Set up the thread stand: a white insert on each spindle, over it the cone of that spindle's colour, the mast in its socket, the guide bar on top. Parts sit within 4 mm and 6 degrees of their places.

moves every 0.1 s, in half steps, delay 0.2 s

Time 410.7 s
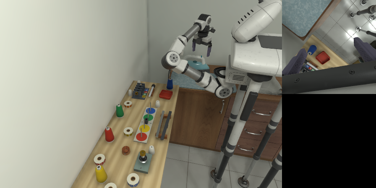C535 R603630552508599510562503422110e540611490

hold
B498503500
B492511500
B485521500
B479529499
B477532499
B478530499
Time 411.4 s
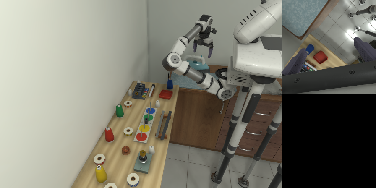C535 R605631543508599510562503422110e542611482

B483523500
B490513500
hold
hold
hold
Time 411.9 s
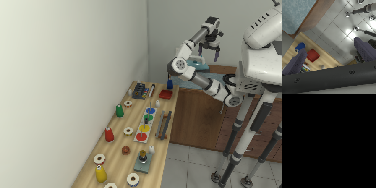C535 R608630531508599510562503422110e545611469

hold
hold
hold
hold
R498502499500498500460
R494504500502494501460
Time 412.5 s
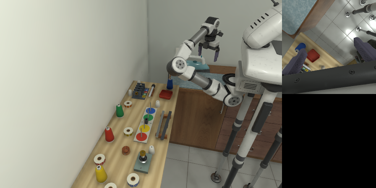C535 R608631532508599510562503422110e545611470

R487506499504488501460
R483510498506482500500
R477514498507474502500
R470518497509470504461
R468518496511466503500
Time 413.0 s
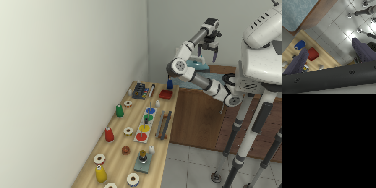C535 R605632531506599514570506429088e544612464

R466520494512464505500
R464520495512464505500
R464520495511464503500
R464520497511464503500
R464520495511464503500
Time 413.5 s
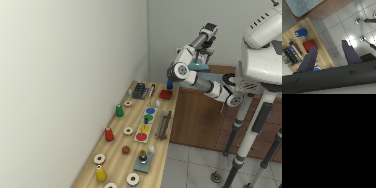C535 R596637530496597524588515455056e544612451

R466520494511464503500
R466520494512464505500
R464520495512462505500
R463520493511464503500e508502467
R463520493511464503500e497514480
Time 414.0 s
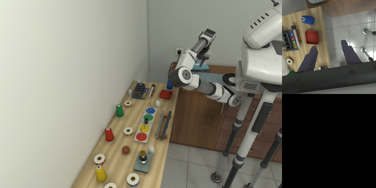C535 R587643529484594531597521488056e546612440

R463520493511464503500e491522490
R463520493512464505500e498512486
R465520493512464505500e507500480
R465518491512464505500e512492476
R465520491511464503500e513492480
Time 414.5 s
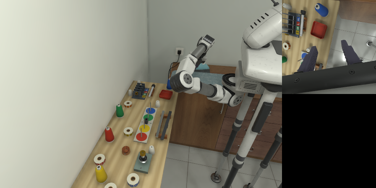C535 R577648527470590533595523522056e546614435

R463520491511464503500e502506491
R463520491511464503500e492518502
R465520491511464503500e496510501
R465518491512462505500e505494495
R465518491510462506500
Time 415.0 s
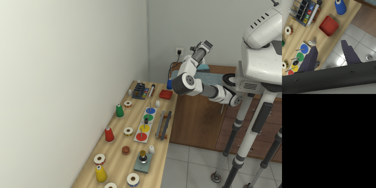C535 R567654525456585529580522557056e546616432

R465520491509464504500
R465520491511464503500
R464518489512464505500e495506503
R466518488512464505500e485522512
R466520490512464505500e487516514
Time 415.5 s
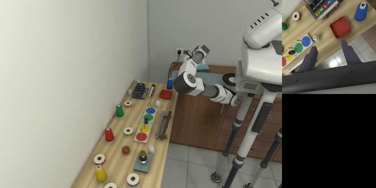C535 R559658523446581521558518580056e548614431

R465520491512464505500
R466518490512464505500
R466518488511464503500
R466520488511464503500
R468520490512466505500
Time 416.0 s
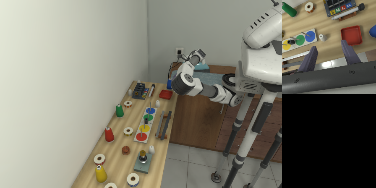C535 R549664520437577509525509596056e547615433

R471518491509468504500
R475514492509472502500
R481512492507478502500
R488508495505486503500
R491504498502490501500
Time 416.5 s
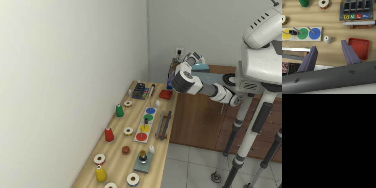C535 R542668517434575498500502600056e546614436

hold
hold
hold
R498504499
R491512496
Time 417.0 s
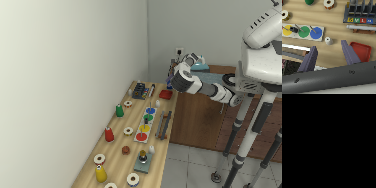C535 R541669517434575496494500600056e546614437

R482524494
R473536492
R465550491
R458560488
R453566487
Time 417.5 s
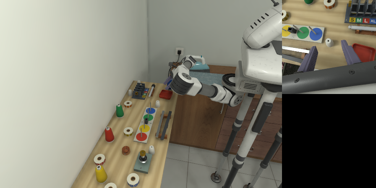C535 R535676515434575496494500600056e545617434

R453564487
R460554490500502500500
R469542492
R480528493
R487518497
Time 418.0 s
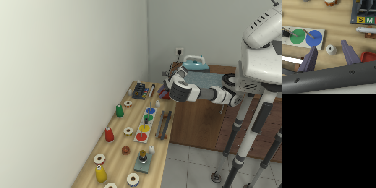C535 R524692513434575496495500600056e543625430

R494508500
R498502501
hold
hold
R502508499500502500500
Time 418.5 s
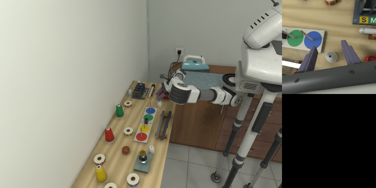C535 R523694512434575496495500600056e543627429

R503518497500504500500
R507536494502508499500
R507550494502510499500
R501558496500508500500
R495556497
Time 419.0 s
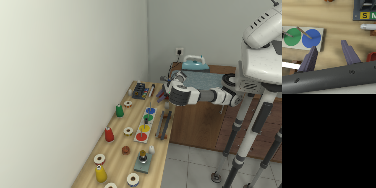C535 R524701512434575500500499600056e542630427

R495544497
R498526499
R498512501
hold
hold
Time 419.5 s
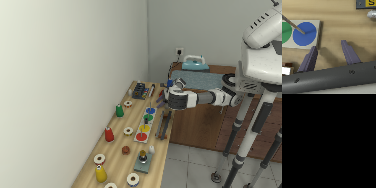C535 R524710511434575501501500600056e541636428

hold
R499490498500498500500
R501480498500494500500
R506464498500488500500
R514450496499480498500
R531446492499474498500
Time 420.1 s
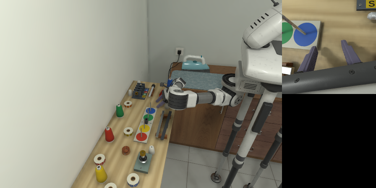C535 R524707511434575499498500600056e541634429

R551452489500470500500
R561468488500472500500
R561482488500478500500e495476538
R547492490499484498500e502466532
R529494492500490500500e506466523
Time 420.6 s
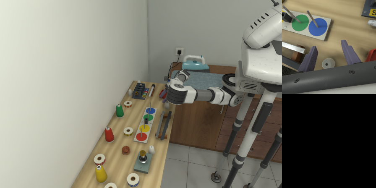C535 R536696508437576483474500597056e540629437

R514498496e505480511
R504500499500498500500e501494504
hold
hold
hold
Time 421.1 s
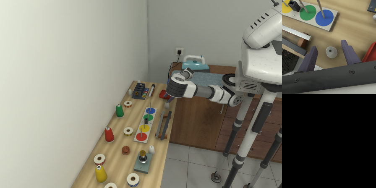C535 R540695507438576480469500595056e540625440

R499508498
R498518499
R495532497499500498500
R493546496
R492552494
R493552496
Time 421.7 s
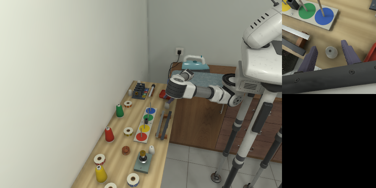C535 R539701506438576480469500595056e539628440

R493538498
R496524499
hold
R500504500
hold
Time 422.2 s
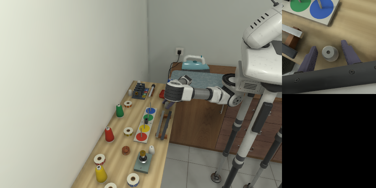C535 R538710506438576480469500595056e538632441

hold
R500500500498500501473
hold
R500500500500500500500
hold
hold
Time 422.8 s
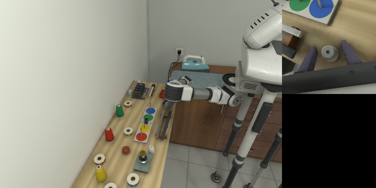C535 R538710506438576480469501595054e538633441

hold
R500500500500500500493
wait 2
R501492502500502500500
R498484501500506500500
R494472500500512500500
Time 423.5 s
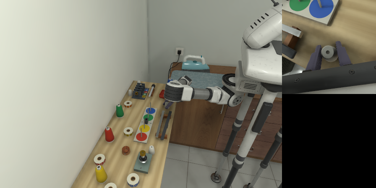C535 R538710506438576480470500595032e538632441

R489460497500516500500
R473448492500522500500
R456444489500528500500
R440442483500532500500e544496391
R430440477500534500500e551514386
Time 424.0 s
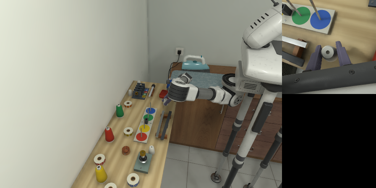C535 R532699505436576491486500599032e544624429

R423440475500536500500
R424440476500536500500
R432448478500534500500
R441460480500530500500
R457488484501522502500
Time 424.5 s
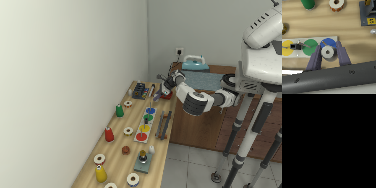C535 R512683498436576513520500598032e558626403

R471512491501514502500
R484524496
R496520499
R500512500
hold
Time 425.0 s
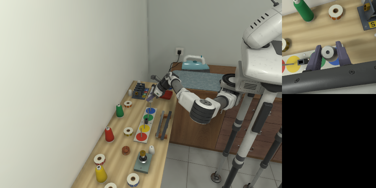C535 R506685497437576518528500596032e562630398

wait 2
R502502501
R503504503
R502508506
R501510504
R501512502
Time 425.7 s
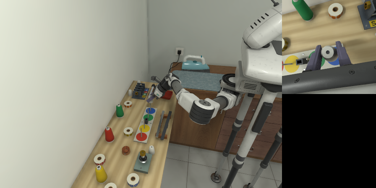C535 R507686497437576518528500596032e561630398

R500512500
R500510500
hold
hold
hold
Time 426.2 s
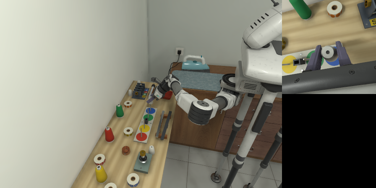C535 R507689498437576518528500596032e560632399

R499508498
R499516498
R500532500
R500546500e491518504
R500554500
R500554500
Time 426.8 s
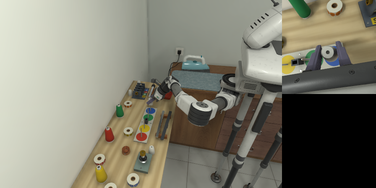C535 R507693498437576518528500596032e559635399

R500548500
R499538498
R499526498
R499518498
R499510498
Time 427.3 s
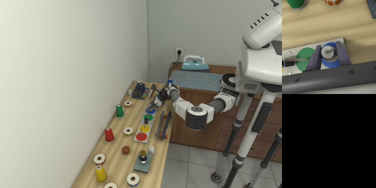C535 R507705498437576519528500596032e557642399

hold
hold
R499502498499500498512
hold
hold
R499500498
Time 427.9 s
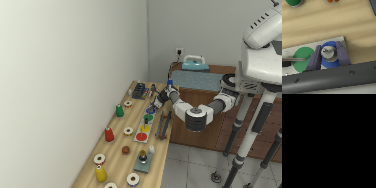C535 R507707498438576519528499596032e557642399

hold
hold
hold
hold
R504494499
R512486497
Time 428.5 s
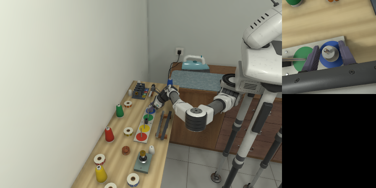C535 R507707497438576518528500596044e557642399

R519472495
R526456495
R526434495498506499500e524450490
R520418499494512493500e529434492
R511406510493516489500e525432500
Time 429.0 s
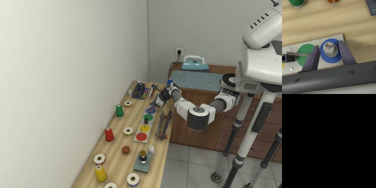C535 R511700496438576519528500596044e560636397

R501408527493522487500
R488428559491524488500e469480541
R479458586491524488512e435510569
R473486602493520487500e424514588
R471502603493516489500
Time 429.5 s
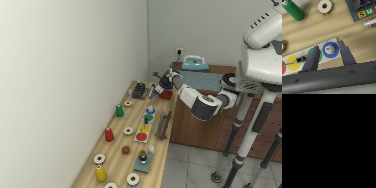C535 R512679504449583523545504589044e557626404

R471508605494516491500
R473512604494518491500
R471514603494518491500
R471514603494516491500
R471514603496516493500
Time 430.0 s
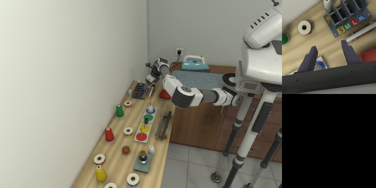C535 R504680531461589524559504580056e542628431

R471514603496518493500
R471514603494518491500
R471512603494518491500
R473512602494518491500
R470514601496516491500
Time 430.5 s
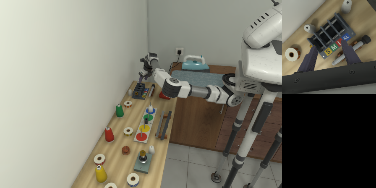C535 R496684561474594523573503568056e536633460

R474516598496516493500
R475520587496516493500
R481530563497512495500
R485540537
R490536517
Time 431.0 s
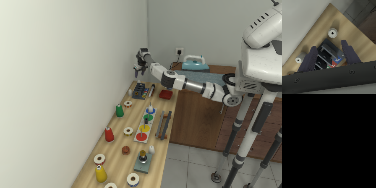C535 R491688583485596522582500558056e540640490

R495524505501500502500
R498510501
hold
hold
R499502498500502500500
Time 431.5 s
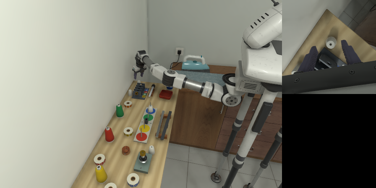C535 R489695586485596522582500557056e541643493

R500504500500506500500
R500504500502512501500
R501506502505518503500
R500510500507526502500
R500516500507528502500
R500530500505522503500
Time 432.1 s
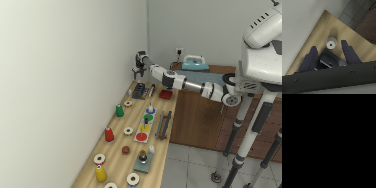C535 R490696586486596525588500548056e539645491

R501546502502514501500
R499560502
R497560503
R497546505
R499528502
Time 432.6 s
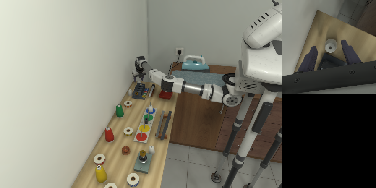C535 R490707586489595530594500535056e538652489

R501512502
R500504500
hold
hold
R500500500501500502472
hold
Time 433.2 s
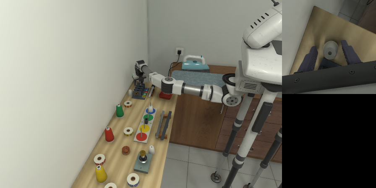C535 R489712587489595530594500535056e538654489

R500500500500500500500
hold
hold
hold
hold
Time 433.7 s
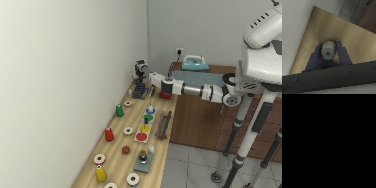C535 R489712587489595530594500535034e538654489

hold
R500500500500500500490
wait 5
R500490500500498500500
R500480500500496500500
R500460500500492500500
R499444498500488500500
R500422494500484500500
R501408487500478500500
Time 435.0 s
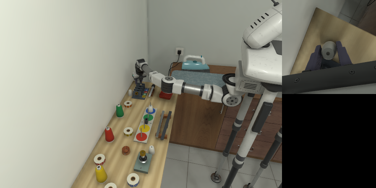C535 R489705587487595530592500540034e538649489

R504404468500472500500
R508412444500470500500
R511434416499470498500
R513460399499470498500
R513484391499472498500
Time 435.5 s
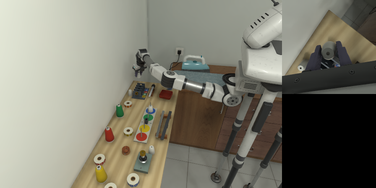C535 R490683576480594526579500561034e537636477

R515498389499474498500
R516504386499476498500
R516506386500476500500e509492392
R516504386500476500500
R516504386498476499500
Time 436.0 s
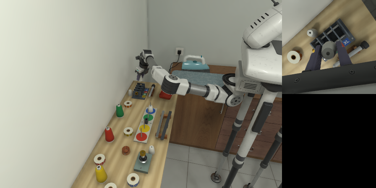C535 R494680547474594521563500578034e537630449

R515504384498478499500
R516506386499478498500
R516506386499476498500
R516504386499476498500
R518504386500476500500
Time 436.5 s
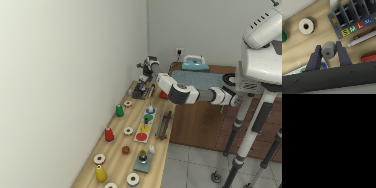C535 R498681517471594515545500590034e545628423

R518504386500476500500
R517504390499478498500
R515504397499478498500
R511508416499482498500
R508514436498486501500
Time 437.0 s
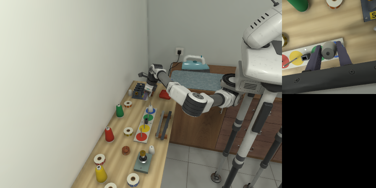C535 R502682491469594509527499596034e559627401

R505520464498492501500
R502518483e505514488
R499512496
hold
hold
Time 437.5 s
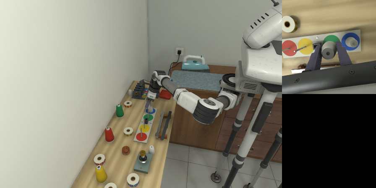C535 R504685479468594506518500598034e564629395

hold
R502502499
R504506501
R504510501
R501510502
R500512500
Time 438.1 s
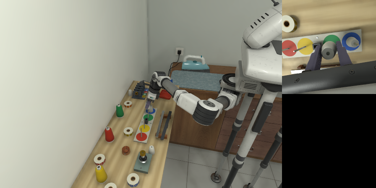C535 R504687480468594506518500598034e564629395

R500512500
R500510500
R500506500
hold
hold
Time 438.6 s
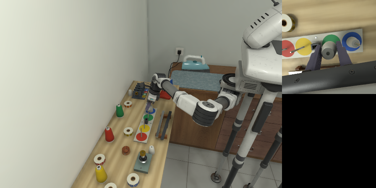C535 R504689480468594506518500598034e564630395

hold
R500508500
R500516500
R500532500
R500546500
R500556500
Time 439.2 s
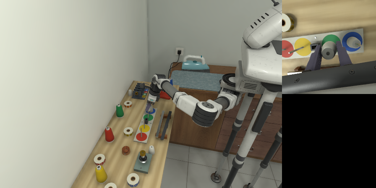C535 R504693480468594506518500598034e563632395

R499556498
R499548498
R500538500
R500528500
R500520500
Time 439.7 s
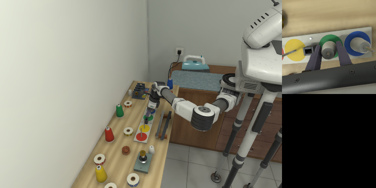C535 R504705480468594506519500598034e562638395

R500510500
hold
hold
R499500498500500500511
hold
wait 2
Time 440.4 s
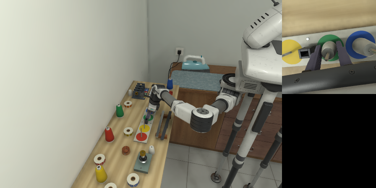C535 R504708480468594506519500598034e561639395

hold
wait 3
R504494501
R512484499
R522468496
R528452497
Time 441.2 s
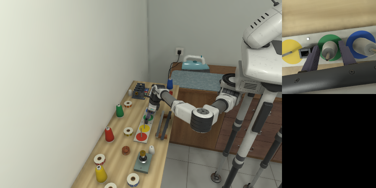C535 R505707479468594506519500598045e562638394

R524428496501500502500
R515410500501502504500
R500402516502504506500
R485408537502504508512
R466440567503504510500
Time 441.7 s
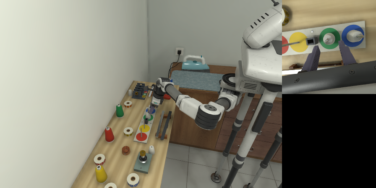C535 R510687480465593507520500598045e567629393

R453476589502502508500
R448504600502502508500
R448516600502502508500
R449522598502502508500
R449524598502502508500
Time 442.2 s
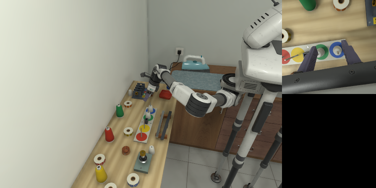C535 R500681499459591510522500598057e553625410

R448526600502504508500
R448526600502504508500
R449526600502502508500
R449524598502502508500
R450524596502502508500
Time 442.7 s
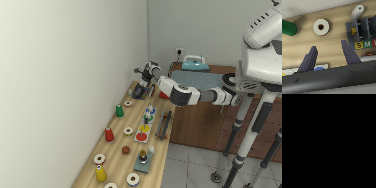C535 R485688527454588512524500597057e540630434

R453524589502502508500
R460520577502502508500
R468516560
R477510539501502504500
R486508524
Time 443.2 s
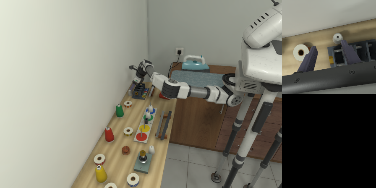C535 R475693549450586513526500597057e535636456

hold
hold
hold
hold
R498506501
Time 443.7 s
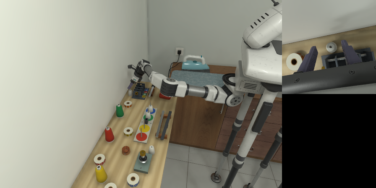C535 R473694552449585514527500596057e535637459

R496516501
R492532502
R488546503502500501500
R488552503
R488550503
R493538504
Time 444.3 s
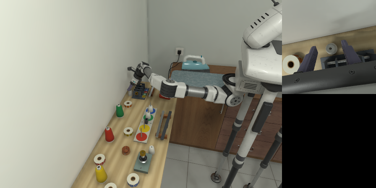C535 R471703552449585515527499596057e534642460

R494524502
R498510499
hold
hold
hold
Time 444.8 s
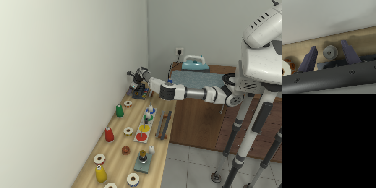C535 R470709553449585515527499596057e534645461

R500500500500500500469
hold
hold
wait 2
R500500500500500500492
hold
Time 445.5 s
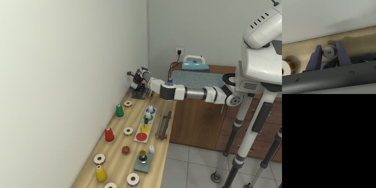C535 R470709553449585515527499596030e534645461

hold
R500490500
R500480500
R500460500500502500500
R500442500
R503418495
R505404488499502498500
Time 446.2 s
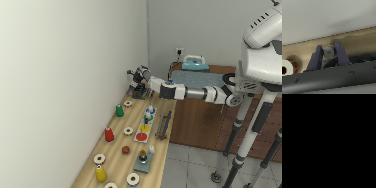C535 R470703553449585515527499596030e534641460

R509400471
R515404453500502500500
R519420429500502500500
R522438412
R526458400498502499500
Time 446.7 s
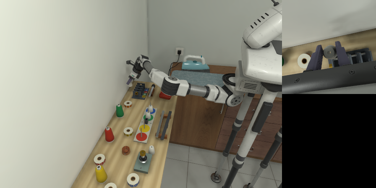C535 R472679545449585516529499596030e537629450

R529472395
R530480391499502498500
R529480389499502498500
R529480389
R530480391
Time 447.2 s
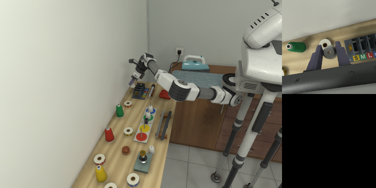C535 R479668516449585517531500595030e546623424

R530480391499502498500
R530480391
R527480390500502500500
R528480392500502500500
R530480391499502498500
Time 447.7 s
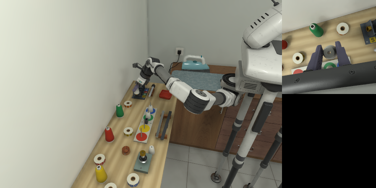C535 R486662490450585517532500595030e562623400

R528486392
R527510396499502498500
R525536405
R517566430
R510588458
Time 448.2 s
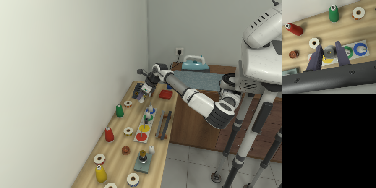C535 R494662460450585518534499594030e581630383

R504586483498500501500
R500570494
R499548498
R500530500
R500514500
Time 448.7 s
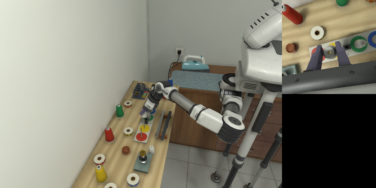C535 R495681455450585518534500594030e585639378

hold
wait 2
R500500500
R499504502
R499508504
R499510504
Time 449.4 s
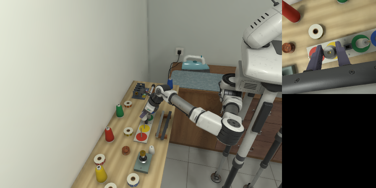C535 R495683455450585518534500594030e585640378

R501510502
R500510500
R500510500
hold
hold
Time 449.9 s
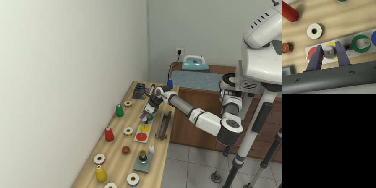C535 R495685455450585518534500594030e585642378

R500500500
hold
R500502500
R500508500
R500518500
R500534500
R500548500
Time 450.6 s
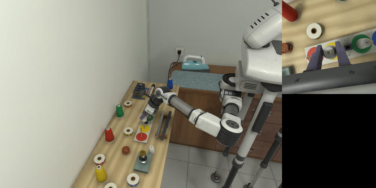C535 R495687455450585518534500594030e585643378

R499558498
R499558498
R499548498
R499536498500500500504
R501528498
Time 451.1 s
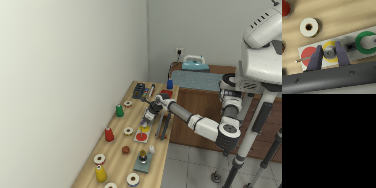C535 R495700456450585518534500594030e585650377

R501520498
R501510498498500499500
hold
R501508496498500499504
hold
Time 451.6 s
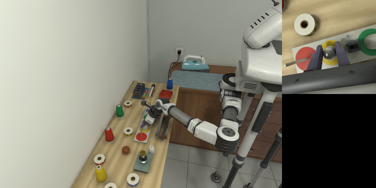C535 R495704456449584519534500594029e585652377

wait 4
R501504498497498497513
R501500496
R501500496498500499500
hold
R500498500500500500500
hold
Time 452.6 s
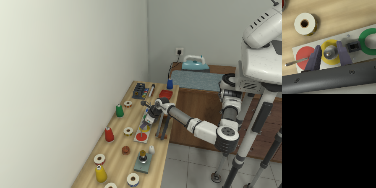C535 R495704455450585518534500594042e585651377

hold
hold
R508496498
R515490496
R529480491
R538470486
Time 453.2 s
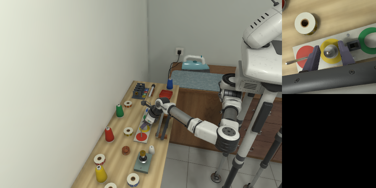C535 R497703455450585518534500594042e586651377

R538462486500492500500
R530458488499482502500
R516460490499472504500
R504466491497466505500
R498474486497464505500
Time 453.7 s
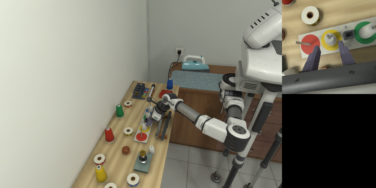C535 R504693452447584511522501597042e592645374

R499478480498464507514
R500484467500462506500
R500488459500462506500
R501492450497464505500
R502494444497464505500
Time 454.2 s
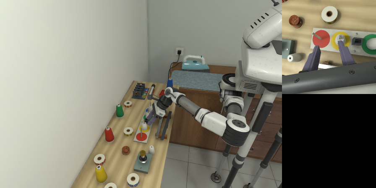C535 R504688445442581492489502599046e590639376

R501496442497462505500
R502498444498462507500
R502500446498464507500
R503500448497464505500
R503500448497464505500
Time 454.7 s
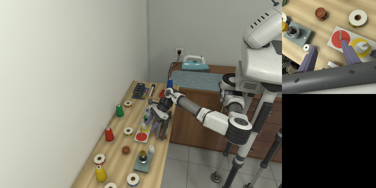C535 R505688429445578469454503589056e592637376

R503500450497462505500
R505500449498462507500
R506500451498464507500
R505504457497466505500
R503510464499468504500
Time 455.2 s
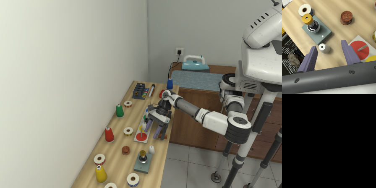C535 R506688417454575453430501571056e592637376

R503522472499476502500
R502532477499488502500
R500530485500496500500
R500524494
R500512500500500500500
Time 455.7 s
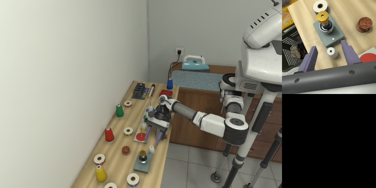C535 R506694410461574445418500557056e590639376

hold
hold
hold
R500506500500498500500
R500516500498494501500
R498532499498490501500
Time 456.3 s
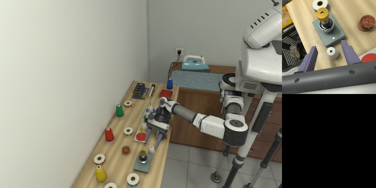C535 R506696410462574444418500557056e590640376

R495544497498488501500
R495552495500490500500
R497554495
R498542494
R497526497
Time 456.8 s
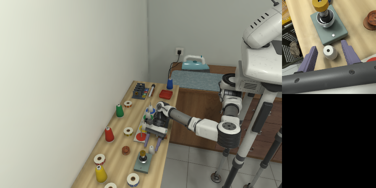C535 R505707409466573441414500550056e585646377

R498512499
hold
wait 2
R500500500500500500472
hold
hold
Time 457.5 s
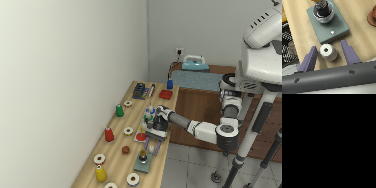C535 R505710409466573441414500551056e585648377

hold
hold
hold
hold
R500500500500500500492
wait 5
R500496500500504500500
R500490500500508500500
R498482501500512500500
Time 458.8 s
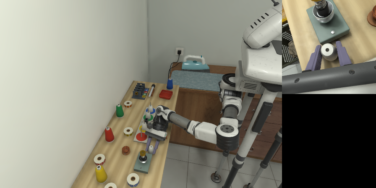C535 R505710409466573441414500551033e585648377

R497476503500518500500
R495470505500526500500
R494464510500532500500
R491460515500536500500
R488458518500538500500
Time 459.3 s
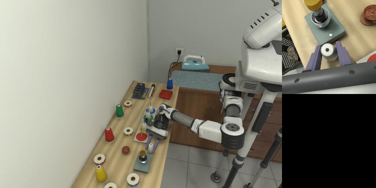C535 R504704409456573448423500564033e592643375

R485460522500538500500
R484464527500538500500
R484466533500538500500
R481468538502538499500
R479470539502538499500
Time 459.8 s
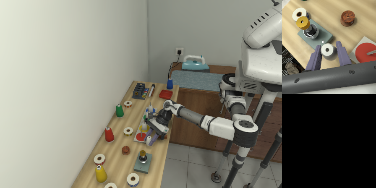C535 R501694415441573465449501586033e600638373

R478470541500538500500
R480470540500538500500
R480470540500538500500e508486500
R481470540500538500500
R481472540500538500500
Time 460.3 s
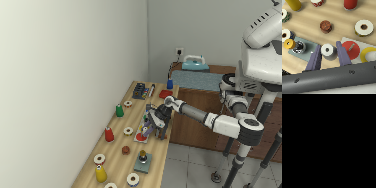C535 R496686426433573487481500598033e602635373

R483478538502536499500
R486488533502534499500
R491504527500526500500
R492516519500516500500
R495522512500508500500
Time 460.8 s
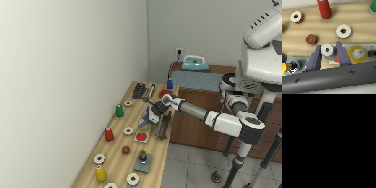C535 R491681435432573509513500599033e601636373

R497522505
hold
R500504500
hold
hold
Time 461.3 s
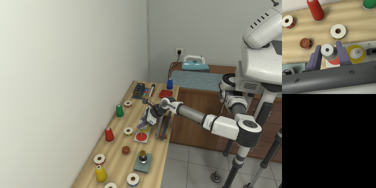C535 R490685437433573512519500598033e600638373

R501502502
R499504504
R498508507
R499510504
R501512502
R500512500
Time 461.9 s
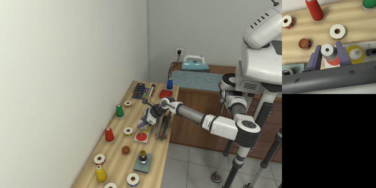C535 R490687438433573512519500598033e599639373

R500512500
hold
R500502500
hold
hold
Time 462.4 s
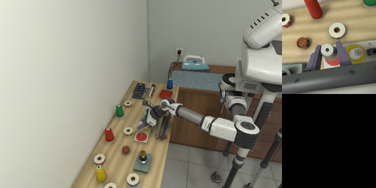C535 R490688438433573512519500598033e599640373

R500506500
R500516500
R500532500
R500546500e496518499
R500554500e494526500
R499556498
R499548498
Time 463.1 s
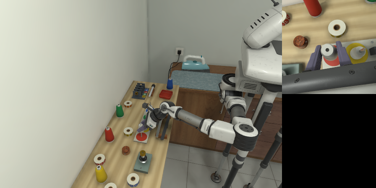C535 R490697438433573512519500598033e598645372

R499538498
R500526500
R502520499
R500510500
hold
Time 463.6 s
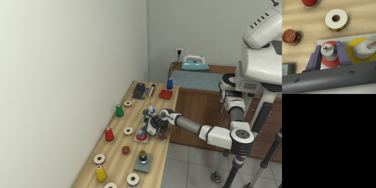C535 R490707438433573513519500598033e598652372

hold
R500502500500500500512
R500500500
hold
hold
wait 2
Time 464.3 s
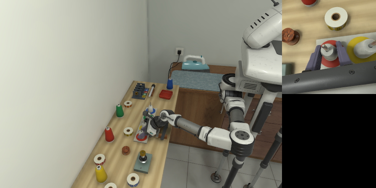C535 R490707438433573513519500598041e598652372

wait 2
R506494498
R512484497
R513468495500498500500
R507454494500496500522
R472450495501494502500
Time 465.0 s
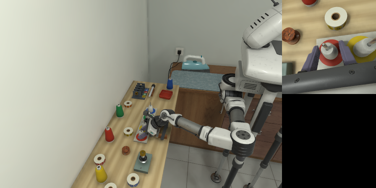C535 R492705438433573513518500598045e600650372

R431452497501494502500e447470520
R404458498501494502500
R396460498501494502500
R394460499501494502500
R394458499501494502500
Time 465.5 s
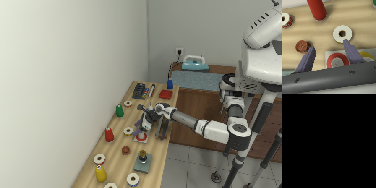C535 R475692437431572509513500599067e587643377

R398460498499494502500
R404464498499494504500
R419470498
R435476498501496502500
R456482499
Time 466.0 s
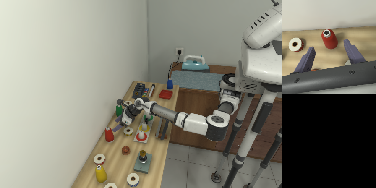C535 R452684436430571506508500600067e569641388

R473490499
R487496499
hold
hold
hold
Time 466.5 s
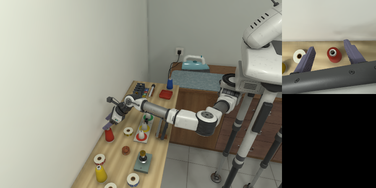C535 R443680436430571505507500600067e564641392

R500508500
R501514502
R499528502501500502500
R497538503
R495550503
R495558503
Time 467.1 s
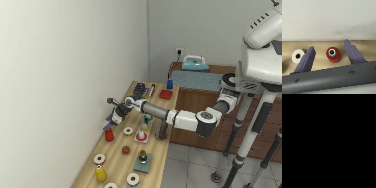C535 R443686437429571505507500600067e564644391

R494556502e491522504
R494546500
R496530499
R498520501
hold
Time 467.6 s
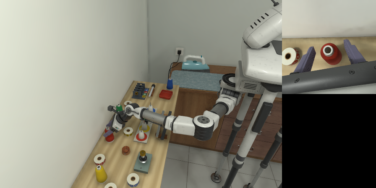C535 R441698437429571505507500600067e563650392

R500504500
hold
hold
R500500500500500500470
hold
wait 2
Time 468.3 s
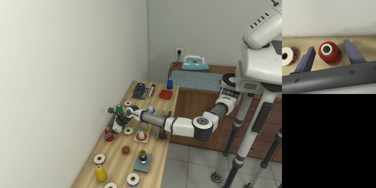C535 R441699437429571505507500600067e563650392

hold
hold
hold
hold
R500500500500500500490
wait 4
R500492500
R502484499
R508468500
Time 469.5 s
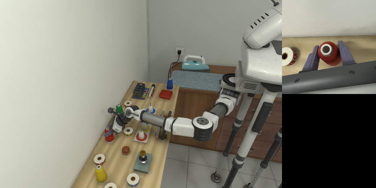C535 R441699437429571505507500600042e563650392

R517458502
R536450503
R556448502
R574450499
R585452501
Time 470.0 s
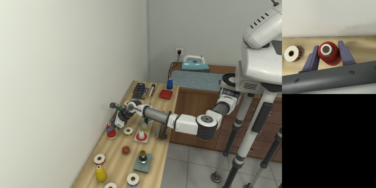C535 R449688437429570505507500600042e568644388

R589454502499500498500
R592452503
R592452503e568460474
R589454502e567462479
R583458501e565468481
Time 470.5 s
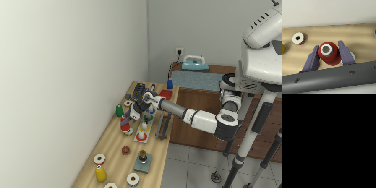C535 R471675438429570505507500600042e585635380

R577466501
R560490501
R540514502
R519524501
R506522500
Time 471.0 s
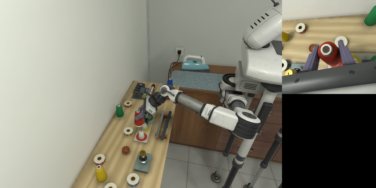C535 R489670438429570505507500600042e598630375

R502512499
hold
hold
R499508498
R498520499
R498540499
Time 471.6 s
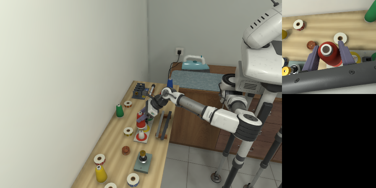C535 R490673438429570505507500600042e599632375

R498556501
R500568500
R500570500
R502560499
R500546500
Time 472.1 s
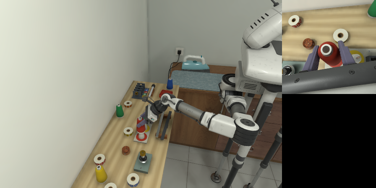C535 R489686438429570505507500600042e597641373

R499532498e494512502
R499524498
hold
R502504499
hold
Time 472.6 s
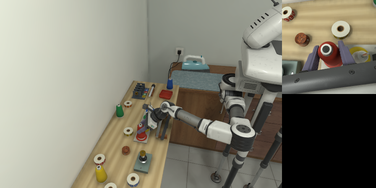C535 R489695438429570505507500600042e597645373

hold
R499502498499500498512
R499500498
hold
hold
hold
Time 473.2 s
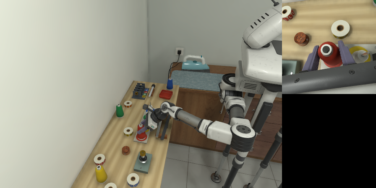C535 R489696438429571505507500600049e597645373

hold
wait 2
R504494501
R512486499
R520470499
R527454499
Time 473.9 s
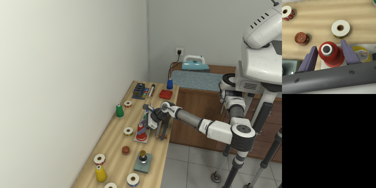C535 R491694437429571505507500600054e598644373

R525432500500498500500
R515418496500496500500
R490420476500492500500
R462436450500490500513
R441464431500492500500e491484506
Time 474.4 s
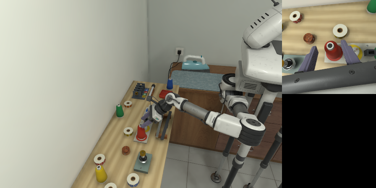C535 R493675434429571502503500600054e603634373

R432490421500492500500
R430504415501492502500
R430510415501494502500
R430512415501494502500
R430512415498492501500
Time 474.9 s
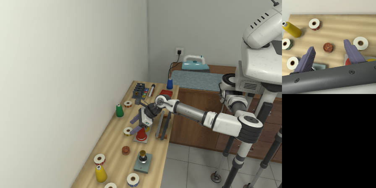C535 R477674415429571498497500600067e599635374

R429512417498492501500
R429512417501492502500
R430512415501494502500
R431512417499494502500
R434512420499492502500
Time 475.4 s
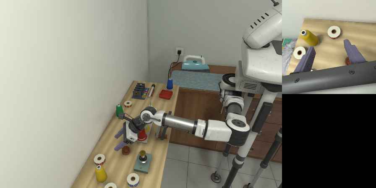C535 R459677393429571494491500600067e588641377

R438510427
R447510437500494500500
R458508451
R473504468499496502500
R482502480
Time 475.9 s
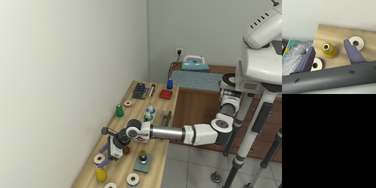C535 R444680376430571490486500599067e575645383

hold
hold
hold
hold
R500506500
R498514501
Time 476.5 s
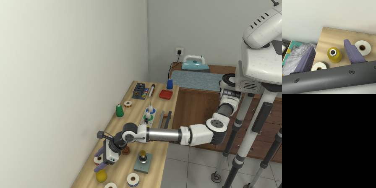C535 R442681373429570489485500599067e573646384

R496528501
R493538504
R492550502
R492558502
R492556500
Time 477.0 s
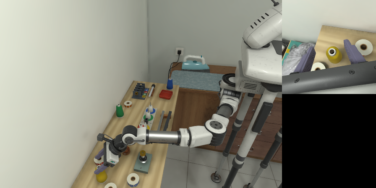C535 R440688374429570489485500599067e572650384

R494546500
R496532499
R498520499
hold
hold
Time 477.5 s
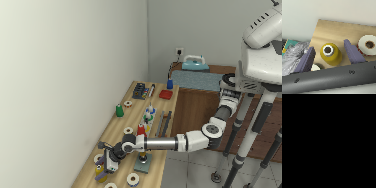C535 R439699374429570489485500599067e571656385

hold
R500500500499500498470
hold
hold
hold
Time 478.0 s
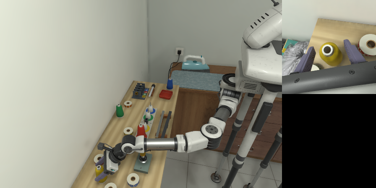C535 R439699374430570489485500599050e571655385

hold
R500500500500500500492
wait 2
R501492502500500500504
R503482503
R507464511500502500500
R514454521502504499500
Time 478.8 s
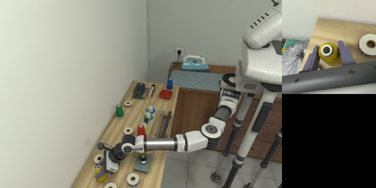C535 R439698374430570489485501599042e571655385

R529450542502504499500
R543454563500506500500
R553458577500506500500
R557460584500506500500
R558460588500508500500
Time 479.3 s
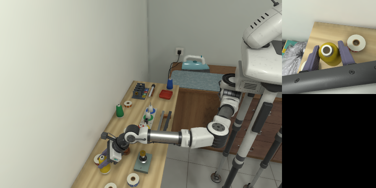C535 R446687384429570492488500599042e579647380

R558460588500508500500
R558460588502506499500e535460491
R558458588501506498500
R558460588499508498500
R558460586500508500500
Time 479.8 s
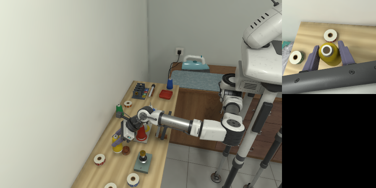C535 R463675409429570496495500600042e589637377

R558458588502506499500
R558458588502506499500
R558458588500508500500
R558460588500508500500
R559466590499508498500
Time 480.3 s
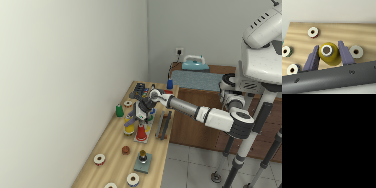C535 R477665429428570500500500600042e594628378

R559478590499508498500e492486508
R554510579502506499500e482520501
R543540563502504499500e479530497
R525558539e483526498
R511558520
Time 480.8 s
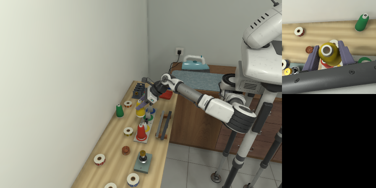C535 R492661450429570505506499600042e591628379

R504544507
R502526499
R501514498
R500504500
hold
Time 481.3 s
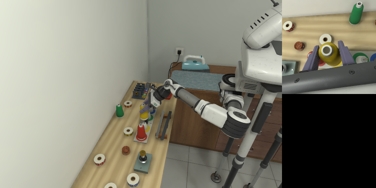C535 R494672454429570505507499600042e589632378

hold
hold
R499508498
R498520499
R498540499
R498556499
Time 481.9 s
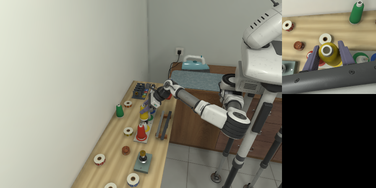C535 R494674454429570505507499600042e589633378

R499568498
R500570500498500501500
R502560499
R500546500
R500532500e499514496
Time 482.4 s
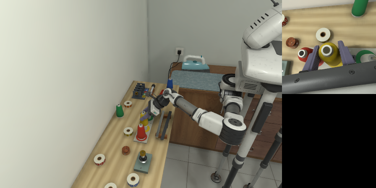C535 R494689454429570505507500600042e587642377

R500522500e501508496
R499512498e501502498
R499506498
hold
hold
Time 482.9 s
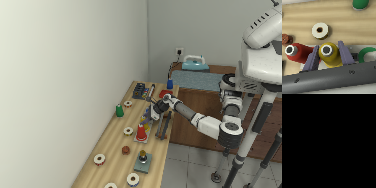C535 R494695455428570505507500600042e586644377

R499502498499500498512
R499500496
hold
hold
hold
hold
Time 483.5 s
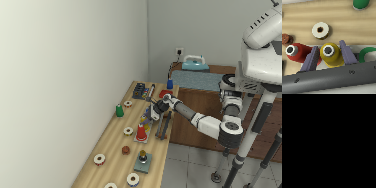C535 R494695454429570505507500600054e587644377

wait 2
R506494500
R513484501
R523468500
R527454501
R514436507500504500500
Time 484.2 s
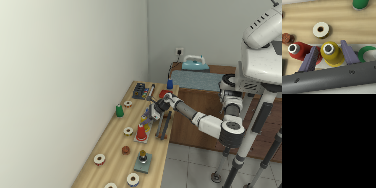C535 R496691454429570505507500600054e588642376

R493428520500510500513
R457448540499512498500e459466525
R426476558501510498500e422480543
R410496569500510500500e408494551
R409504571500510500500
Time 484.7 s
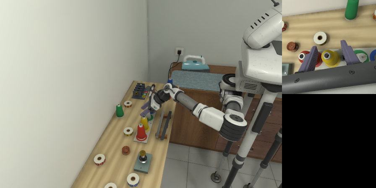C535 R491678462430571510514500599054e582634381

R411504571500510500500
R410506569500510500500
R414506566500510500500
R419506562500510500500
R431504553500508500500
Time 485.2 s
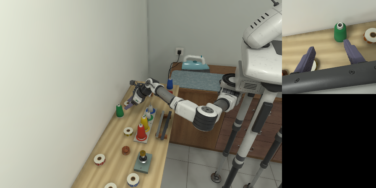C535 R467680480432572516523500597067e560636397

R445504543501506502500
R462504528501504502500
R477502516
R489500507
hold
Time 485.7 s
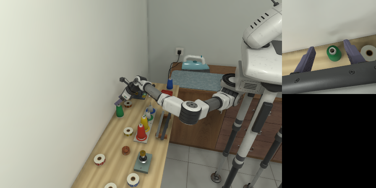C535 R455681490433572519527500596067e551639408

hold
hold
R499506498
R500514500
R498528501499502498500
R499538502
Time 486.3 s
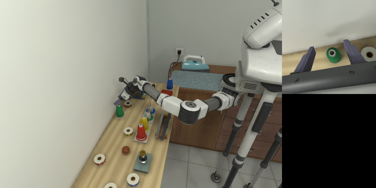C535 R454682490433572519527500596067e550640408

R496550501e496520501
R496558501e496522501
R494554502
R494546502
R496532501
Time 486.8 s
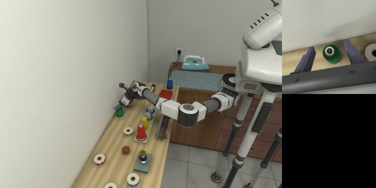C535 R454695491434572520528500596067e549645408

R498520501
hold
R500502500
hold
hold
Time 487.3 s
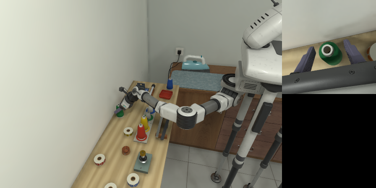C535 R453699491434572520528500596067e548648409

R500500500500500500470
hold
hold
hold
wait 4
R500500500500500500492
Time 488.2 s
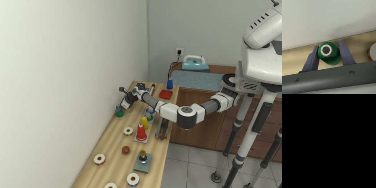C535 R453699491434572520528500596042e548648409

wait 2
R500494500
R502484499
R508468498
R518458497
R537450492
R559448487
R577450484
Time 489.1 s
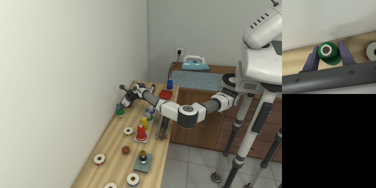C535 R457691490433572520528500596042e551643406

R584452482
R589456483
R590456481499498498500
R590454481e553460464
R591452483e555460465
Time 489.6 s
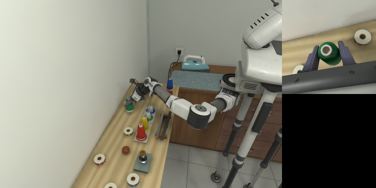C535 R476679486433572520528500596042e562635395

R587456484e554468467
R578466484e550476470
R559492487
R539516492
R519526495
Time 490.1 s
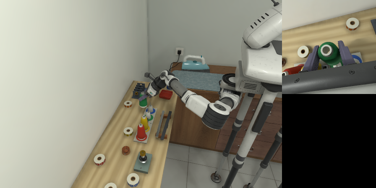C535 R499669481433572519527500596042e575628387

R508522498
hold
hold
hold
R501508502
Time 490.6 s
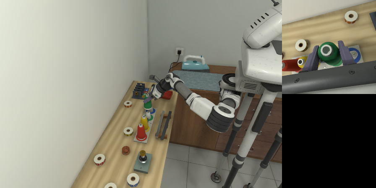C535 R502673480433572519527500596042e576630386

R501520504
R501540504
R500556500
R500568500
R499572498
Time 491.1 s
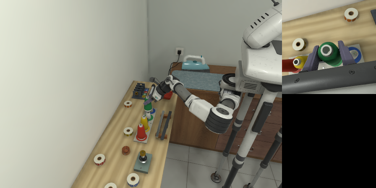C535 R502681481433572519528500596042e575633386

R500562500
R500548500e494522500
R500532500
R501522498
R500512500
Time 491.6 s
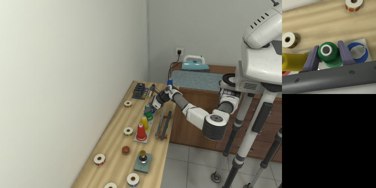C535 R502695481433572519528500596042e573641385

hold
hold
R499504498499500498512
R499500498
hold
R500498500
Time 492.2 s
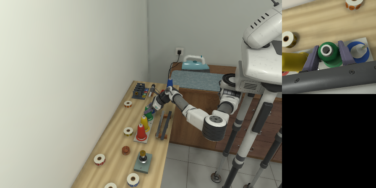C535 R502696481433572520528500596044e573642385

hold
hold
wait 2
R506496498
R514492496
R529484491
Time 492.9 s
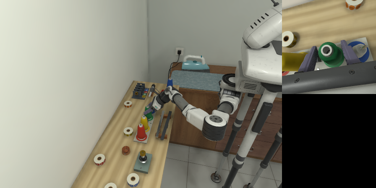C535 R502695481433572519528500596054e573641385

R539474490
R544456501500506500500
R544446519500512500513
R543458553500514500500e486464518
R542480584499516498500e448470545
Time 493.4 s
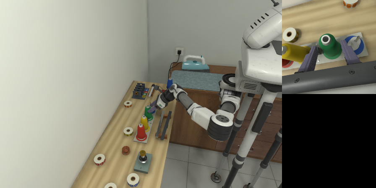C535 R512686481434572522532500595054e579636382

R543494602498516499500
R543496602500516500500
R543496602500518500500
R543496602500518500500
R543496602500518500500e433482585
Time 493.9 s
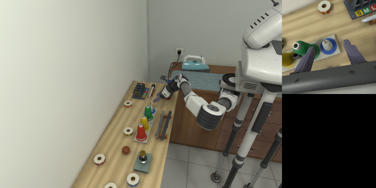C535 R523683505438572531545500589067e562631397

R545496602499518498500e440480588
R545496600499518498500e446484595
R545496602500518500500
R545496602500518500500
R545496602500516500500
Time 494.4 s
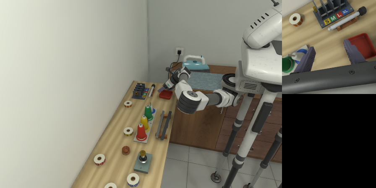C535 R534682528444573539557500582067e546627421

R545496600500516500500
R545496600502518499500
R542496597501518498500e484496591
R540496589499516498500
R533496572500512500500
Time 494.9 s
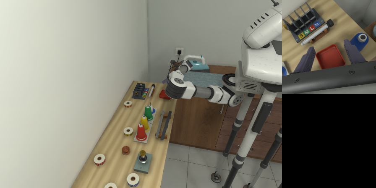C535 R546682555451573547569500572067e538626447

R527496557500510500500
R518498539500508500500
R510498524
R505500511
hold
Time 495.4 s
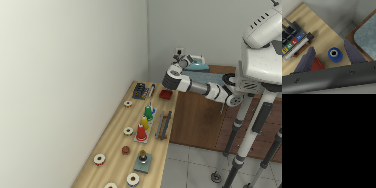C535 R553681571456574551576501565067e538626461

hold
hold
R499506498
R501514496
R500526494502502499500
R500536494
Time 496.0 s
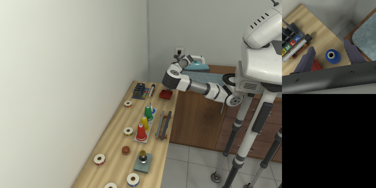C535 R553682571456574551576500565067e538627461

R500550494
R499556498
R496554501
R497544503
R497532503e498512507
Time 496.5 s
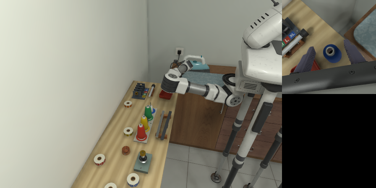C535 R553693570457574552576500565067e536634462

R499520502
hold
R500502500
hold
hold
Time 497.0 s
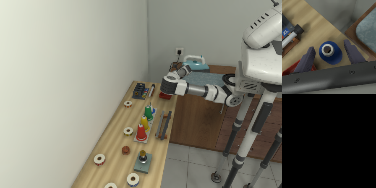C535 R553699570456574552576500565067e535636463

R500500500500500500470
hold
hold
hold
hold
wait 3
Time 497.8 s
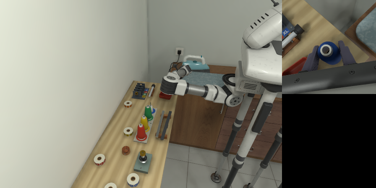C535 R553699570456574552576500565043e535636463

hold
R500500500500500500490
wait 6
R500492500500498500500
R500480500500496500500
R497462497500494500500
R493448487500490500500
R479442466500484500500
R465444443500480500500
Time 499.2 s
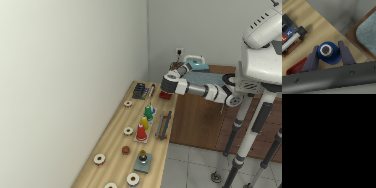C535 R551691569454574549572499569043e536632462

R451456422500480500500
R443470409500480500500e515478405
R440478404500480500500e521482399
R440480404499480498500
R442480404498480499500
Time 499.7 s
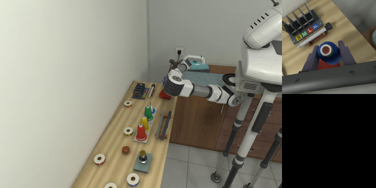C535 R539682549446574541560499580043e540626441

R440478404498480501500
R440478404500480500500
R442480404500482500500
R442480404500480500500
R442478405500480500500e549496427
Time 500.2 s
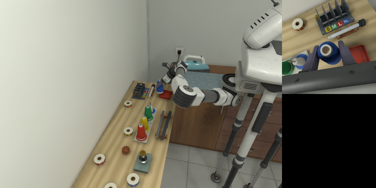C535 R523676524440574531545499589043e549626417

R443478409498482501500
R447482415498482501500
R455490429500484500500
R465500445500488500500
R481510468
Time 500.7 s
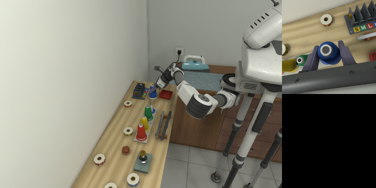C535 R509672501436574520529499596043e560626401

R492514486
R497510497
R499504498500498500500
R500500500
hold
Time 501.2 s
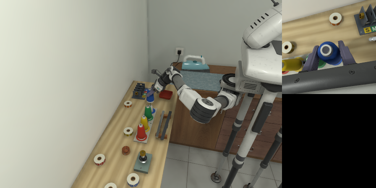C535 R507674497436574519528500596043e562628398

hold
hold
R502508499
R501520498
R499540498
R499556498
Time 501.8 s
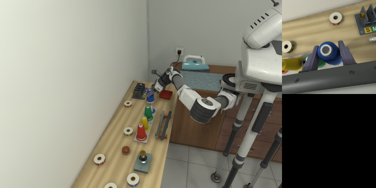C535 R507677497435574518527500596043e562629398

R500566500
R500570500
R500560500
R500546500
R501532498
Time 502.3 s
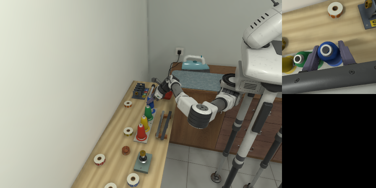C535 R507692497436574519527499596043e559637398

R501522498
R500510500e499498502
hold
hold
R498504499500500500512
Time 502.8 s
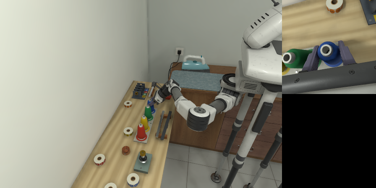C535 R507696497435574519527499596043e558639398

R498502499
hold
hold
hold
hold
hold
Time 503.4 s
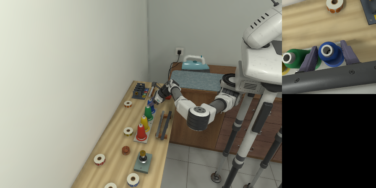C535 R507696497435574519527499596055e558639398

hold
R502498499498502499500
R506498498495504497500
R510496497493508496500
R512494497488510493500
R515492496483514490500
R519490495480518489500
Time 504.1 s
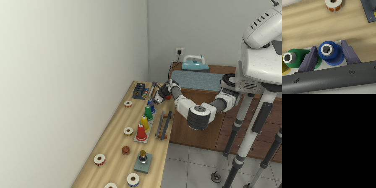C535 R508696497438576518531503595055e559636398

R523490494478522487500
R525490492476524486500
R522490490476524486500
R521494486476522486500e500486506
R519496485476522486500e493508504
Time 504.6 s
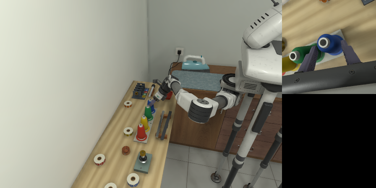C535 R514693495450586512551518584055e560627400

R518496483475522484470e493504506
R516498481475522484500
R513498480474524486500
R510500477474524486500e492500508
R509502473476522486500e488518503
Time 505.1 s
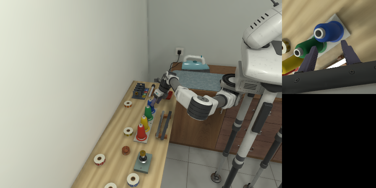C535 R519692490463593500570527566035e559625402

R509504473476522486500e490514503
R507504471476522486500
R507504469474522486500
R505504470474522486500
R505504470476524486500
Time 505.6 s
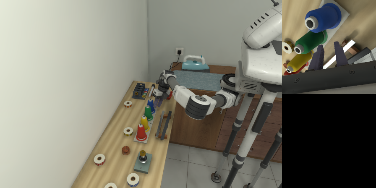C535 R520693483473595487584530546025e557626404

R505502470476524486500
R507502469476522486500
R505504472474522486500
R505504470474522486500
R505502470476522486500
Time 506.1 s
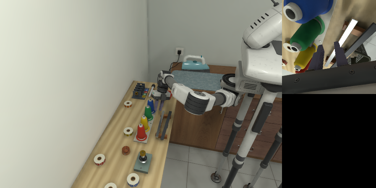C535 R522694475480593470594526520025e556623407

R505502470476522486500
R505502470474524486500
R503502470474524486500
R503500470476522486500
R503500472478520487500
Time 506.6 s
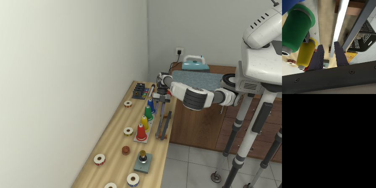C535 R523695467483587453599516494025e555620411

R504502474479520489500
R502500477481518490500
R502500483485514491500
R501500489490508494500
R500500494493504498500
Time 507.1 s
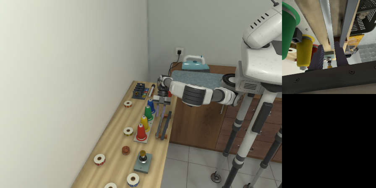C535 R524695460482578440597502474025e555617413

R499500496
hold
hold
hold
R500508500
R502518499
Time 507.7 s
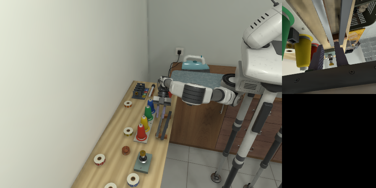C535 R523695459482576438596500472025e554617414

R502534499
R504548499501502498500
R501554498
R501552498
R500540500
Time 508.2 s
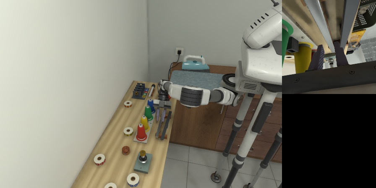C535 R524706459482577438596499471025e552622414

R500526500
R500512500
hold
hold
R500500500500500500475
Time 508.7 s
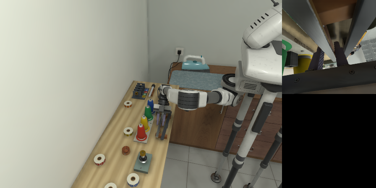C535 R524711459482577439596499471025e550626415

hold
hold
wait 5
R500490500
R500480500
R500462500
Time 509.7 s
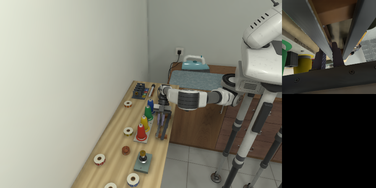C535 R524710459482577439596499471015e550625415

R498446501
R492430502502498501500
R488424503505494503500e526466487
R488442503512488507500
R491466504522482513500
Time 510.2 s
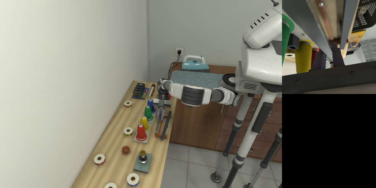C535 R522694460483578440597502474015e555617413

R491480504527480516500
R491482506527478516500
R491482506527478516500
R489480505527478516500
R487480505527478516500
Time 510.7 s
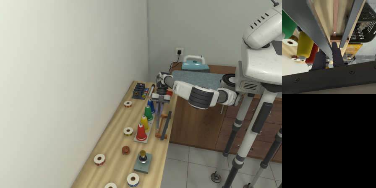C535 R520688461481588457598519495015e562617405

R487480507526478514500
R487480507526480514500
R487480505527480516500e518534464
R485480506527478516500e509554463
R483482506527478516500e512548466
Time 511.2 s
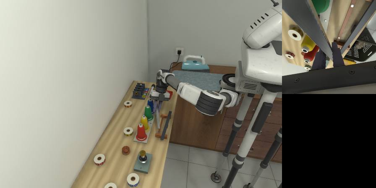C535 R517683463477593473594529518015e568620396

R483482506527478516500
R485480506527478516500
R485478504526478514500
R483478505526478514500
R483478506527478516500
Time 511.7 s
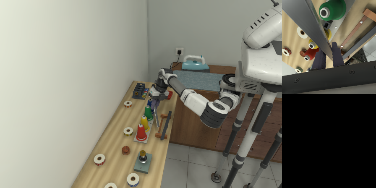C535 R513678464467594491583533544015e572629389

R483478506527478516500
R483478506527480516500
R483476505527480516500
R485476504527478516500
R485478504527478516500
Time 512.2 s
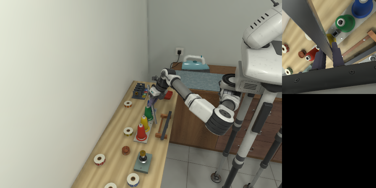C535 R508671466454588507566529569015e577634384

R485480504527478516500
R485482504527478516500
R485484504527478516500
R485486504527478516500
R486488502527480516500
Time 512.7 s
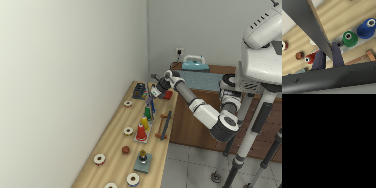C535 R504667467441579516549519585015e581640380

R488490501527480516500
R488494501526480514500
R488498501524480512500
R486516502515486509500
R486532502507494504500
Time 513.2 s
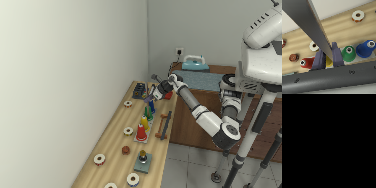C535 R501664467428566521531502595015e584649378

R490534501
R498524499
R502512499
hold
hold
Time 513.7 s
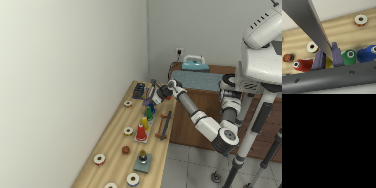C535 R499671467426564522528500596015e584655378

R500500500
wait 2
R498502501
R496506501
R497510503
R499510502
R499510502
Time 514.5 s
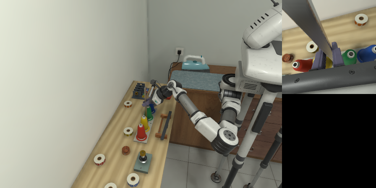C535 R498672468427564522528500596015e583655378

R500512500
R500512500
R500512500
R498516501
R498520501
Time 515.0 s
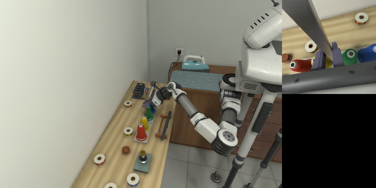C535 R498674468426564522528500596015e583657378

R498502501500500500500
hold
hold
hold
hold
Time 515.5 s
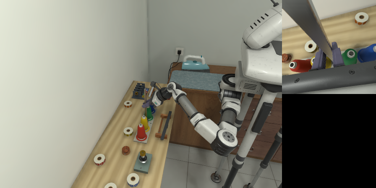C535 R498675468426564522528500596015e583657378

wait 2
R498504501
R498508501
R498514501
R498520501
R498524501499498498500
R498530499
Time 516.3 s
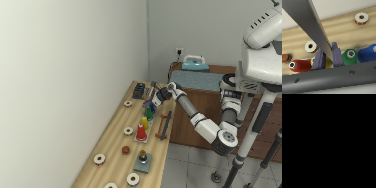C535 R498675468425563522528500596015e583658378

R498532499
R498530499
R498526501
hold
hold
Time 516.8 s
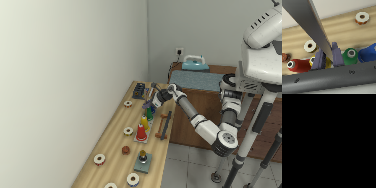C535 R498677468425563522528499596016e584660378

hold
R496514499499500496513
R496510499
R498508501
R498506501
hold
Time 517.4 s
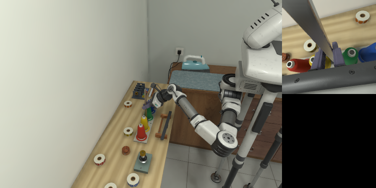C535 R498678468426564522528500596028e583660378

hold
hold
hold
R500494500499500496500
R500486500498500494500
R498472501497500488500
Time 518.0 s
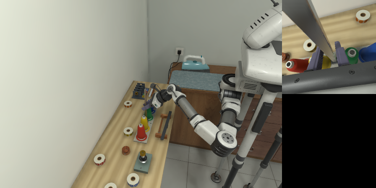C535 R498678468427565521528500596028e583659378

R498460501494500483500
R498442501492500477500
R500436500492500471500
R502452501491500467500
R504478501491500465500
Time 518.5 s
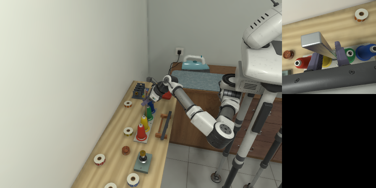C535 R498666468439577517528500596028e577645382

R506492498491500465500
R506494498491500465500
R506492498489500466500
R506492498490500468500
R506494500493500473500
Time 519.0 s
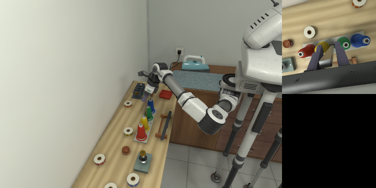C535 R499663467467594510528500596028e568634391

R506496498494500479500
R504498499496500486500
R502498499496500493500
R500498500499500496500
hold
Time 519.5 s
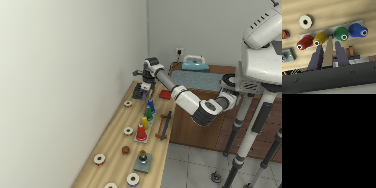C535 R500662467483598505528500596028e563630396

hold
hold
R500502500500500500490
hold
hold
hold
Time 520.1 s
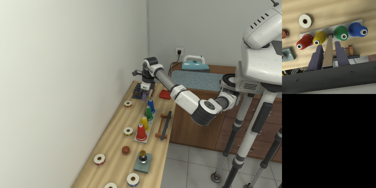C535 R500662467484599505528500596028e563630396

hold
hold
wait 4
R500502500
R500506500
R500510500
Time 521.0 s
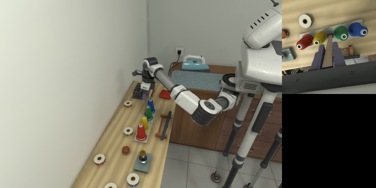C535 R500662467484599505528500596018e563630396

R500512500
R502512499
R502512499
R500512500
R500512500
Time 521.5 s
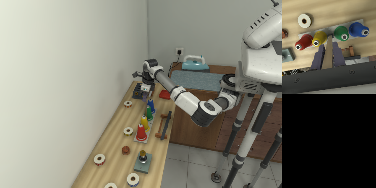C535 R500665467484599505528500596018e563631396

R500512500
R500518500
R498522501
R498528501
R498532501
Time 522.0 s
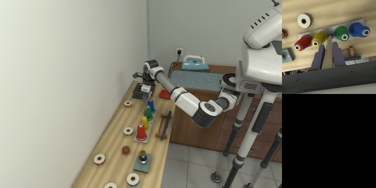C535 R500665467483598505528500596018e563632395

R498536499
R498540499
R496542499
R496546499
R494548500
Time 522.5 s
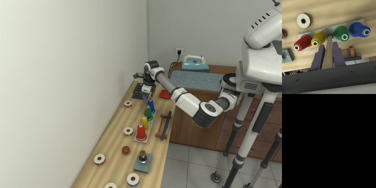C535 R501667467483598505528500596018e563633395

R496546499
R496546501
R496546501
R496548501
R496548499
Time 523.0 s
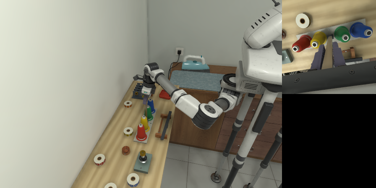C535 R501670467483598505528500596018e563634395

R496548499
R496546499
R496546499
R498550499
R496506501499500498500
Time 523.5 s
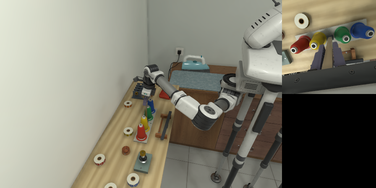C535 R501672467483598506528500596018e563635394

hold
hold
hold
hold
hold
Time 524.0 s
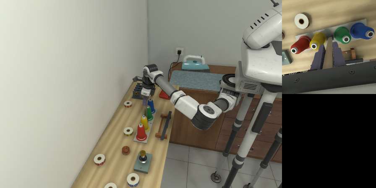C535 R500671467483598505528499596018e563635395

R499504498498500499514
R499500498
R500500500500498500500
hold
R500500500500500500500
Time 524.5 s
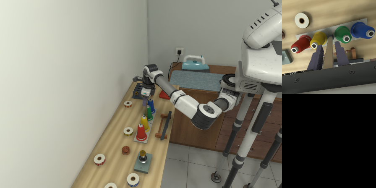C535 R500671467484599505528500596032e563634395

hold
R500500500
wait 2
R502500499502502501500
R506498498502506501500
R512498497504512501500
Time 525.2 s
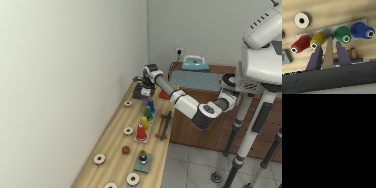C535 R501671467483598506529499596032e563634394

R518496497507518502500
R524494496510524506500
R530492496512530505500
R534494495512534505500
R536494495514534507500
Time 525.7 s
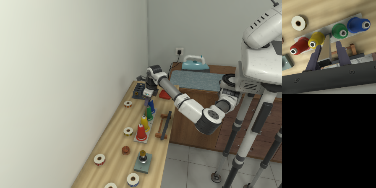C535 R506670466482597515545495589032e568639389

R534498495514534507500
R531502494514536507500
R530510494514536507500
R528516495514536507500
R524522496514536505500
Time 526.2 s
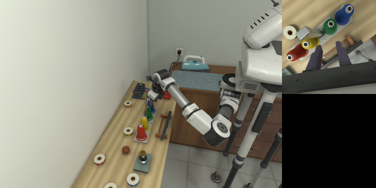C535 R515670465483592534573488567032e576651382

R521526494514536505500
R521530494512534507500
R521532494512534507500
R521532494514536505500
R521532493514536505500
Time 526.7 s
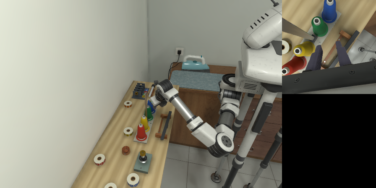C535 R520676464490587548590487542032e582666379

R521532493514536507500
R521532494514534507500
R521532494514534507500
R521532493512536507500
R523532492512536507500
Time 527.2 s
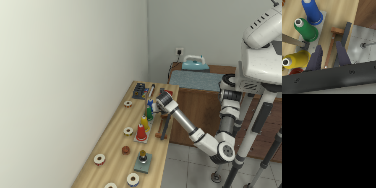C535 R526684462502580560599490510032e587681380

R523532492514536505500
R521532493514534505500
R519528493512532505500e513520503
R517524494510526506500e515500494
R513518493507520504500e511496493
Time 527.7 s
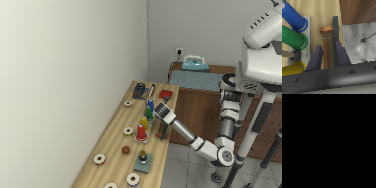C535 R532693460519573566597497475032e591691383

R509514496505514503500e507498496
R506508498502510501500e505492495
Re503492495
hold
hold
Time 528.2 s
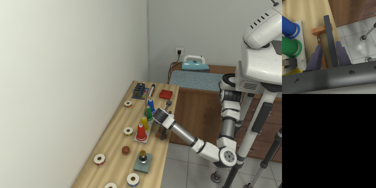C535 R534696459524571566594500466032e592690381

R500500500
R500502500
R502508499
R502518499
R504532501502498499500
R505546503
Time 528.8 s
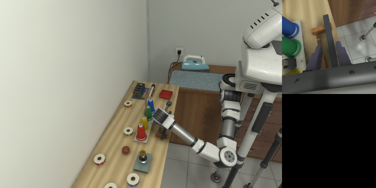C535 R534697459524571566594500466032e593691382

R504552501
R502552499
R502540499
R500524500
R500510500
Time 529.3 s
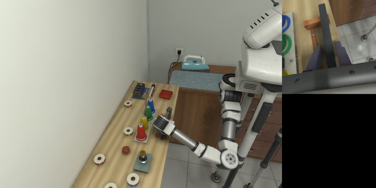C535 R535710460524570567594500467032e598698384

hold
R500500500
hold
R500500500500500500468
hold
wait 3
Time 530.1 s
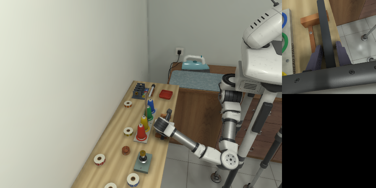C535 R535710460524570567594500467018e598699384

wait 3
R500492500
R498480501
R496462499
R491446498
R479426499500498500500
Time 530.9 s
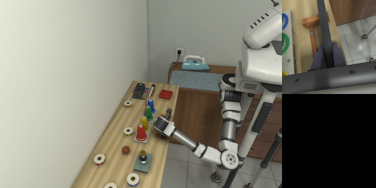C535 R534706460524570567594500467018e596696383

R468412498
R460404496500496500500
R455400495
R453398496501496502500
R453398496
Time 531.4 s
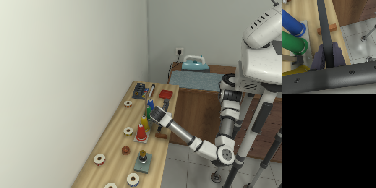C535 R526684458522571567595499469018e585682381

R453398496
R454398498500498500500
R456402497500496500500e462418514
R460408496500496500500
R464422497
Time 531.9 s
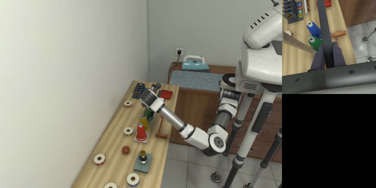C535 R515660457521571567596500471018e572662385

R471440499501498502500e487434512
R481460499e497446505
R491474496500498500500
R496490499
hold
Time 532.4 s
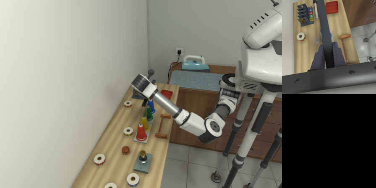C535 R507644456519571568596500472018e568647388

R500500500
hold
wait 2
R497502505
R495506514
R491510527
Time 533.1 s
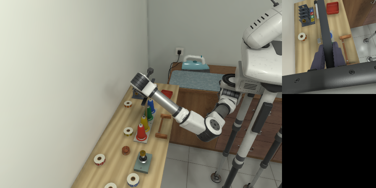C535 R507643457519571568596500473018e568647388

R485514537
R484514541
R485512539502500501500
R489508530
R493506520500500500500
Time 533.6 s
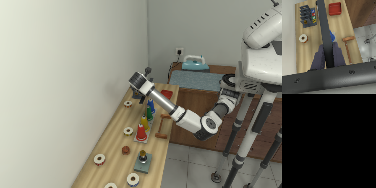C535 R504646464520571568596500473018e563648392

hold
hold
hold
R500500500
R501504502
R501510502
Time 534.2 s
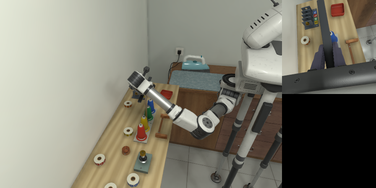C535 R503647468519571568596500473018e562648393

R501512502
R500512500
R500512500
R498512499
R498512499
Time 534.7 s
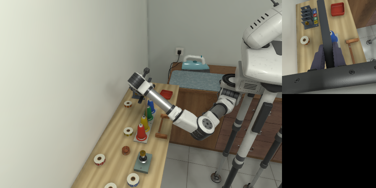C535 R503650468519571568596500473018e562650392

R498512499
R498514501
R498514499
R498514499
R498514499
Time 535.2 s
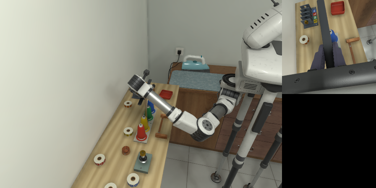C535 R502652468519570568596500472018e562652392

R500516500
R500516500
R500520500
R498502501500500500500
hold
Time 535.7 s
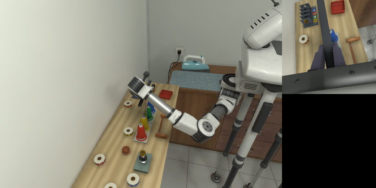C535 R503654468519570569596501473018e563653392

hold
R501502502498500501500
hold
hold
R500502500500500500525
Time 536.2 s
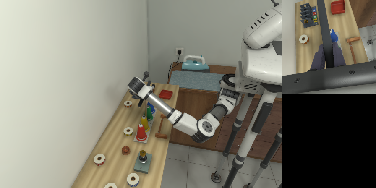C535 R502654468519570569596500473018e563653392

hold
hold
R500500500
hold
hold
hold
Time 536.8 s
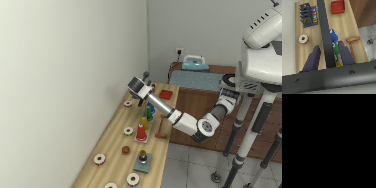C535 R502654468519570569596500473043e563653392

hold
R499494496498500501540
R498484492498500501540
R496470485500500500540
R493456475502500499540
R491442467500500500540
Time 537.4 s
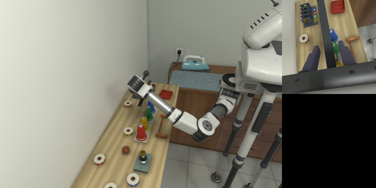C535 R502651466519571568596500473043e562651392

R491436465500500500540
R491438467500500500540
R492448471500500500540e502452508
R495464481500500500528e509454502
R499478488e508466500
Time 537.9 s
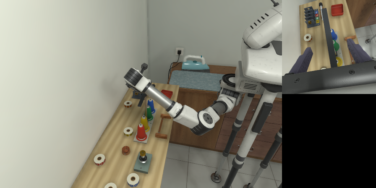C535 R499636458519570568596500473083e562640394

R498490494
hold
hold
hold
hold
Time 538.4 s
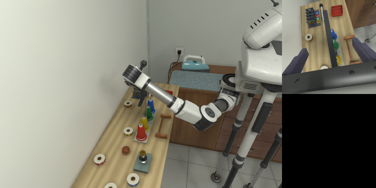C535 R499633456519570568596500473110e563636394

R500500500
hold
hold
hold
hold
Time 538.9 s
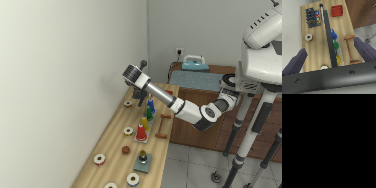C535 R499633456519570568596500473110e563636394

hold
hold
hold
hold
hold
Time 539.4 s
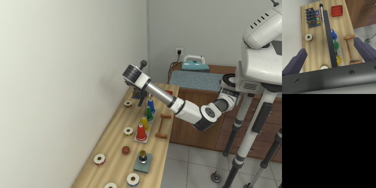C535 R499633456519570568596500473110e563636394

done
